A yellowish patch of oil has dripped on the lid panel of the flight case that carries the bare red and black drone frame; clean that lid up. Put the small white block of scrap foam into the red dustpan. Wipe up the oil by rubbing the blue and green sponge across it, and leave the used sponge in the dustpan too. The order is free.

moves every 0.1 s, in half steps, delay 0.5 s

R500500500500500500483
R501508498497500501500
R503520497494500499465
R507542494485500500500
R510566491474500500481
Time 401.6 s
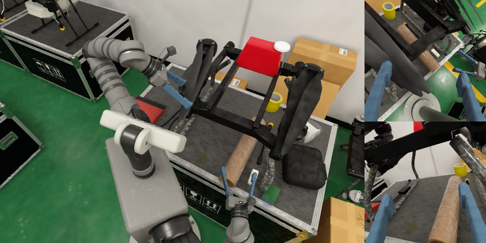C553 R558726351514507599598513485124e501762232 L502657400568573502516488402124e404645452

R517594490465500500500
R529618489457502499480
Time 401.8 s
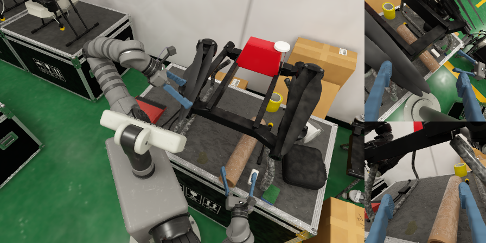C553 R558726351514507599598513485123e501762232 L502657400568573502516488402124e404645452

R545634491452504499500
R561640496452510499500e547496507
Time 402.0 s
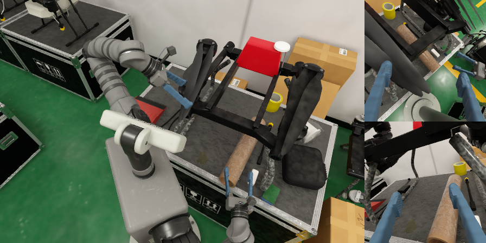C553 R559727351514509599598512485089e501762232 L502657400568573502516488402124e404645452

R575636504456514501500e546506529
R587630512461518500500
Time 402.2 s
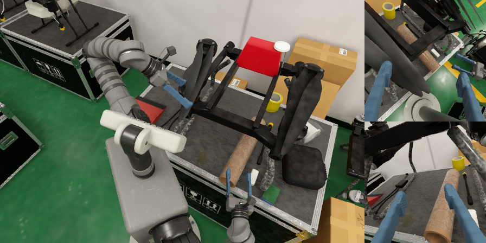C553 R560734350514518597598511484072e503761229 L502657400568573502516488402124e404645452

R591614518467522501500
R590598519472522499500
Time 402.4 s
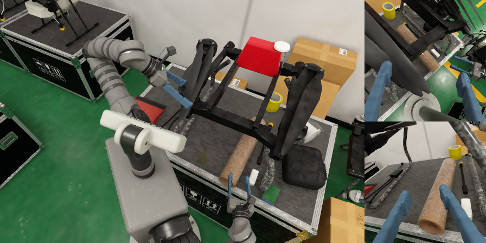C553 R562742350515527595598509482054e505760228 L502657400568573502516488402124e404645452

R575574517480520500500
R557552514485516500500
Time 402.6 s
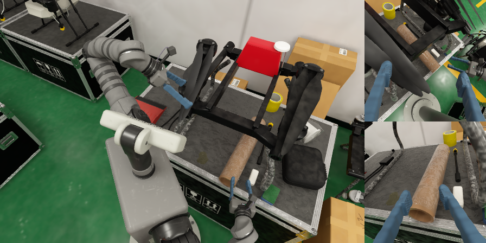C553 R566753350517539591598506479054e509759228 L502657400568573502516488402124e404645452

R535532509
hold
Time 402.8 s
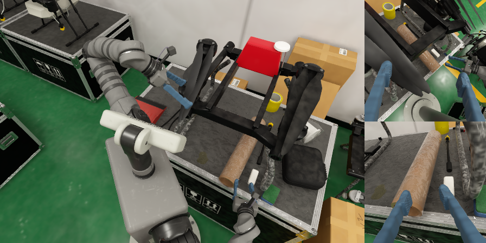C553 R573763351521547585596504474054e512760231 L502657400568573502516488402124e404645452

hold
hold
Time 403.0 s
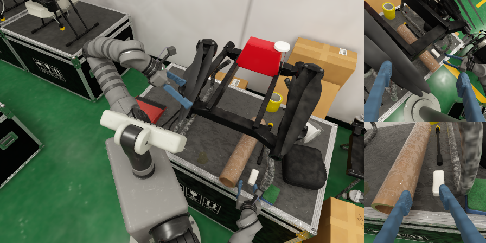C553 R582772353527554580594502467054e516762237 L502658400568573502516488402124e404645452

hold
R504508511
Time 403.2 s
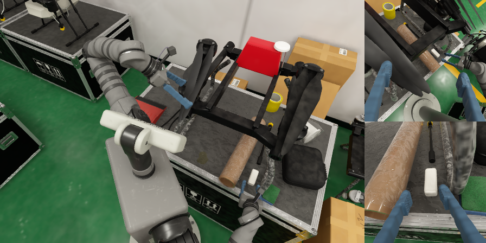C553 R585775353529556577593501464054e517762239 L502658400568573502516488402124e404645452

R508518521
R516536538
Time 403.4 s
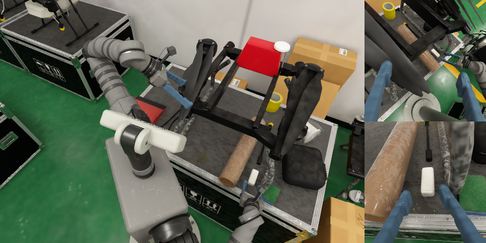C553 R586776354530557576593500463054e518763240 L502658400568573502516488402124e404645452

R522548551
R525556557
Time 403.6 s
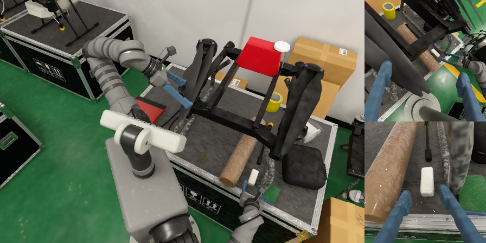C553 R586776354530557576593500463054e518763241 L502658400568573502516488402124e404645452

R524556556
R517550547
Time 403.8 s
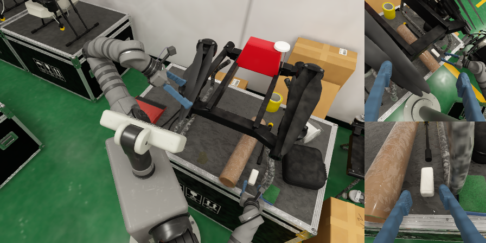C553 R587777354530557576593500463054e518763241 L502657400568573502516488402124e404645452

R513538534
R508524521
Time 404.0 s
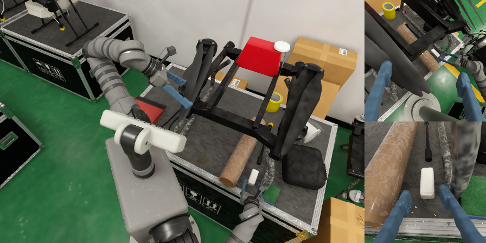C553 R588780357530557576593500463054e518763243 L502657400568573502516488402124e404645452

hold
hold
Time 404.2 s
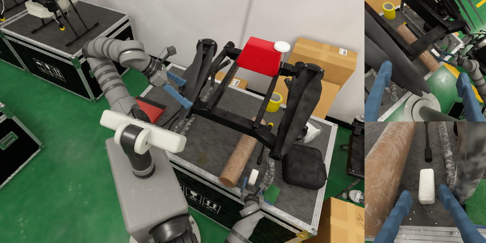C553 R590784362530557576593500463054e519764248 L502658400568573502516488402124e404645452

R500500500500500500468
R500500500
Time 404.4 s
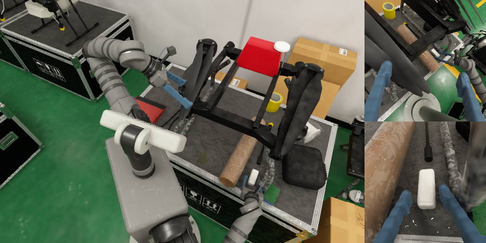C553 R592789366530557576593500463054e520765253 L502658400568573502516488402124e404645452

hold
hold
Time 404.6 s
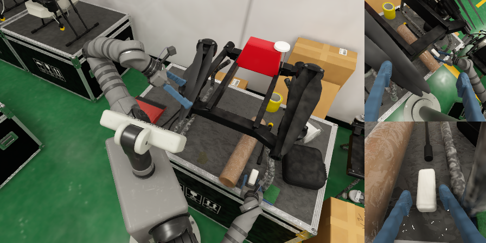C553 R592790367530557576593500463054e520765254 L502658400568573502516488402124e404645452

hold
hold
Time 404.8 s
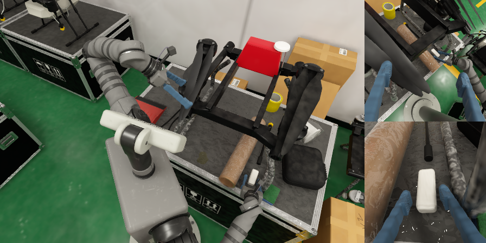C553 R592790368530557576593500463054e520765254 L502658400568573502516488402124e404645452

hold
hold
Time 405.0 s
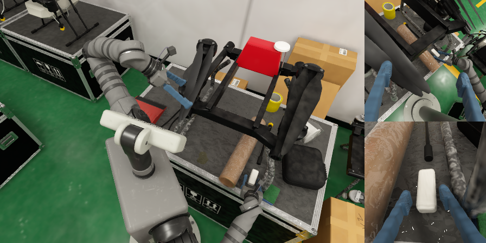C553 R592790368530557576593500463054e520765254 L502658400568573502516488402124e404645452

hold
hold
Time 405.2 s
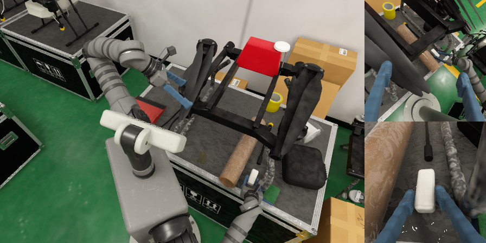C553 R592790368530557576593500463024e520765254 L502658400568573502516488402124e404645452

R498492495e493502501
R496480489e493502495
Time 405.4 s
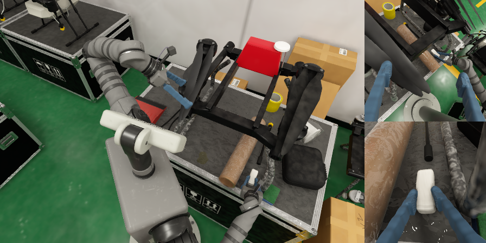C553 R592790368530557576593500463023e520765254 L502658400568573502516488402124e404645452

R492462479e496498483
R488446468e501494468
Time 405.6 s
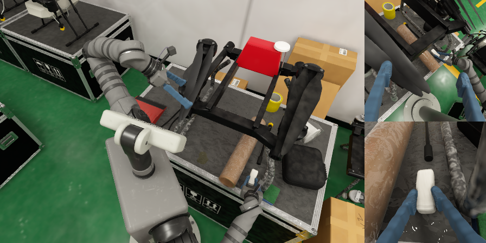C553 R592790368530557576593500463023e520765254 L502658400568573502516488402124e404645452

R481432453
R475426441
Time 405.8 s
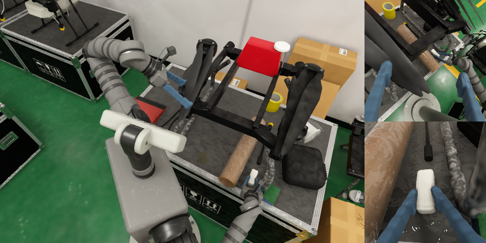C553 R592790368530557576593500463023e520765254 L502658400568573502516488402124e404645452

R473430436
R475438441500500500500
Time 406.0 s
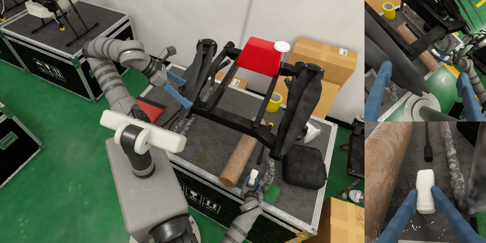C553 R592789367530557576593500463023e519766254 L502658400568573502516488402124e404645452

R481454454
R486468468
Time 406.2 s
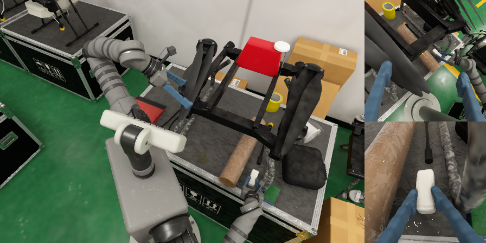C553 R591784364530557576593500463023e519765252 L502658400568573502516488402124e404645452

R493482482
hold
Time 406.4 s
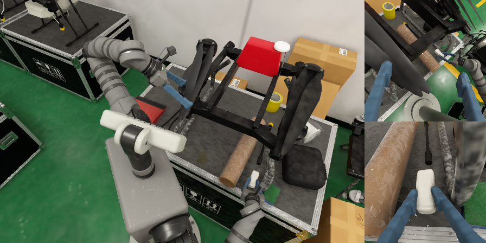C553 R588777358530557576593500463023e519764245 L502658400568573502516488402124e404645452

hold
hold
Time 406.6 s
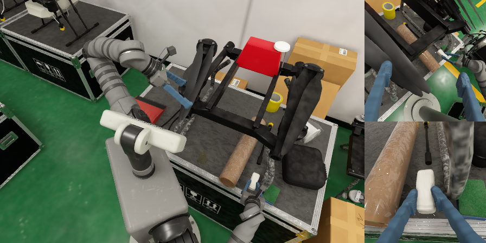C553 R587773355531557576593500463023e519763243 L502658400568573502516488402124e404645452

hold
R488492502500496500500
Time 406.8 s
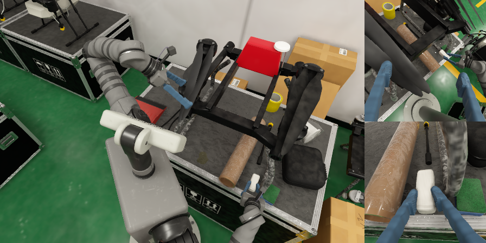C553 R586771352531557576593500463023e519762240 L502658400568573502516488402124e404645452

R474484504500490500500
R450466509500480500500 L500500500500504500500
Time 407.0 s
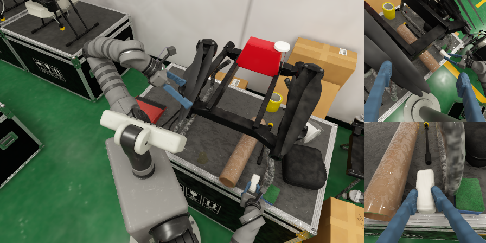C553 R586770351530557576593500463023e519762239 L502657400568573502516488402124e404645452

R428452515500472500500 L501500498501508498492
R411430520500462500500 L503502499502516496500
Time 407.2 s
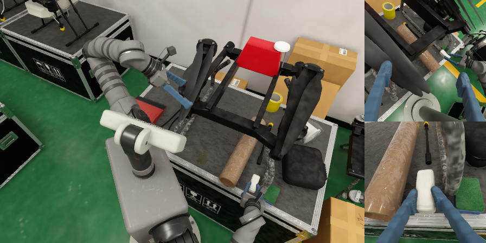C553 R586770351530557576593500463023e519762239 L502657400568573502516488402124e404645452

R398414523500456500500e562474492 L503502497502524494484
R395398526500454500500 L503504497503532493500
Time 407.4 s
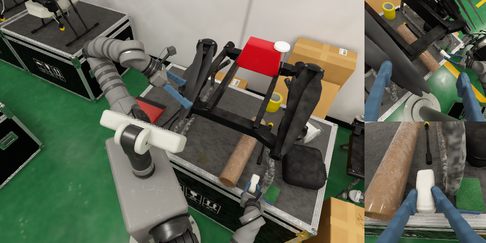C553 R585770351530557576593500464023e519762238 L502658400568573502516488402124e404645452

R397388527500452500500 L504504495504538491477
R405380528500454500500 L504504495505542489500
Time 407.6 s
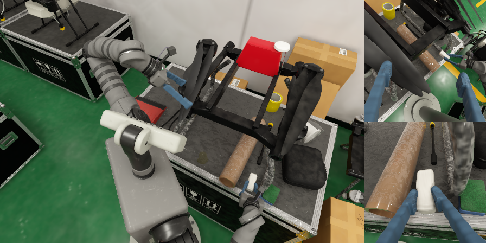C553 R579766352524557578596500470023e522760236 L502658400568573501514488402124e404646453

R411376529499454502500 L507504494505546489492
R418370528499456502500e614452574 L507504494505546489500
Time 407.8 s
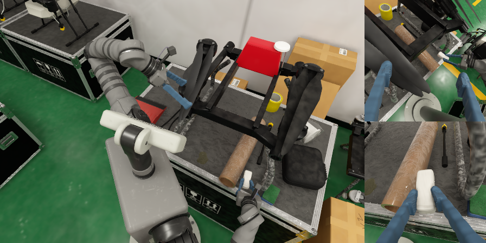C553 R574762354518557580598500478023e523759236 L502658400569573499511488401124e405647453

R424366528499456502500 L507504494503546488491
R429362528500458500500 L504504495503546488500
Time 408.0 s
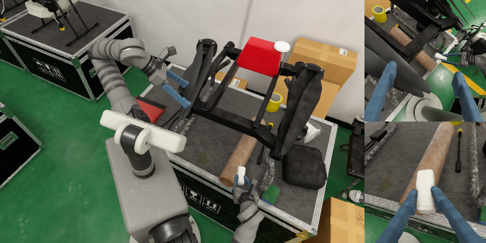C553 R566754356508557582599500490023e529757235 L502658400570571493502489401102e406651456

R434360530500458500500 L504504495501546487492
R437358529502460501500e598420615 L504504495500546489500
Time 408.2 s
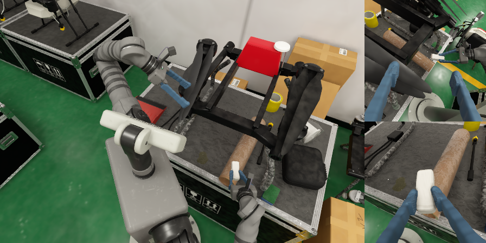C553 R558744358499557582600499502023e536754237 L503658399571569486490490401094e409658460

R439358530501460503500e586414623 L503506493500546489491
R440358528502460501500e577408625 L504504495500544489500
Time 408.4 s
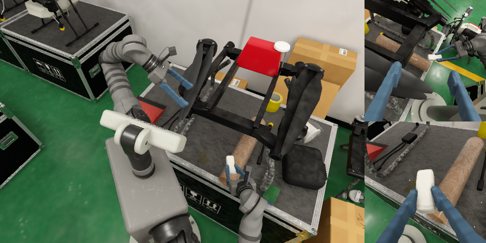C553 R552734360489558581599500513023e546751242 L503659399570567478477492403085e413664463

R440360528500462500500e566398625 L502504494499544487495
R440360528500462500500e556392622 L502504494498540488500
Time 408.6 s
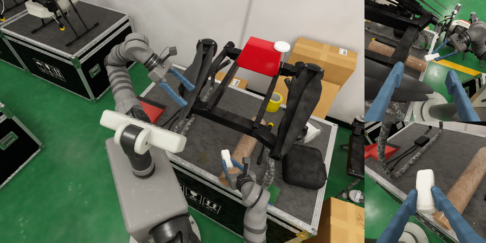C553 R547724363480558579597500524023e555746250 L504659398569565469464494407077e417671465

R439362530500464500500e543388621 L502502496498534490500
R436366537502466501500e528390621 L502502496499526493500
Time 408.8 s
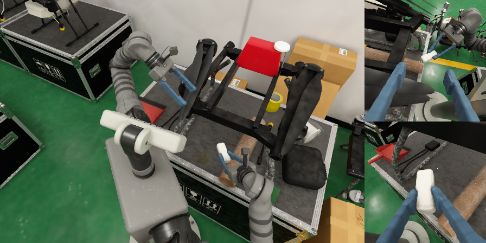C553 R542712365472558577594500535023e563740258 L504659398567563461453495412069e421677467

R431374544502470501500e514392619 L501502498500518496500
R431394553502478501500e500406611
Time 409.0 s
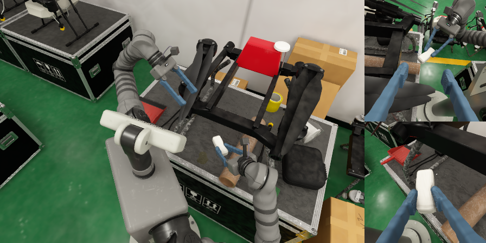C553 R537701367464558573590500544023e570733268 L504660397563561453442497418061e424681467

R435416555502486501500 L500500500501504498497
R449442548502492501500 L500500500
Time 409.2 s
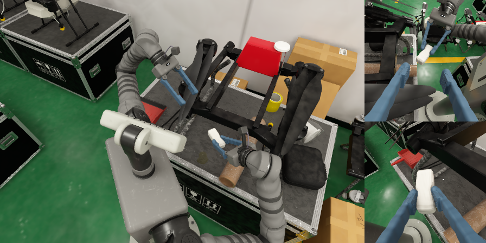C553 R533690370457558569585500553023e575724278 L504660397560559445433498425060e426685468

R463464536
R479480524
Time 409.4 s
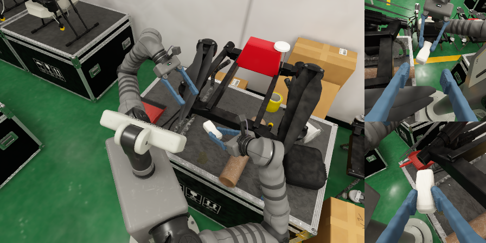C553 R528680372451558565579500561023e578715287 L505660397556558441428499430060e427687468

hold
R496496505
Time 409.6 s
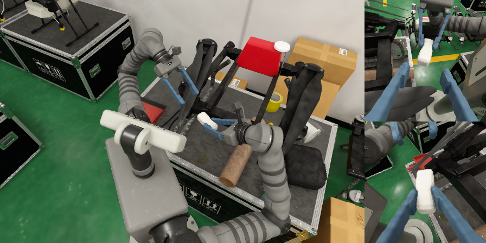C553 R522671377447558562575500566023e578707297 L505660397555558440426500432060e428688468

hold
hold
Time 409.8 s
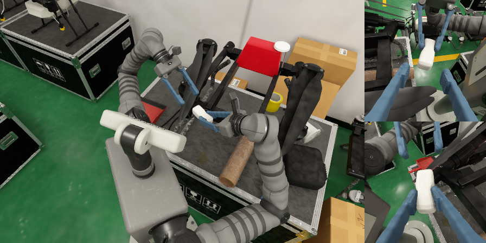C553 R517666381445558560574500567023e577700305 L505660397555558440426500433060e428688468

hold
hold
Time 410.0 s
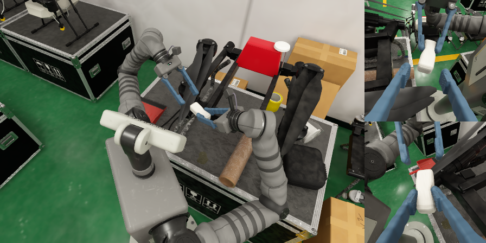C553 R516665382445558560574500568023e577699306 L505660397555558440426500433057e428688468

hold
L508506491
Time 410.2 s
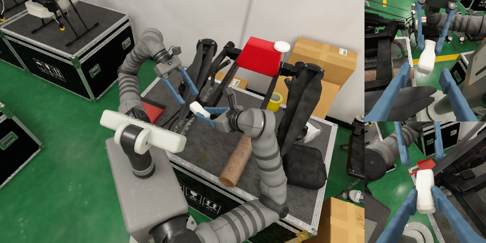C553 R516665383445557561574500567023e577699307 L505660397555557440426500433057e428688468

L517512481
L530520467
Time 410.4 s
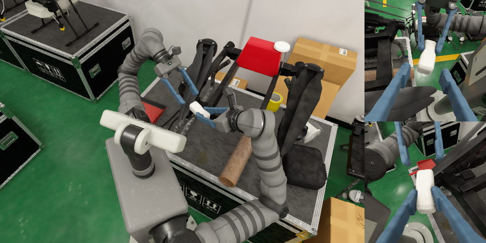C553 R516665383445557561574500567023e576699307 L505660397555557440426500433057e428688468

L535524459
L536522461
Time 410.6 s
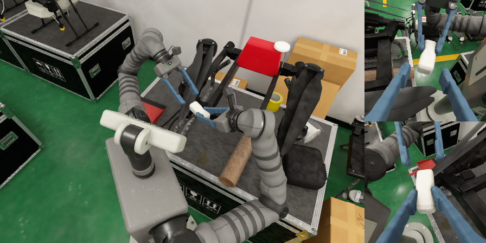C553 R516665383445557561574499567023e576699307 L505660397555557440426500432057e428688468

L530518467
L520512480498500499500
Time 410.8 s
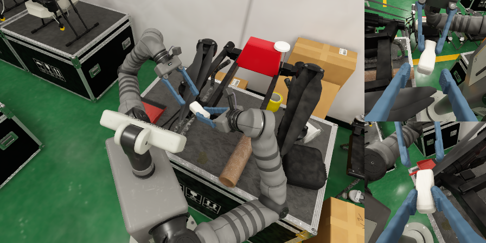C553 R516665383445557561574499567023e576699307 L505660396555557440426500433057e428688468

hold
L504502495
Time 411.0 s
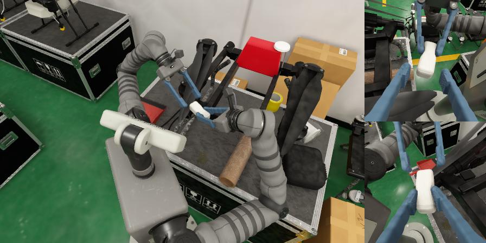C553 R516665383445557561574500567023e576699307 L508662394555558440426500433057e427686468

L501500498498500499465
hold
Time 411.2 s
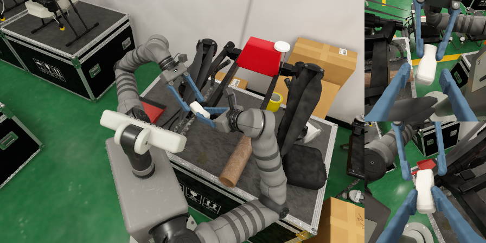C553 R516665383445557561574500567023e576699307 L511664390555558440426500433057e424680468

L500500500500500500500
hold
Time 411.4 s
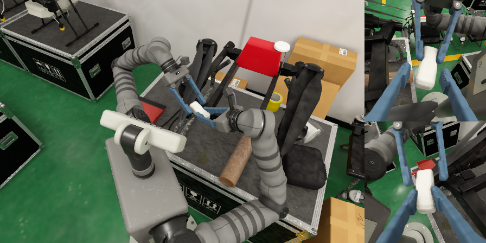C553 R516665382445557561574500567023e576699307 L512665389555558440426500433057e423679467

hold
hold
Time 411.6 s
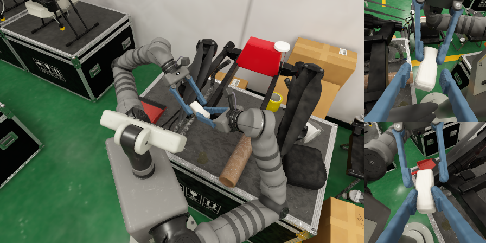C553 R516665383445557561574500567023e576699307 L512665388555557440426500433057e423679467

hold
hold
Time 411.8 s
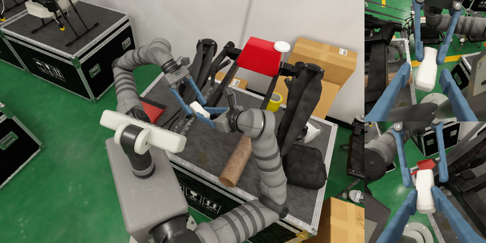C553 R516665383445557561574499567023e576699307 L512665388555557439426500433057e423679467

R500500500500500500533
hold
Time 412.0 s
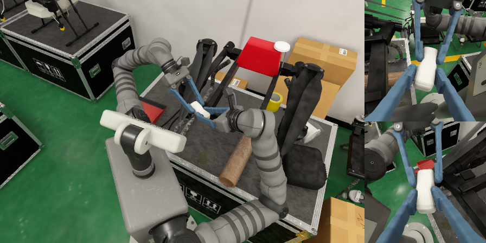C553 R516665383445557561574499567023e576699307 L512665388555557439426500433025e423679467

hold
hold
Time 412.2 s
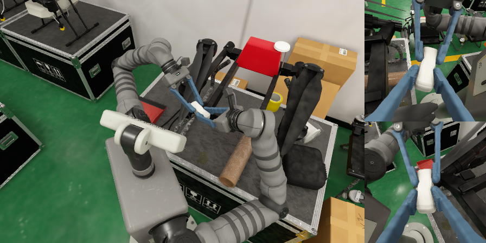C553 R516665383445557561574499567023e576699307 L512665388555557439426500433024e423679467

hold
hold
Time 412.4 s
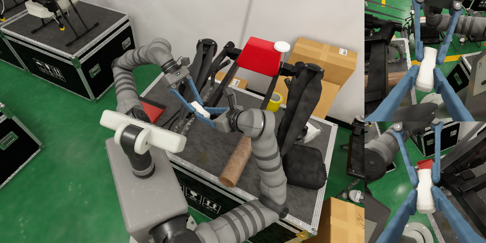C553 R516665383445557561574500567023e576699307 L512665388555557439426500433024e423679467

R505500493 L496498505
R513500484 L487496514
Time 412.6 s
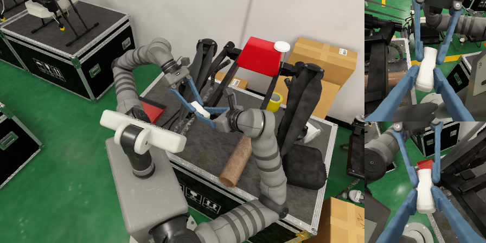C553 R516665383445557561574499567025e576699307 L512665388555557439426500433023e423679467

R529504469500502500500 L471490527500498500500
R549510452500504500500 L451486542499494497500
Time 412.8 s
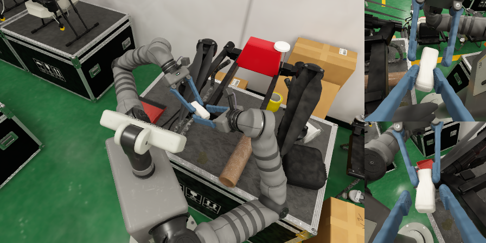C553 R516665383445557561574500567056e576699307 L512665388555557439426500433023e423679467

R566530439500512500504e518538423 L425486552495486496500
R579556434499524502500e514562402 L400488559492476492500
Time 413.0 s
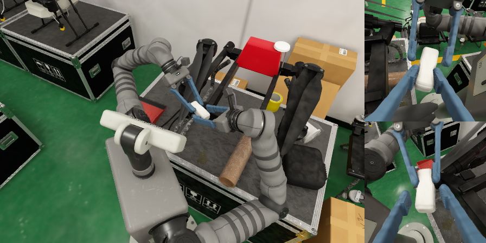C553 R516665383445557561574500567056e576699307 L512665388555557439426500433023e423679467

R581584439497536501508e505582389 L383498563489466491500
R581602448498544499500e493592381 L379510563490458489500
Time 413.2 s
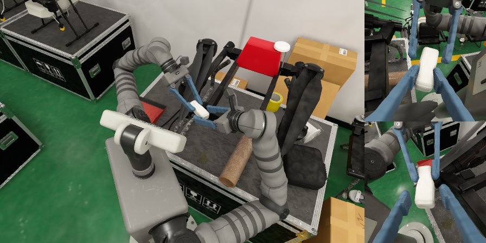C553 R517665381445557561574499567056e577699306 L511665390555557439426500433023e424681468

R578612456498548499512 L389526570491454490500
R577616457498550499500 L405546579496450494500
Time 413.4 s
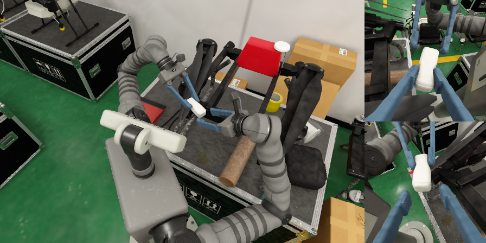C553 R522666376446557562575499566056e579701299 L506663394558556440428501431023e430692468

R576618457498550499504 L422566590498450499500
R577620457498550499500e447590377 L438582597500450504500
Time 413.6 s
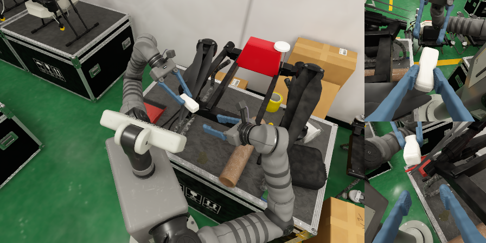C553 R529672371451557567581500559056e580708291 L497662399564552444434501425023e434703466

R578620456498548499504e433588379 L451594603501450507500
R580622456498546499500e420586382 L463602606502450510500e372606379
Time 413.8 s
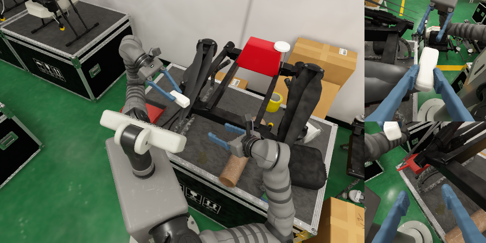C553 R534678368458557571586500551068e579712286 L490663403571549448441501419023e436707465

R584622453498544499500e413578384 L469608606502450510500e350600349
R584622453498540499500e404570389 L469612606503452512500e344584327
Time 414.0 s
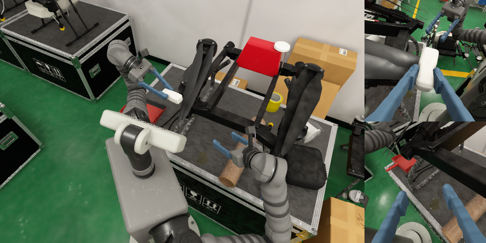C553 R540688365468557576592500539071e577719276 L482666409578546458452501412023e436715463

R586622452498536499505e400562398 L467616606503452512500e362566322
R586622452498532499500e398554408 L464620602503454512500e397556331
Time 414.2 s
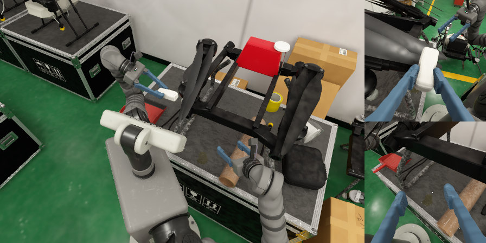C553 R548699361481556580597500523076e571731261 L477675419584545470467500406023e429727455

R588620453498528499500e399546421 L462622597504456511500
R587620451498526499500e403538432 L460624592502458510500
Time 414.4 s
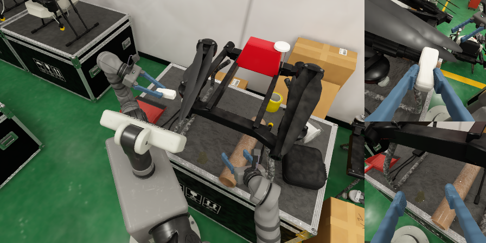C553 R552707358489557582599500514076e568734257 L475681425586546478476499403023e425731450

R589618451498522499504e409532443 L458626586502462510500
R589618451498518499500e420526454 L456628581500464509500
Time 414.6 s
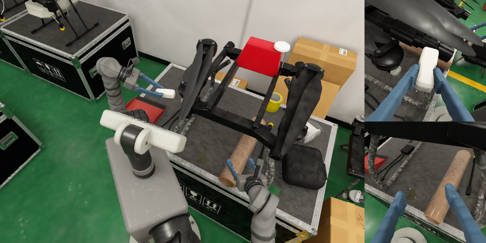C553 R559716355497557582600501503080e560740248 L474689433587548489488498401023e413739437

R591618452498516499500e430520465 L452630575501466507500
R591616450498514499500e439518474 L449630572501466507500
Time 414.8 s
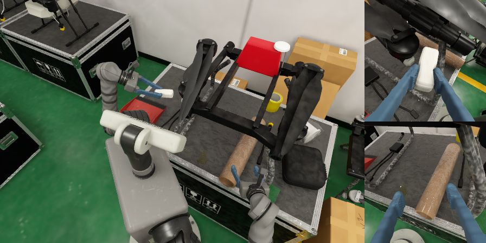C553 R568728350505557582600501493081e548747237 L470701443586551502503498400023e401746417

R591616450498514499500 L445630566501468507500
R591616452498512499500 L445632561499470506500
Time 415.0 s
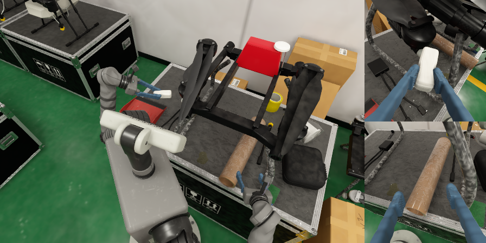C553 R573735348509557582599501488084e544748234 L468708448585552509511499401023e400748412

R585610454499512497504 L442632558500472504500e538526418
R577600457501510498500 L442632553500474504500e543524431
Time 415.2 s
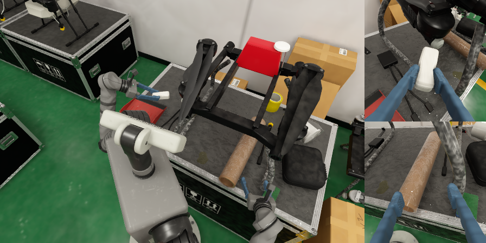C553 R580744344513557581599501483085e537751230 L465718455583554516520499402023e400752401

R561580465500510500500 L440632552500474504500e546524444
R546558474 L440632552500474504500e545520456
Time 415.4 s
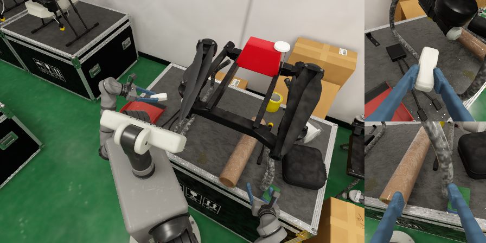C553 R587753340516557581598501480085e532752228 L461728460581554524529499404023e401755392

R529538484 L444626550498476504500e545518467
L450612544498478504500e540516478
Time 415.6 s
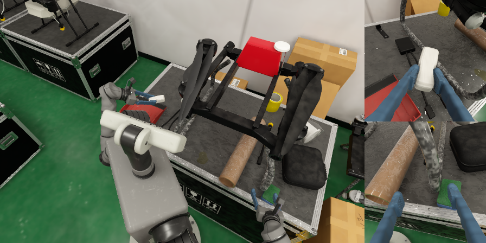C553 R594762336518557580597501477085e529753227 L456738465578555530536499407023e403757385

L459592534498482504500e532514486
R503502499 L470566524
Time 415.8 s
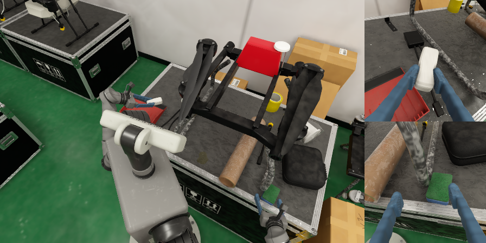C553 R600770333520557580597500475089e527754227 L452748469575556535542499409023e406759379

L480544515501492503500
hold
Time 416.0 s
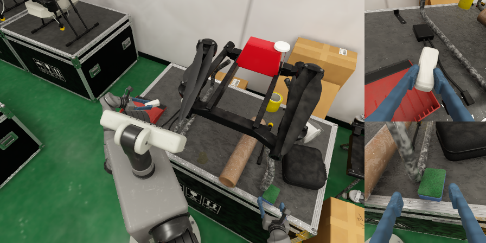C553 R604774331522557579596501473089e527754227 L447758474573556540548500412023e410761375

hold
L499502502499498502500
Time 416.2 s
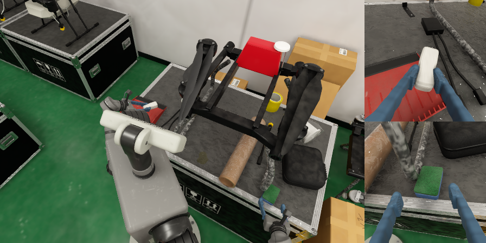C553 R605776330522557579596501473089e527755228 L442769478569557544554499416023e414762373

hold
hold
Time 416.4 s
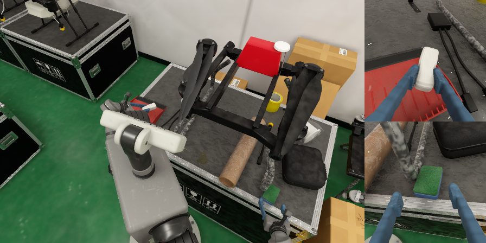C553 R605776330522557579596501472089e527755228 L440772479568557546556499417023e415763373

hold
R502508510 L504508502
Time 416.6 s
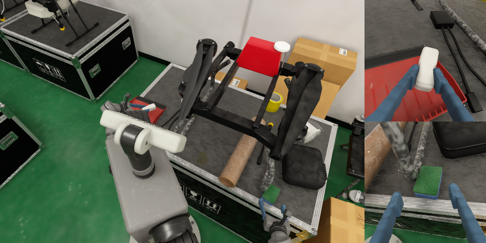C553 R605776330522557579596501472089e527755228 L440774480568557547557500418023e416763372

R506520520 L508520506
R511536540 L516540509
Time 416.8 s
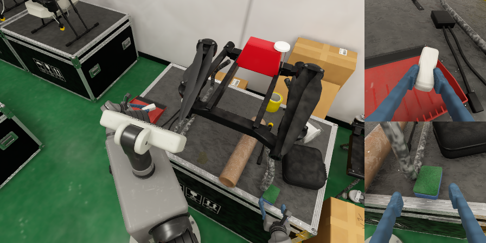C553 R605776330522557579596501472089e527755228 L440774480567557547557500418023e416763372

R516548553500502500497 L521554511
R518554560 L521562511e535512500
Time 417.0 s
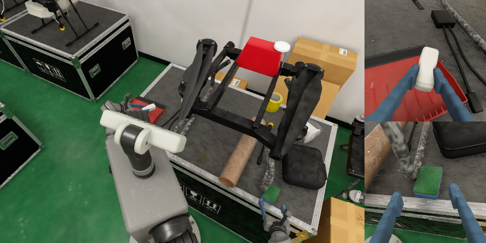C553 R605776330522557579596500472089e527755228 L440774480567558547557500418023e416763372

R516556557 L521562511
R514548548 L516554509
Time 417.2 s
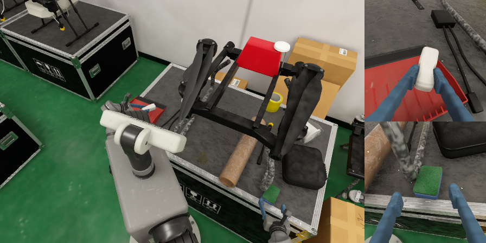C553 R605777331522557579596501472089e527755228 L440775480567558547557500418023e416763372

R509538534 L510540507
R506524522 L506524502
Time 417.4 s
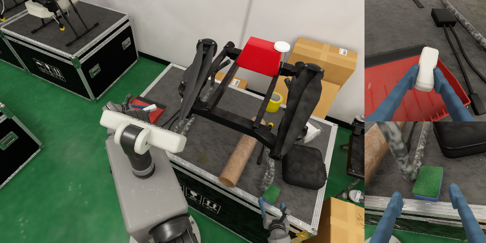C553 R606780334522557579596501472089e527756230 L441778481567558547557500418023e417763372

L504512502
hold
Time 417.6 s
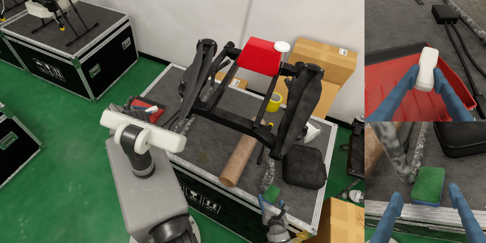C553 R608784339522557579596501472086e528757235 L443783482567558547557500418023e419764372

R500502500500500500460 L500502500500500500526
R500500500500500500460
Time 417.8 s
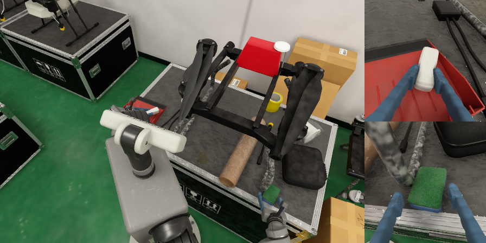C553 R609789343523557579596501472086e529759240 L444788483567558547557500418023e422765373

R500500500500500500460
hold
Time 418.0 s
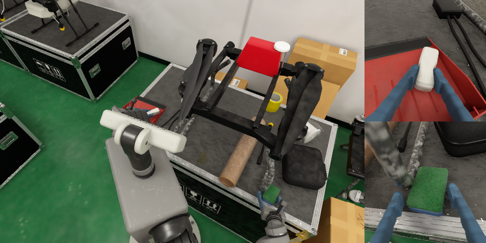C553 R609790344523557579596501472086e529759241 L445789483567558547557500418023e423765373

R500500500500500500466
hold
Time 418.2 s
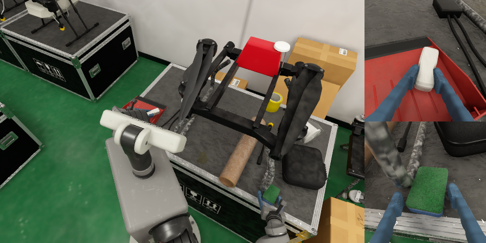C553 R609790345523557579596500472086e529759242 L445789483567558547557500418023e423766373

hold
hold
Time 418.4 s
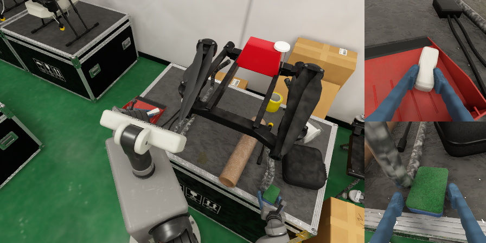C553 R609790345523557579596501472084e529759242 L445790483567558547557500418027e423766373

hold
hold
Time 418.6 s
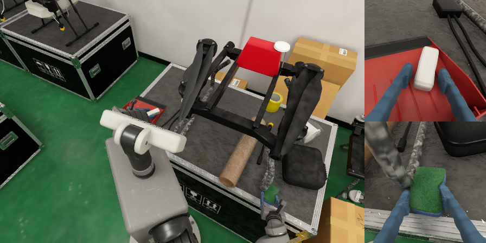C553 R610790345523557579596500472048e529759242 L445790483567558547557500418049e423766373

hold
hold
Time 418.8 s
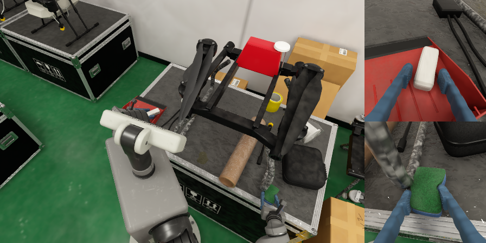C553 R610790345523557579596500472047e529759242 L445790483567558547557500418049e423766373

R498492495e494502499 L496490498
R496480489 L490478493
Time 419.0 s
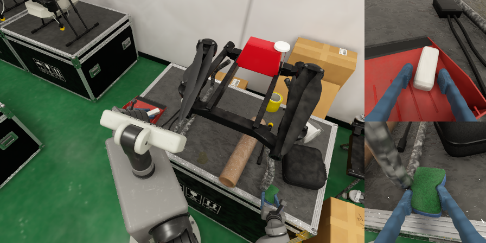C553 R610790345523557579596500472043e529759242 L445790483567558547557500418049e423766373

R494462478 L480456487
R490446467 L469438480e472490490
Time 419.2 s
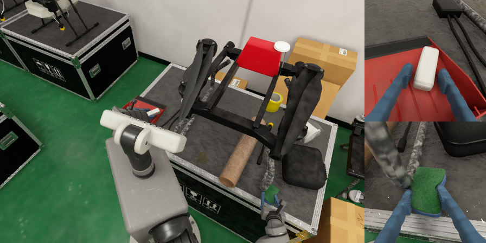C553 R610790345523557579596500472043e529759242 L445790483567558547557500418049e423766373

R487432451 L456418470e460484487
R481424437 L446406463e450480485
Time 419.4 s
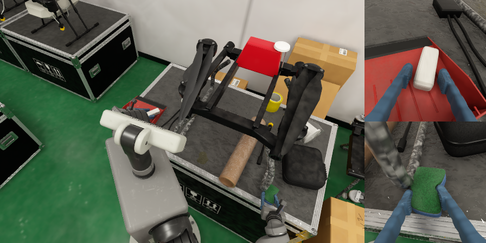C553 R609790344523557579596501472043e529759242 L445789483567558547557500418049e423765373

R480428435 L445408461
R481438439 L450418465
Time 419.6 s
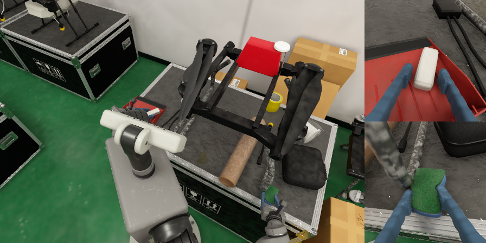C553 R609788344523557579596501472043e529759241 L444788482567558547557500418049e422765372

R485454454 L462438472
R488468467 L474458480
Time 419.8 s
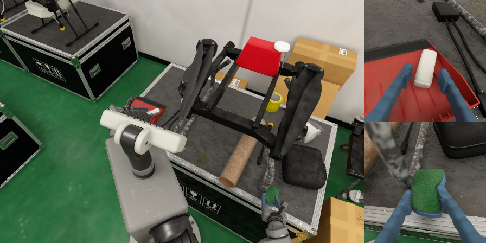C553 R608784341523557579596500472043e529759239 L441783481567558547557500418049e420765372

R493482482 L486476487
R498490490500500500500
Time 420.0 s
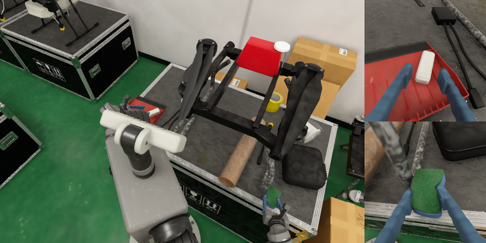C553 R607778336523557578596500471043e528757234 L437775478567558547558500418049e417763370

hold
hold
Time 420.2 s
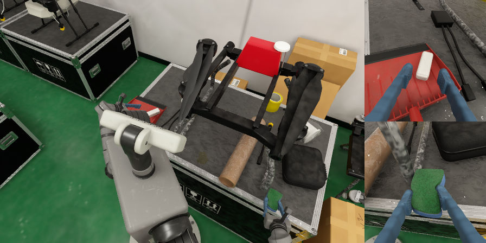C553 R606773331523557578596500471043e528755229 L433769475567558547557500418049e412761369

R500500500
hold
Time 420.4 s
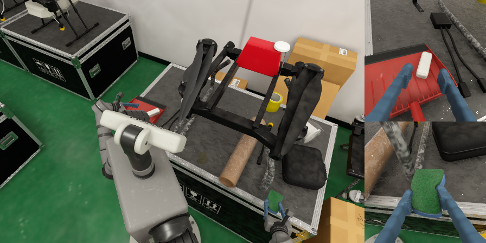C553 R605771329523557579596500471043e527753226 L431765473567558547557500418049e409760368

R498500499
R486500496500496500500
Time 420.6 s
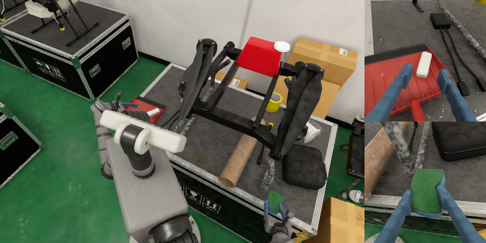C553 R604770328523557579596500471043e527753225 L430765473567558547557500418049e408759368

R470498494500494500500
R441494494500488500500
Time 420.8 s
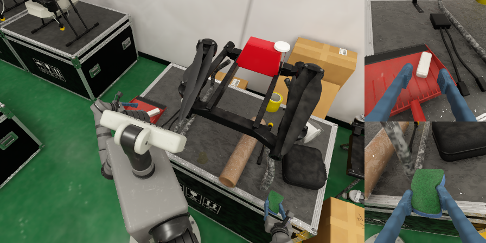C553 R604770328523557579596500471043e527753225 L430764473567558547557500418049e408759368

R415490500500482500500e467494470
R389482519500474500500e469496476
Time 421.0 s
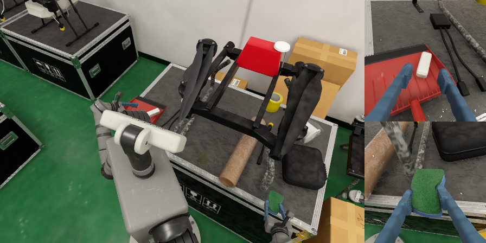C553 R604770328523557579596500471043e527753225 L430764473567558547557500418049e408759368

R373476541500470500500
R368472563500468500500
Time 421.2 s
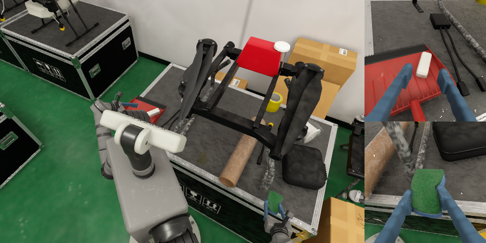C553 R604770327523557579596500472043e527753224 L430764473567558547557500418049e408759368

R368470578500470500500
R375470587500470500500
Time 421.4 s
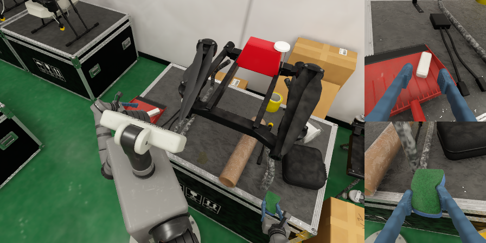C553 R599770327520557579597500475043e525752223 L430764473567558547557500418049e408759368

R378472595502472501500e520522548
R381478599502474501500e520528563
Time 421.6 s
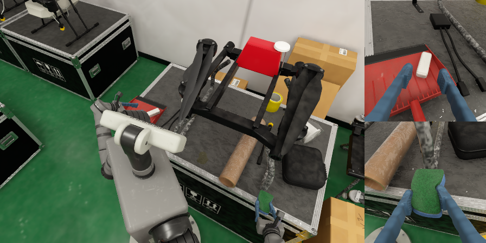C553 R590768328515557580598500482043e522752220 L430764473567558547557500418049e408759368

R383484604502476501500e515534576
R388496608500480500500e511536585
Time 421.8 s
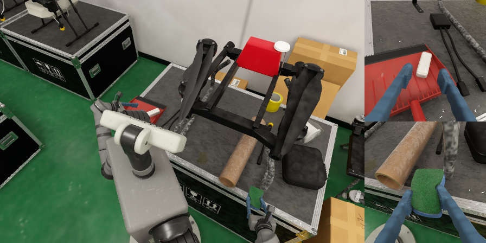C553 R580766333508558581600500490043e521752220 L430764473567558547557500418049e408759368

R391506610500484500500e501538592
R396520614499488502500e488540597
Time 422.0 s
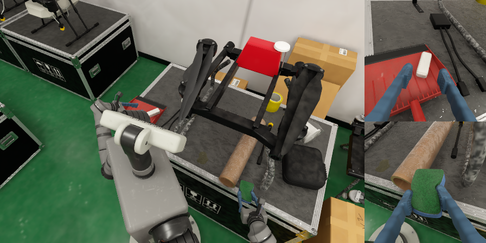C553 R570764340502558582600500498043e523752221 L430765473567558547557500418049e408759368

R402532614e474540600
R408542617e461538599
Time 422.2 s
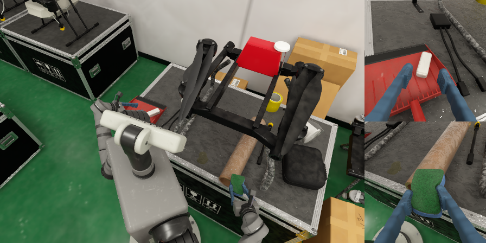C553 R561762348496557582600500505043e524754226 L430765473567558547557500418049e408759368

R416550614e479526584
R431564603e512508558
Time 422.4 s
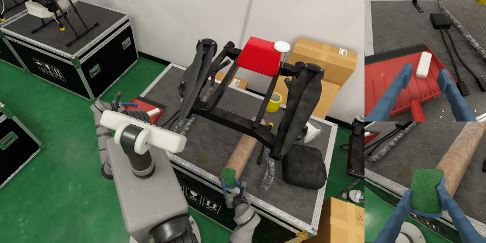C553 R552762357492557581599500510043e525757232 L431765473567558547557500418049e408759368

R451576588e552488531
R477590562501502498500e545486511
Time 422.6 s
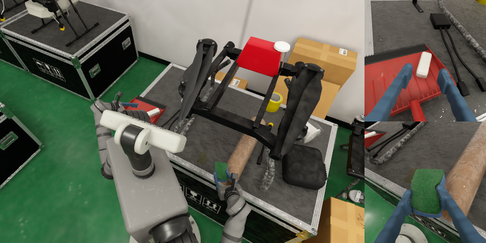C553 R544763366489558581599500513043e525760240 L430764473567558547557500418049e408759368

R498594539502504501500e519494502
R509588519502504501500e493502495
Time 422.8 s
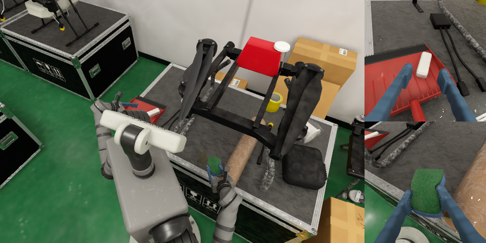C553 R536767375488558581599500514043e522764248 L431764473567558547557500418049e408759368

R508574508e485504495 L500498500
R491552511500500500500e486506503 L507488499
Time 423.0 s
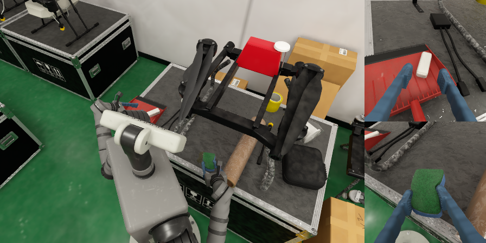C553 R531772383488558581599500514043e522765254 L430765473567558547557500418049e408759368

R472532518500496500500e487506514 L514474497500502500505
R458516527500492500500 L531450494501506498500
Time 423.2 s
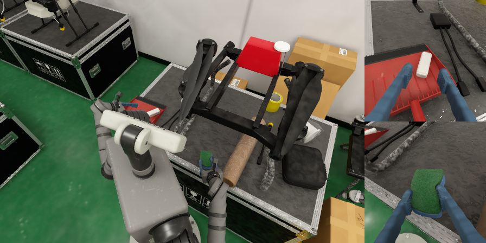C553 R529779389489558581599500514043e526764256 L430765473567558547557500418049e408759368

R446508533500488500500 L545428491501510498509e486496527
R441506535498486499500 L560404487501514498500e480494541
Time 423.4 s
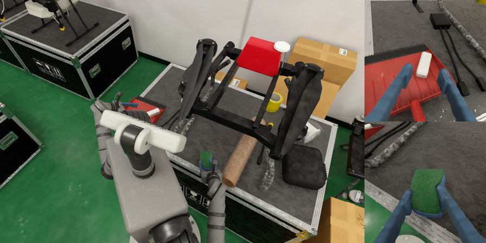C553 R530786390489557581599500513043e526764256 L430765473567558547557500418049e408759368

R441504540498488499500 L570388485501516498505e474490559
R460504552 L577376479501518498500e467484571
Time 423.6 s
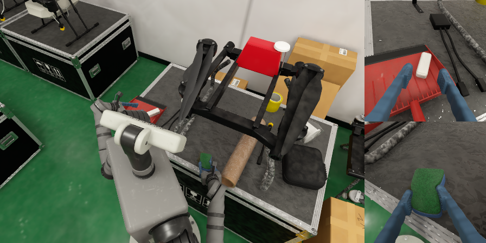C553 R529790391489557581599500513043e525764256 L431764473567558547557500418049e408759368

R484504563 L579372473501520498503e467480581
R516504564499502502500 L578372466501522498500e467476590
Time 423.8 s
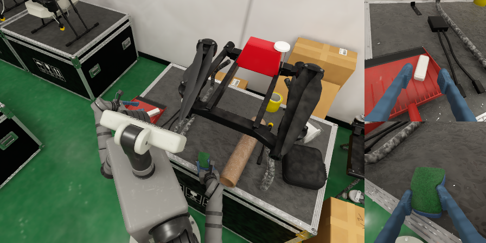C553 R526790393488557581599500515043e524765257 L433760472568557546556500417051e408759369

R542502553499508502500 L577374459501526498504e470472600
R564502523500514500500 L576374450502528496500e473466608
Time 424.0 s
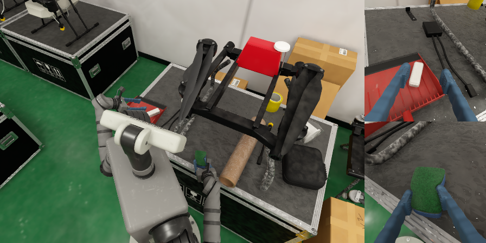C553 R521791396485557581598500519043e524765260 L438752471570557544553500415062e406758371

R571502492500516500500 L575376443502532496500e480462616
R555502463 L571378433500534496500e489458622
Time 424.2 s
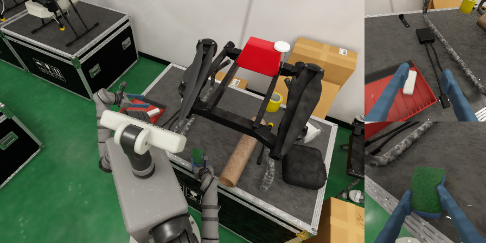C553 R518791400483557580598500521043e523765264 L444742470572557540549500413065e404757377

R531504444 L568380425500536496505e499454628
R510504432 L565384417500538496500e510448633
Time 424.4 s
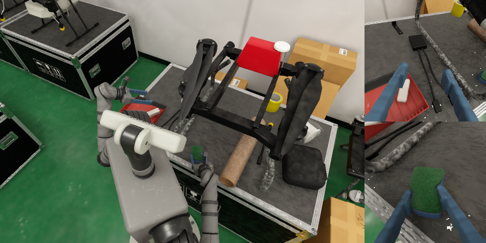C553 R519791405483557580598500520043e523765269 L450732467574557536544500410069e401756383

R498504429 L561386411500540496500e523444639
R489502450498498499500 L558390403500544496500
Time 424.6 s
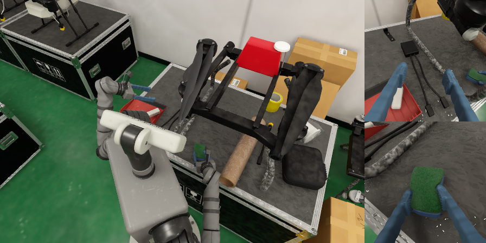C553 R523791407486557581599500517043e524765272 L456722463577556531537500407069e398753392

R478504475498496499500 L555394398500546496504
R464504508500492500500 L553396392500546496500
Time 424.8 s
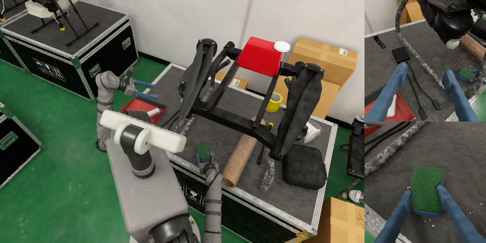C553 R528791404489557581599500514043e525765270 L462712458580556524528500404073e397750401

R452504531499488502500 L550398391500546496500
R439502545499486502500 L548398390498548495500
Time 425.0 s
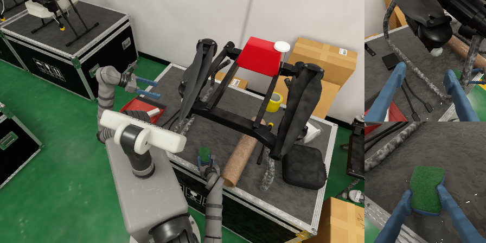C553 R528791398489557582599500513043e524765262 L468701450582555514516500401074e398744417

R430502550497484501500 L548400390498548495504
R421502551497482501500 L551400389498550495500
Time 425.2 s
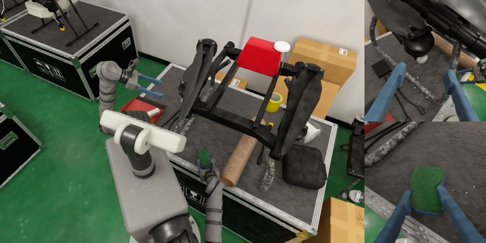C553 R528791395489557582599500513043e524765260 L472695444584554506508500400078e399741423

R421498546500480500500 L553404388498552495503
R430480531500482500500 L559414395499552497500
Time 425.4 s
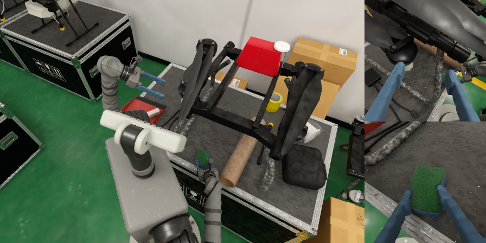C553 R524791397487557581599499516043e524765261 L477684433584554494493500400078e406731440

R440456507500484500500 L563424401498552499504
R457432475500484500500 L571442413497552501500
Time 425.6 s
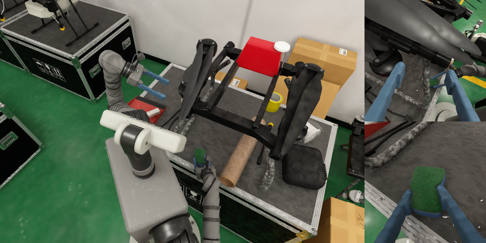C553 R520791400484557581598500519043e524765263 L480679427583553486483500401082e409728445

R467418446500482500500 L573460427499552502500
R476422424500480500500 L574484449501548503500
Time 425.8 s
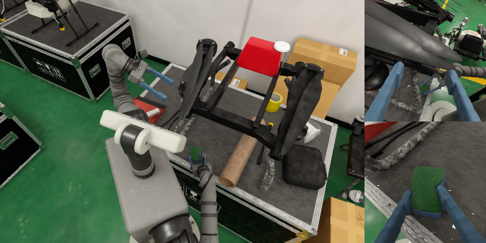C553 R514791403481557580597500524043e523766268 L484671418581553475471500404085e415718454

R479432417499480502500 L568504469501542503504
R484448426499482502500 L557514484501530503500
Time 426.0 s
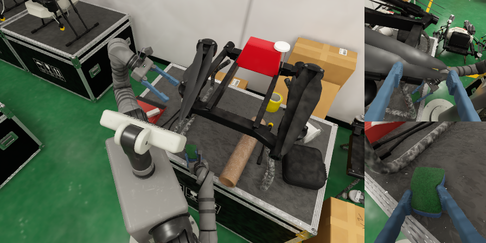C553 R509790406477557579596500528043e523766272 L488664410577553465458501409089e418708460

R489464445499486502500 L542516494502520501500
R493480466 L527512499
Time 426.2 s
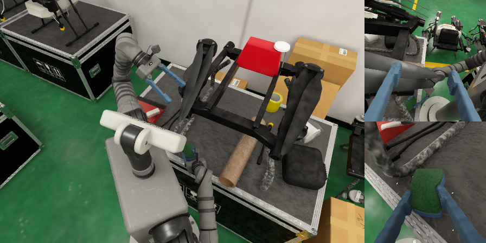C553 R505784404474557578595499532043e524765272 L494660403570555454445500416089e419699463

R496490483500494500500 L513506501501506498500
hold
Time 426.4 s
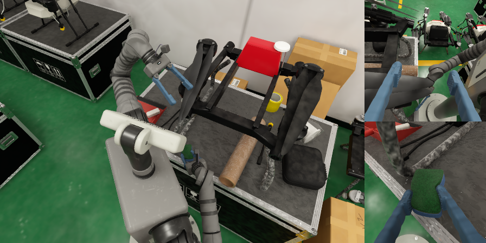C553 R503778398470557576593499537043e528764269 L499659399563556446435500424093e419690465

L502500501
hold
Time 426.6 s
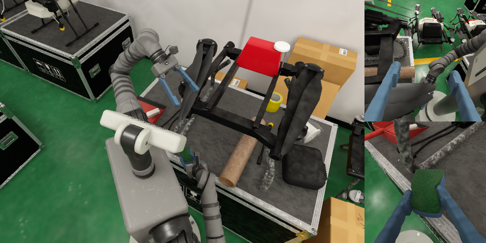C553 R502774392466557575591500541043e532762265 L504660398557557441428499430093e419685466

hold
R506488496e500500500
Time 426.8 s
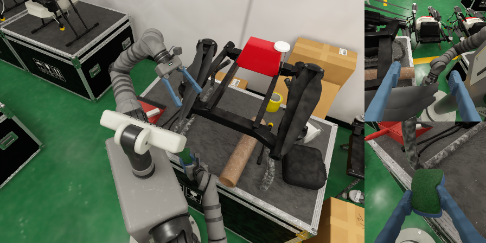C553 R502772390465557574590500543043e534761263 L506661398555558440427500432093e419683466

R510474491
R520448485
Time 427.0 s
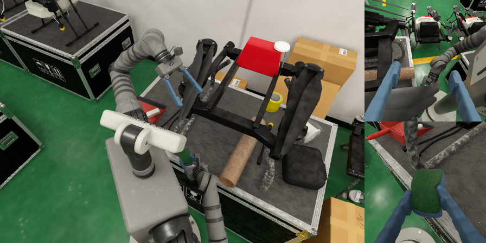C553 R501772389464557574590500544043e535761262 L506661398555558439426500433093e419683466

R527424477
R537398470
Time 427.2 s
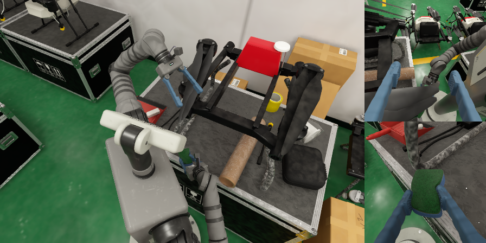C553 R501772389464557574590500544043e535761262 L506661398555557439426500433093e419683466

R544378465500498500500
R548368460
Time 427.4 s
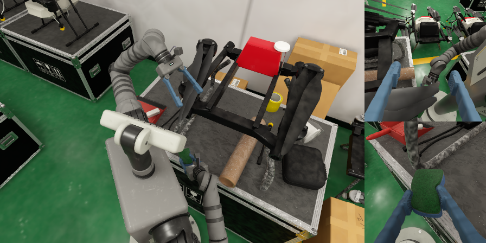C553 R502770389464557574590500544043e535761262 L506661398555557439426500433093e419683466

R549364458
R549362458e580440517
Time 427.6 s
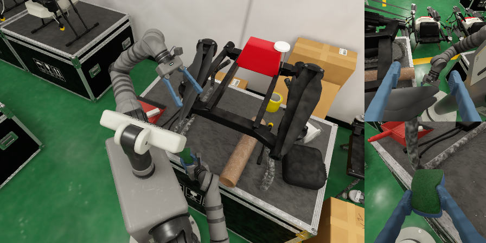C553 R504765387464557574590500544043e538759262 L506661398555557439426500433093e419683466

R549360458499498502500
R548360460499496502500
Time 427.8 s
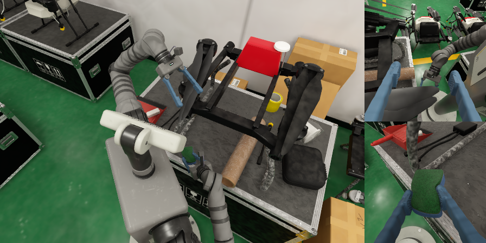C553 R506759385464557574590500544043e540758262 L506661398555557439426500433093e419683466

R545360461
R544358465500494500500e574416530
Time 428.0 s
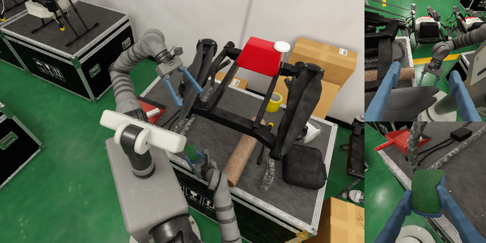C553 R510749382464557574590500544043e547754263 L506661398555557439426500433093e419683466

R540356467500492500500e569412537
R533352473500488500500e566406544
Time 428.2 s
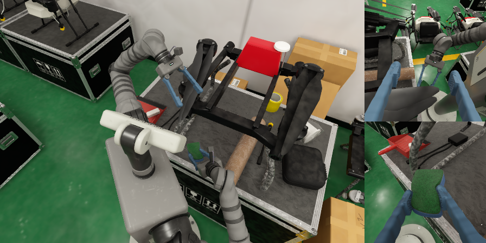C553 R514738379464557573590500544043e553749264 L506661398555557439426500433093e419683466

R528350482500484500500e562398553
R514350493502478501500e556392566
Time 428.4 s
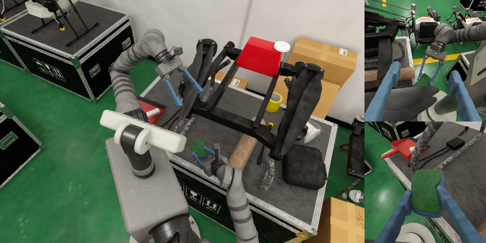C553 R518727376463557573589500545043e560744266 L506661398555557439426500433093e419683466

R501350507502474501500e548386580
R483354525502470501500e534384598
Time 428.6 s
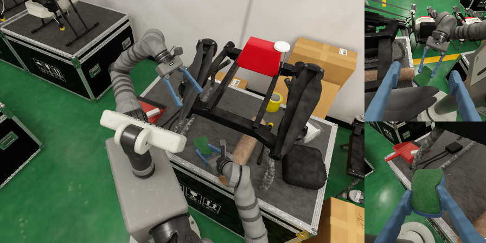C553 R522716373462558572589500546043e566737268 L506661398555557439426500433093e419683466

R467364540500470500500e521384607
R453386552500476500500e506398607
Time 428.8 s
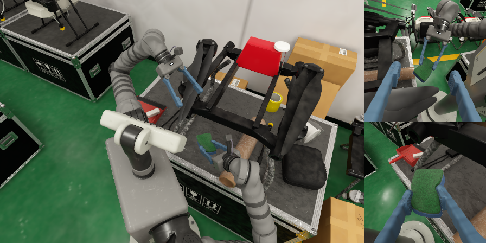C553 R525704371460558571587500549043e571730271 L506661398555557439426500433093e419683466

R449410556e495418596
R455440548502492501500
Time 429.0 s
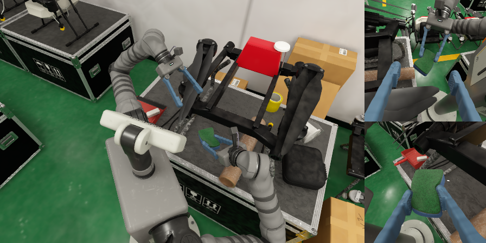C553 R526692370456558569584500554043e576722276 L506661398555557439426500433093e419683466

R464462537
R479480524
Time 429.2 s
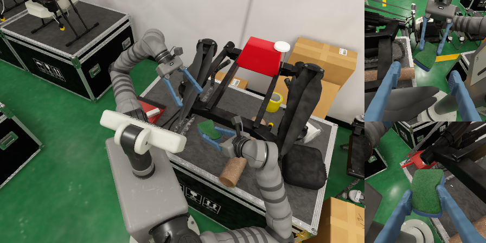C553 R524678373449558564578500562043e581708287 L506661398555558439426500433093e419683466

hold
hold
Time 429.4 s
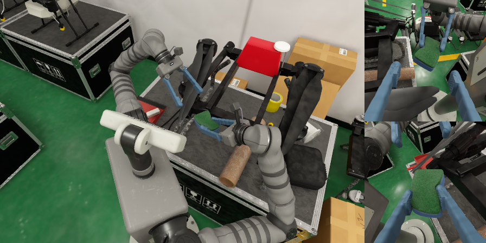C553 R521672376446558561575500566043e581703292 L506661398555558439426500433093e419683466

hold
hold
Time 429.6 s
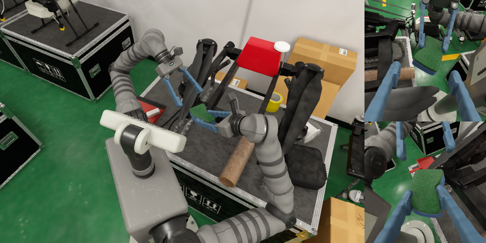C553 R517667380445558560574500567043e580698299 L506661398555558439426500433093e419683466

L508506491
L516512479
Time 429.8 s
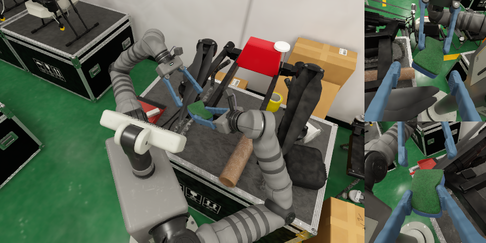C553 R515665382445557560574500568043e579695302 L506661398555557439426500433093e419683466

L528520466
L534524458
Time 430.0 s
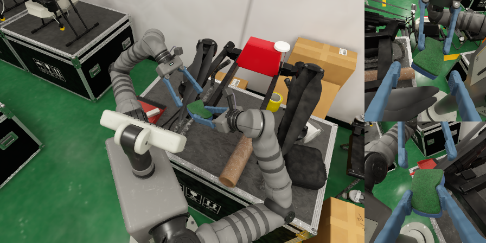C553 R515665382445557560574500568043e579695302 L506661398555557439426500433093e419683466

L533522460
L528520466
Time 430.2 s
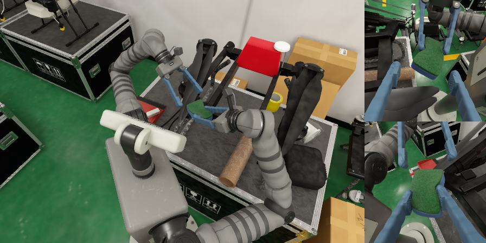C553 R515665382445557560574500568043e579696302 L506661398555557439426500433093e419683466

L519512478
hold
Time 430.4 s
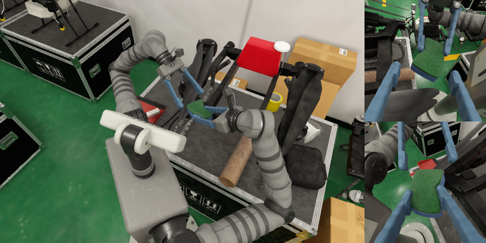C553 R515665382445557561574500568043e579696302 L508663395555558439426500433093e419681466

hold
L501500498500500500460
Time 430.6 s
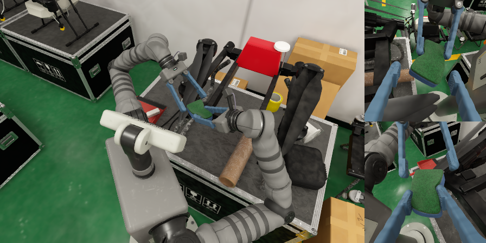C553 R515665382445557561574500568043e579696302 L510664393555558439426500433093e419680466

L500500500500500500460
L500500500500500500460
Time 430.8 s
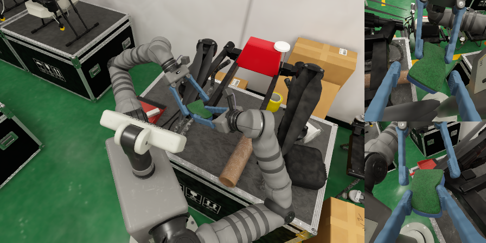C553 R515665382445557561574500568043e579696302 L512666390555558439426500433093e419677466

hold
hold
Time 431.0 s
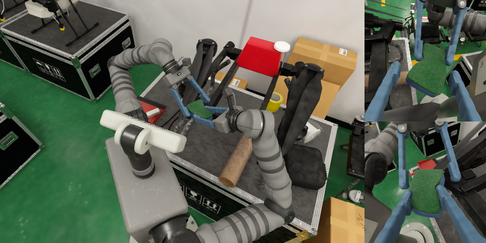C553 R515665382445557561574500568043e579696302 L513666389555558439426500433093e419676466

L500500500500500500461
hold
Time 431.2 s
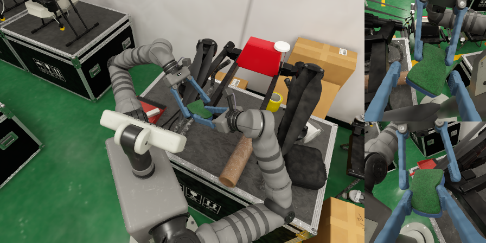C553 R515665382445557561574500568043e579696302 L513666389555558439426500433093e419675466

hold
hold
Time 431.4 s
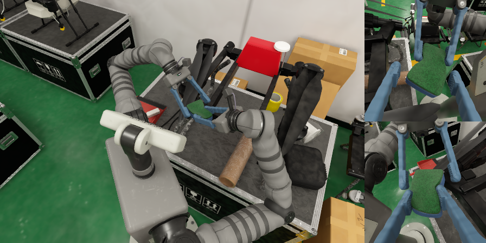C553 R515665382445557561574500568043e579696302 L513666389555558439426500433090e419675466

hold
hold
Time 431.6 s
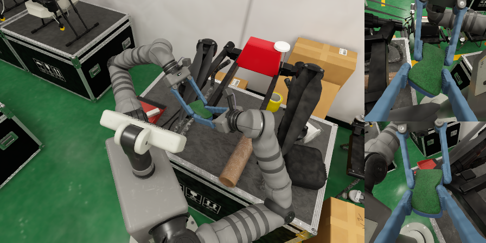C553 R515665382445557561574500567043e579696302 L513666389555558439426500433055e419675466

hold
R500500500500500500540
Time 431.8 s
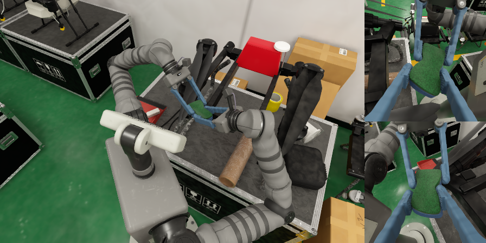C553 R515665382445557561574500567043e579696302 L513666389555558439426500433044e419676466

R500500500500500500540
R500500500500500500540
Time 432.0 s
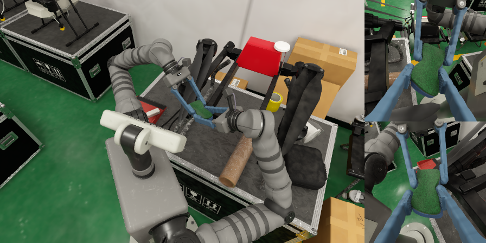C553 R515665382445557561574500567043e579696302 L513666389555558439426500433043e419676466

R498500499500500500540
R498500499500500500535
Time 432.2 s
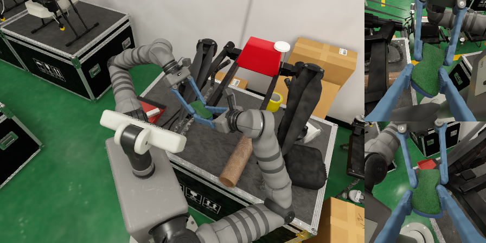C553 R515665382445557561574500567043e579696302 L513666389555558439426500433043e419676466

R500500500
hold
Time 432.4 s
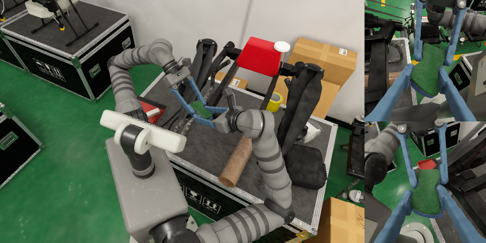C553 R515665382445557561574500567043e579696302 L513666389555558439426500433043e419675466

hold
hold
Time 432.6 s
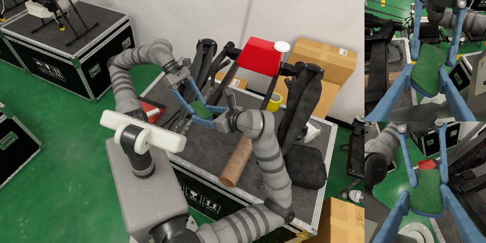C553 R515665382445557561574500567067e579696302 L513666389555558439426500433043e419675466

hold
hold
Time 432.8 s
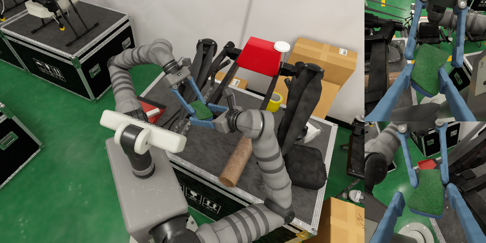C553 R515665382445557561574500567083e579696302 L513666389555558439426500433043e419675466

hold
R504500495 L495498507
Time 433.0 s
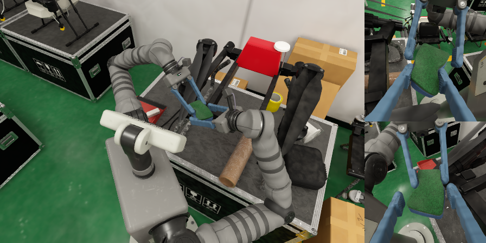C553 R515665382445557561574500567083e579696302 L513666389555558439426500433043e419675466

R509500489 L487494514
R522500475 L468488529500498500500
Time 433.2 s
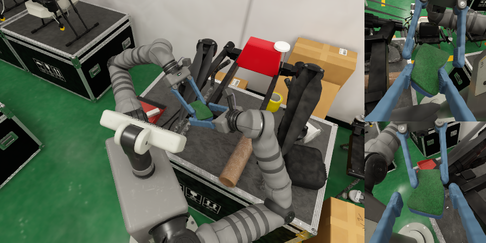C553 R515665382445557561574500567091e579696302 L513666389555558439426500433043e419675466

R537500459 L446484544498496499500
R553504443500500500503 L419478552498492499500
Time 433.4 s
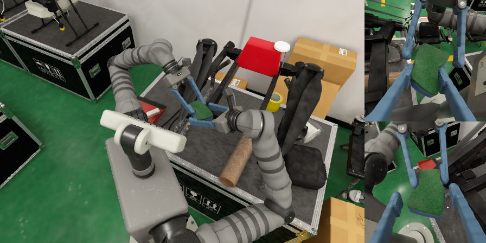C553 R515665382445557561574500567091e579696302 L513666389555558439426500433043e419675466

R567508427e519518421 L392476553499488497500
R576514415498500499506e518524409 L376484555499480497500e503604484
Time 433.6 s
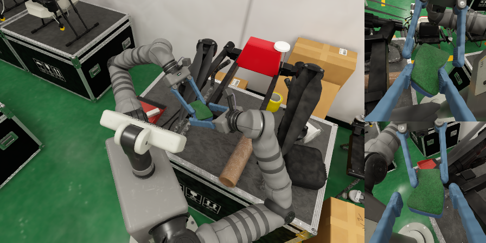C553 R516665382445557561574500567091e579696302 L513666389555558439426500433043e419676466

R581518409 L370504559498472499500
R577520413498500499508 L379534567497464501500
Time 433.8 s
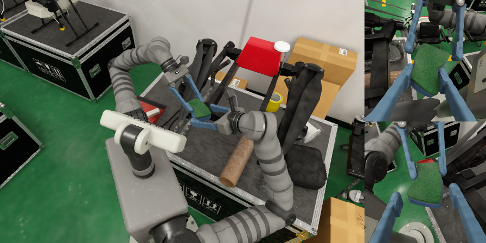C553 R517665380445557561574500567091e580696301 L510665392555557440426500432043e419678466

R568520423 L397566575499456502500
R555516439 L420594583499452502500
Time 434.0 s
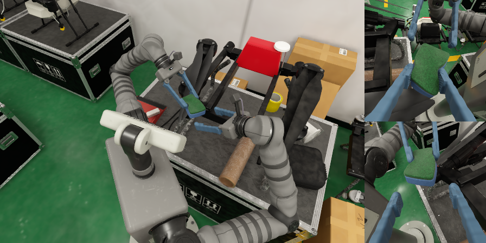C553 R522665375445557561574500567091e581697296 L504663396557556440428500431043e419686466

R539512456 L438612587498450504500
R525508474 L452622586500450504500e426632380
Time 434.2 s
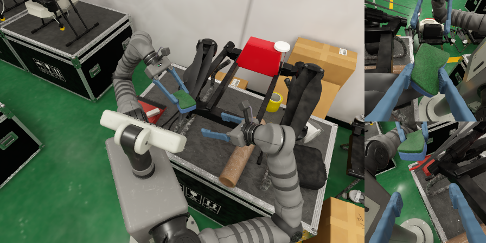C553 R528666369445557561574500567094e583699289 L494662400561555443432501427043e420695465

R513504486 L461626584500452504500e382620340
L461630584502452505500e364602310
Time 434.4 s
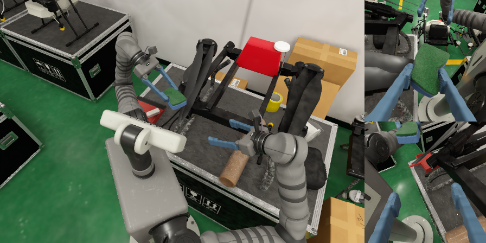C553 R534668362445557561574500567099e584701281 L485664406567554449439501420043e420704462

L460630587504454506500
L455630587503456508500
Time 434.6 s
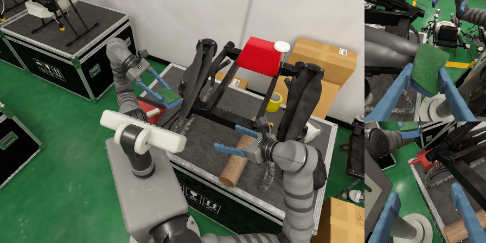C553 R539669356445557561574500567099e584703272 L478674414575553461453500412043e419721455

L450628590504460506500
L444624589502466505500
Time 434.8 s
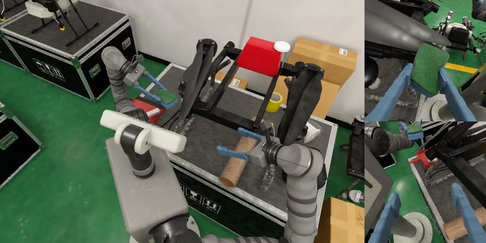C553 R540670355445557561574500567099e584703271 L475681419578553467462500408043e417727450

L439622589502470505500e466524359
L435618589502474505500e476514385
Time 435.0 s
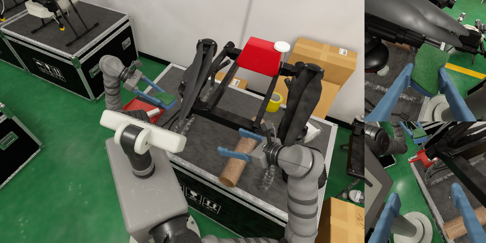C553 R541670354445557561574500567099e584703270 L473691425582553477473499404043e407736436

L432616590502478505500e483506410
L428612591502482505500e483498434
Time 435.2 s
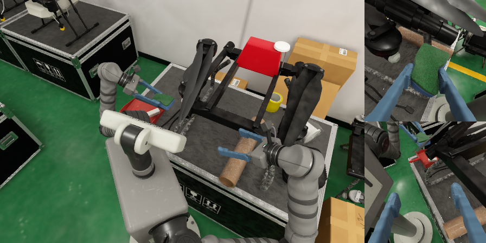C553 R541670354445557561574500567099e584703270 L470701432583554486484499401043e399743420

L424610589e482492457
L422606590500490504500
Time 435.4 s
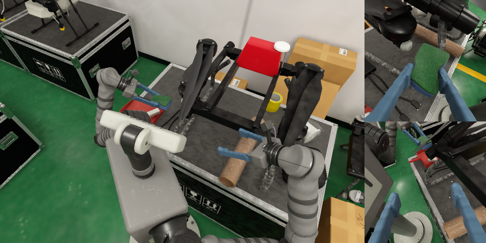C553 R541670354445557561574500567099e584703270 L466710439584554494493499400043e394746407

L417602590
L417600590
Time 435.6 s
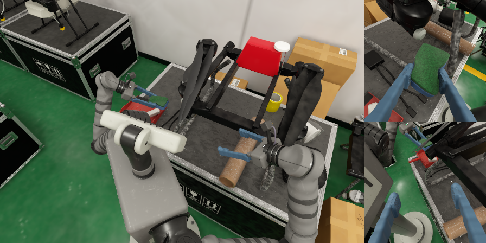C553 R541670354445557561574500567099e584703270 L459722448584555501501499400043e392748394

L415598590e479476524
L415598590e483478534
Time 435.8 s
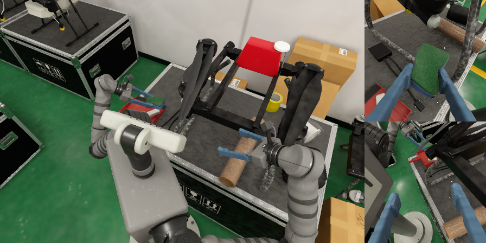C553 R541670354445557561574500567099e584703270 L455728454583555503504500400043e391748391

L415598590501496503500e485476544
L415598590e486474553
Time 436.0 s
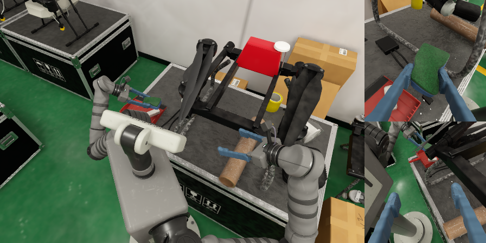C553 R541670354445557561574500567099e584703270 L449736461583556505506499400043e390747389

L417598590e488470562
L421592586e492468568
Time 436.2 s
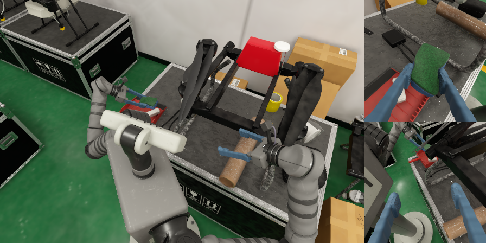C553 R541670354445557561574500567099e584703270 L441746469583556505507499400043e387744390

L427582577502498505500e496468570
L440566563
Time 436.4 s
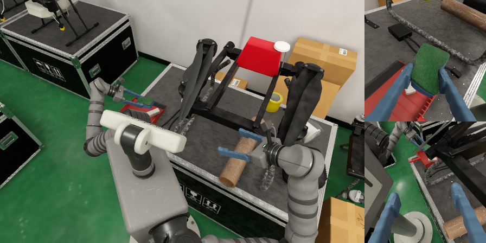C553 R541670354445557561574500567099e584703270 L434753476583556506507499400043e386742393

L455550548
L471532531
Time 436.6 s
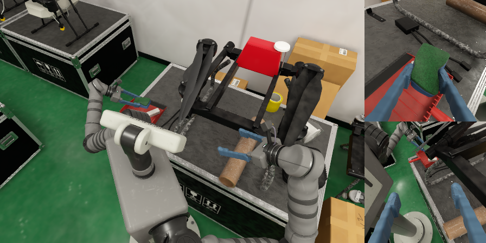C553 R541670354445557561574500567099e584703270 L429759482583556506508499400043e385741395

L486518518
hold
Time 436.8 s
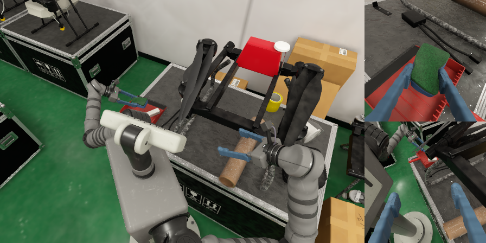C553 R541670354445557561574500567099e584703270 L423766488583556506508499400043e384739401

hold
hold
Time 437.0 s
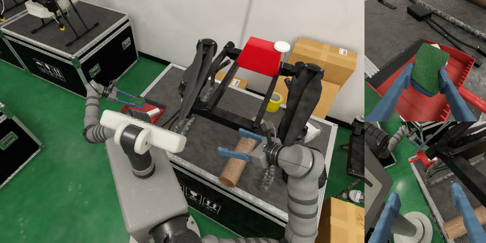C553 R541670354445557561574500567099e584703270 L418771493582556507508499400043e384736406

L500500500500498500500
hold
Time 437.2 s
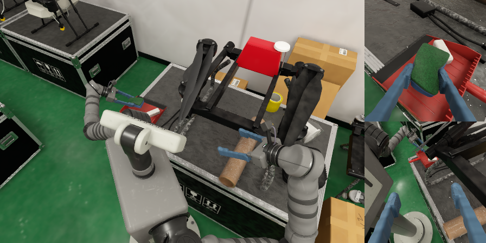C553 R541670354445557561574500567099e584703270 L416774496582557507508500400043e384734410

hold
hold
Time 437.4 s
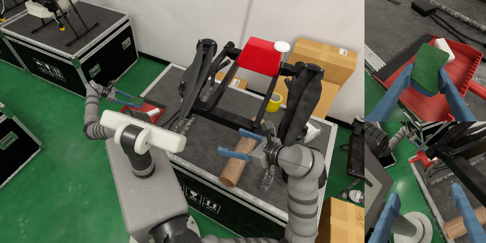C553 R541670354445557561574500567099e584703270 L416775496582557507509500400043e384734411

L504508502
L510520502
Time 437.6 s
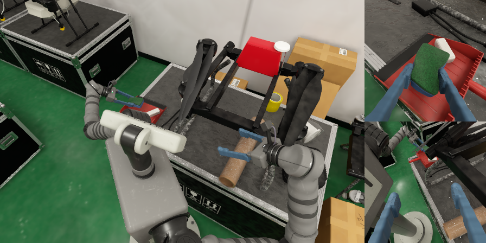C553 R541670354445557561574500567099e584702270 L416775496582557507509500400043e384734411

L520538504
L528552506
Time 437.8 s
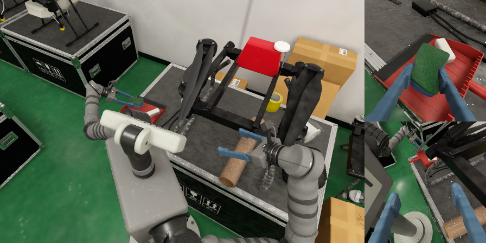C553 R541670354445558561574500567099e584702270 L416775496582557508509500400043e384734411

L531560505
L529562504e529526508
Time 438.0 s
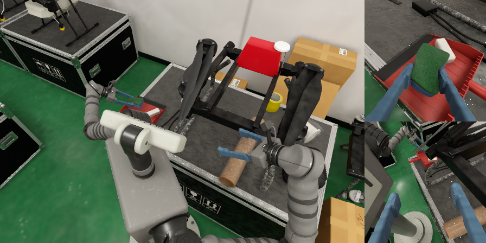C553 R541670354445558561574500567099e584702270 L416775496582557508510500400043e384734410

L521554502e525522507
L513542501500500500535e519516506
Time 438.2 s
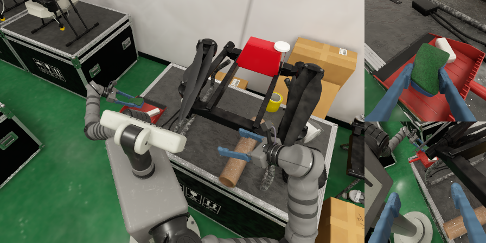C553 R541670354445558561574500567099e584702270 L416776497582557508510500400043e385735411

L506524501
L503512499
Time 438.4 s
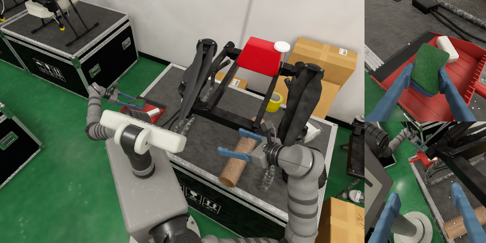C553 R541670354445558561574500567099e584702270 L419780497582557508509500400043e386736411

hold
hold
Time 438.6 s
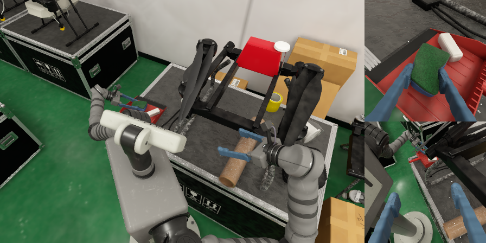C553 R541670354445558561574500567099e584702270 L421785497582557508509500400043e388738412

hold
hold
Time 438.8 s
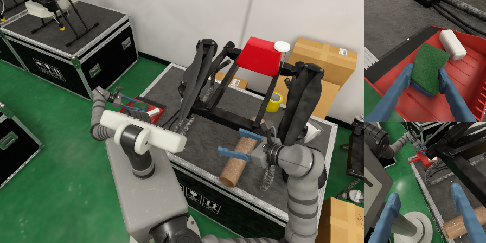C553 R541670354445558561574500567099e584702270 L422789497582557508510500400043e390740412

hold
L494488499
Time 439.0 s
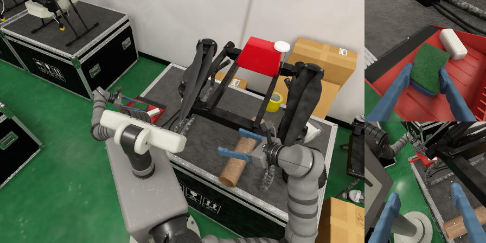C553 R541670354445557561574500567099e584702270 L422789497582557508509500400054e390740413

L487476501
L471452501
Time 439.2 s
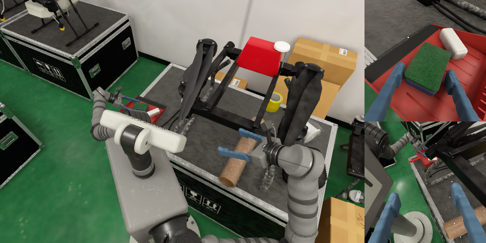C553 R541670354445558561574500567099e584702270 L422790497582557508509500400078e391740413

L460432502500498500507
L442410512500494500500e464460502
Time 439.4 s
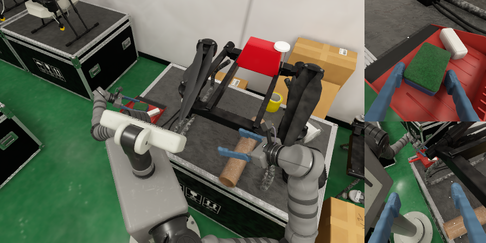C553 R541670354445557561574500567099e584702270 L422790497582557508509500400078e391740413

L428398525500490500515e463452510
L419392537500486500500e465444520
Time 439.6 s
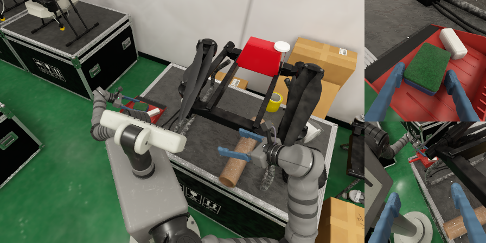C553 R541670354445557561574500567099e584702270 L422789497582557508509500400078e390740412

L415394544500482500518
L423404543500482500500
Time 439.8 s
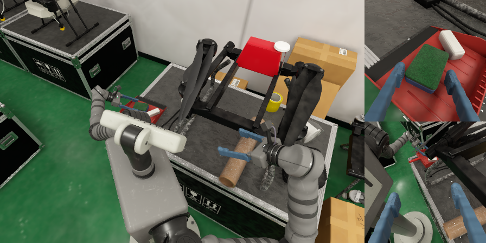C553 R541670354445557561574500567099e584702270 L419784497582557508510500400078e387737412

L431416538500484500500
L448436530500488500500
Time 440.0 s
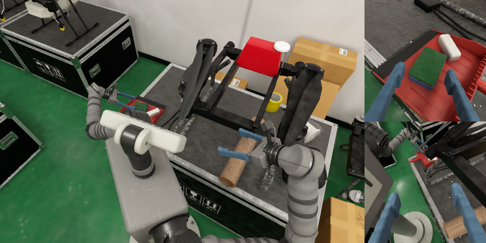C553 R541670354445557561574500567099e584702270 L415778498581557509511500401078e386736412

L463456521500492500500
L479474513
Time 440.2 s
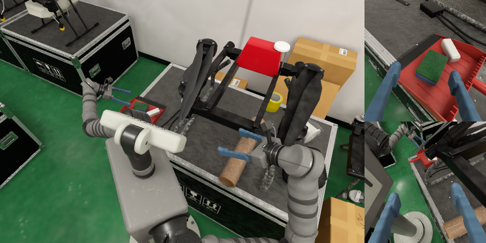C553 R541670354445557561574500567099e584703270 L408770501581557512515500401097e383731413

L491488507
hold
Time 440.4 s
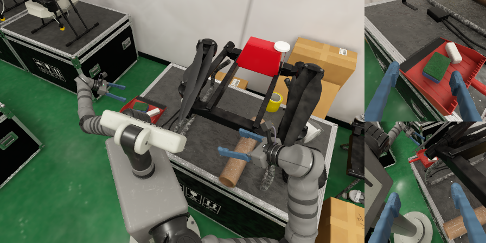C553 R541670354445557561574500567099e584703270 L402762504580557516520500402098e380727415

hold
hold
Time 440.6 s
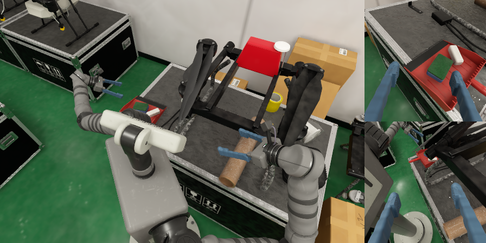C553 R541670354445557561574500567099e584703270 L397756507580558519524500403098e378721418

hold
hold
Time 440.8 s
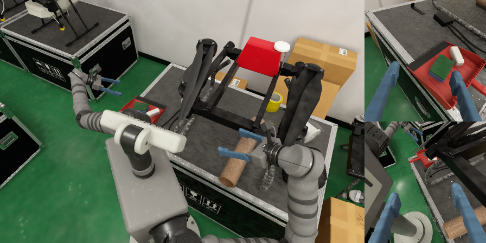C553 R541670354445557561574500567099e584703270 L396755508579558520524500403098e378720418

hold
hold
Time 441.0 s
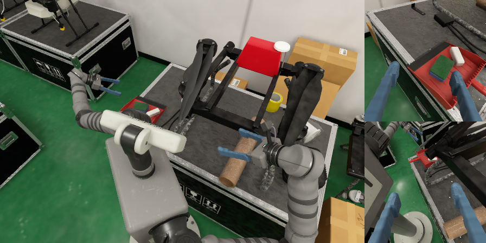C553 R541670354445557561574500567099e584703270 L396755508579557520524500403098e378720418

hold
hold
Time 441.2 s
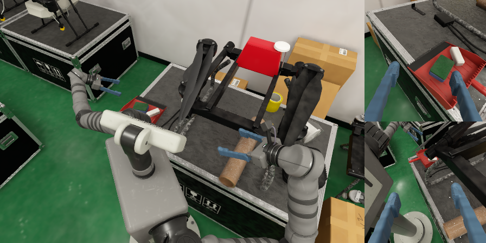C553 R541670354445557561574500567099e584702270 L396755508579557520525500403098e378720418

hold
hold
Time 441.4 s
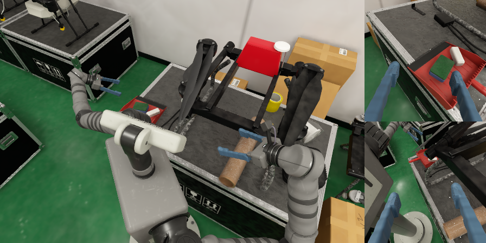C553 R541670354445558561574500567099e584702270 L396755508579557520525500403098e378720418

hold
hold
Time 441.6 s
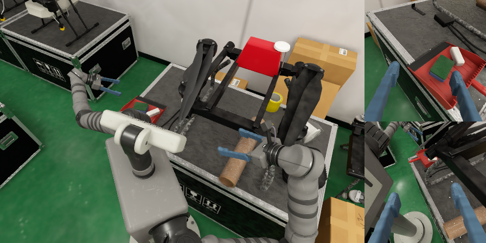C553 R541670354445558561574500567099e584702270 L396755508579557520525500403098e378720418

hold
hold
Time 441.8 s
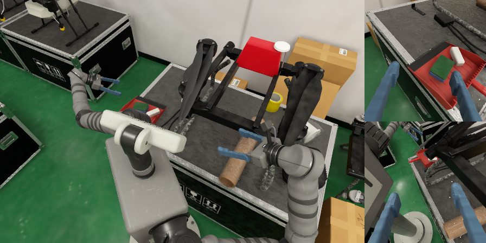C553 R541670354445557561574500567099e584702270 L396755508579557520525500403098e378720418

hold
hold
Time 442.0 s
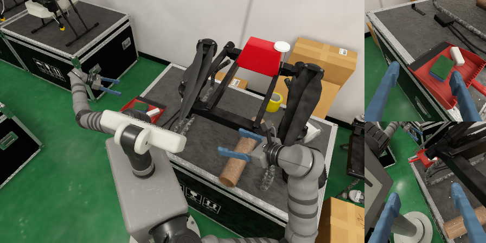C553 R541670354445557561574500567099e584702270 L396755508579557520525500403098e378720418

hold
hold
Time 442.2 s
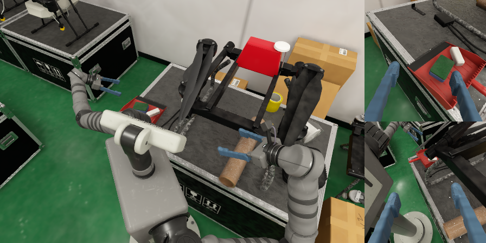C553 R541670354445557561574500567099e584702270 L396755508579557520525500403098e378720418

hold
hold
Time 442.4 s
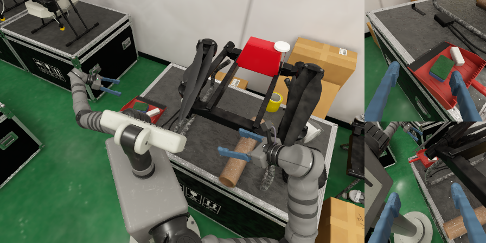C553 R541670354445557561574500567099e584702270 L396755508579557520525500403098e378720418

done
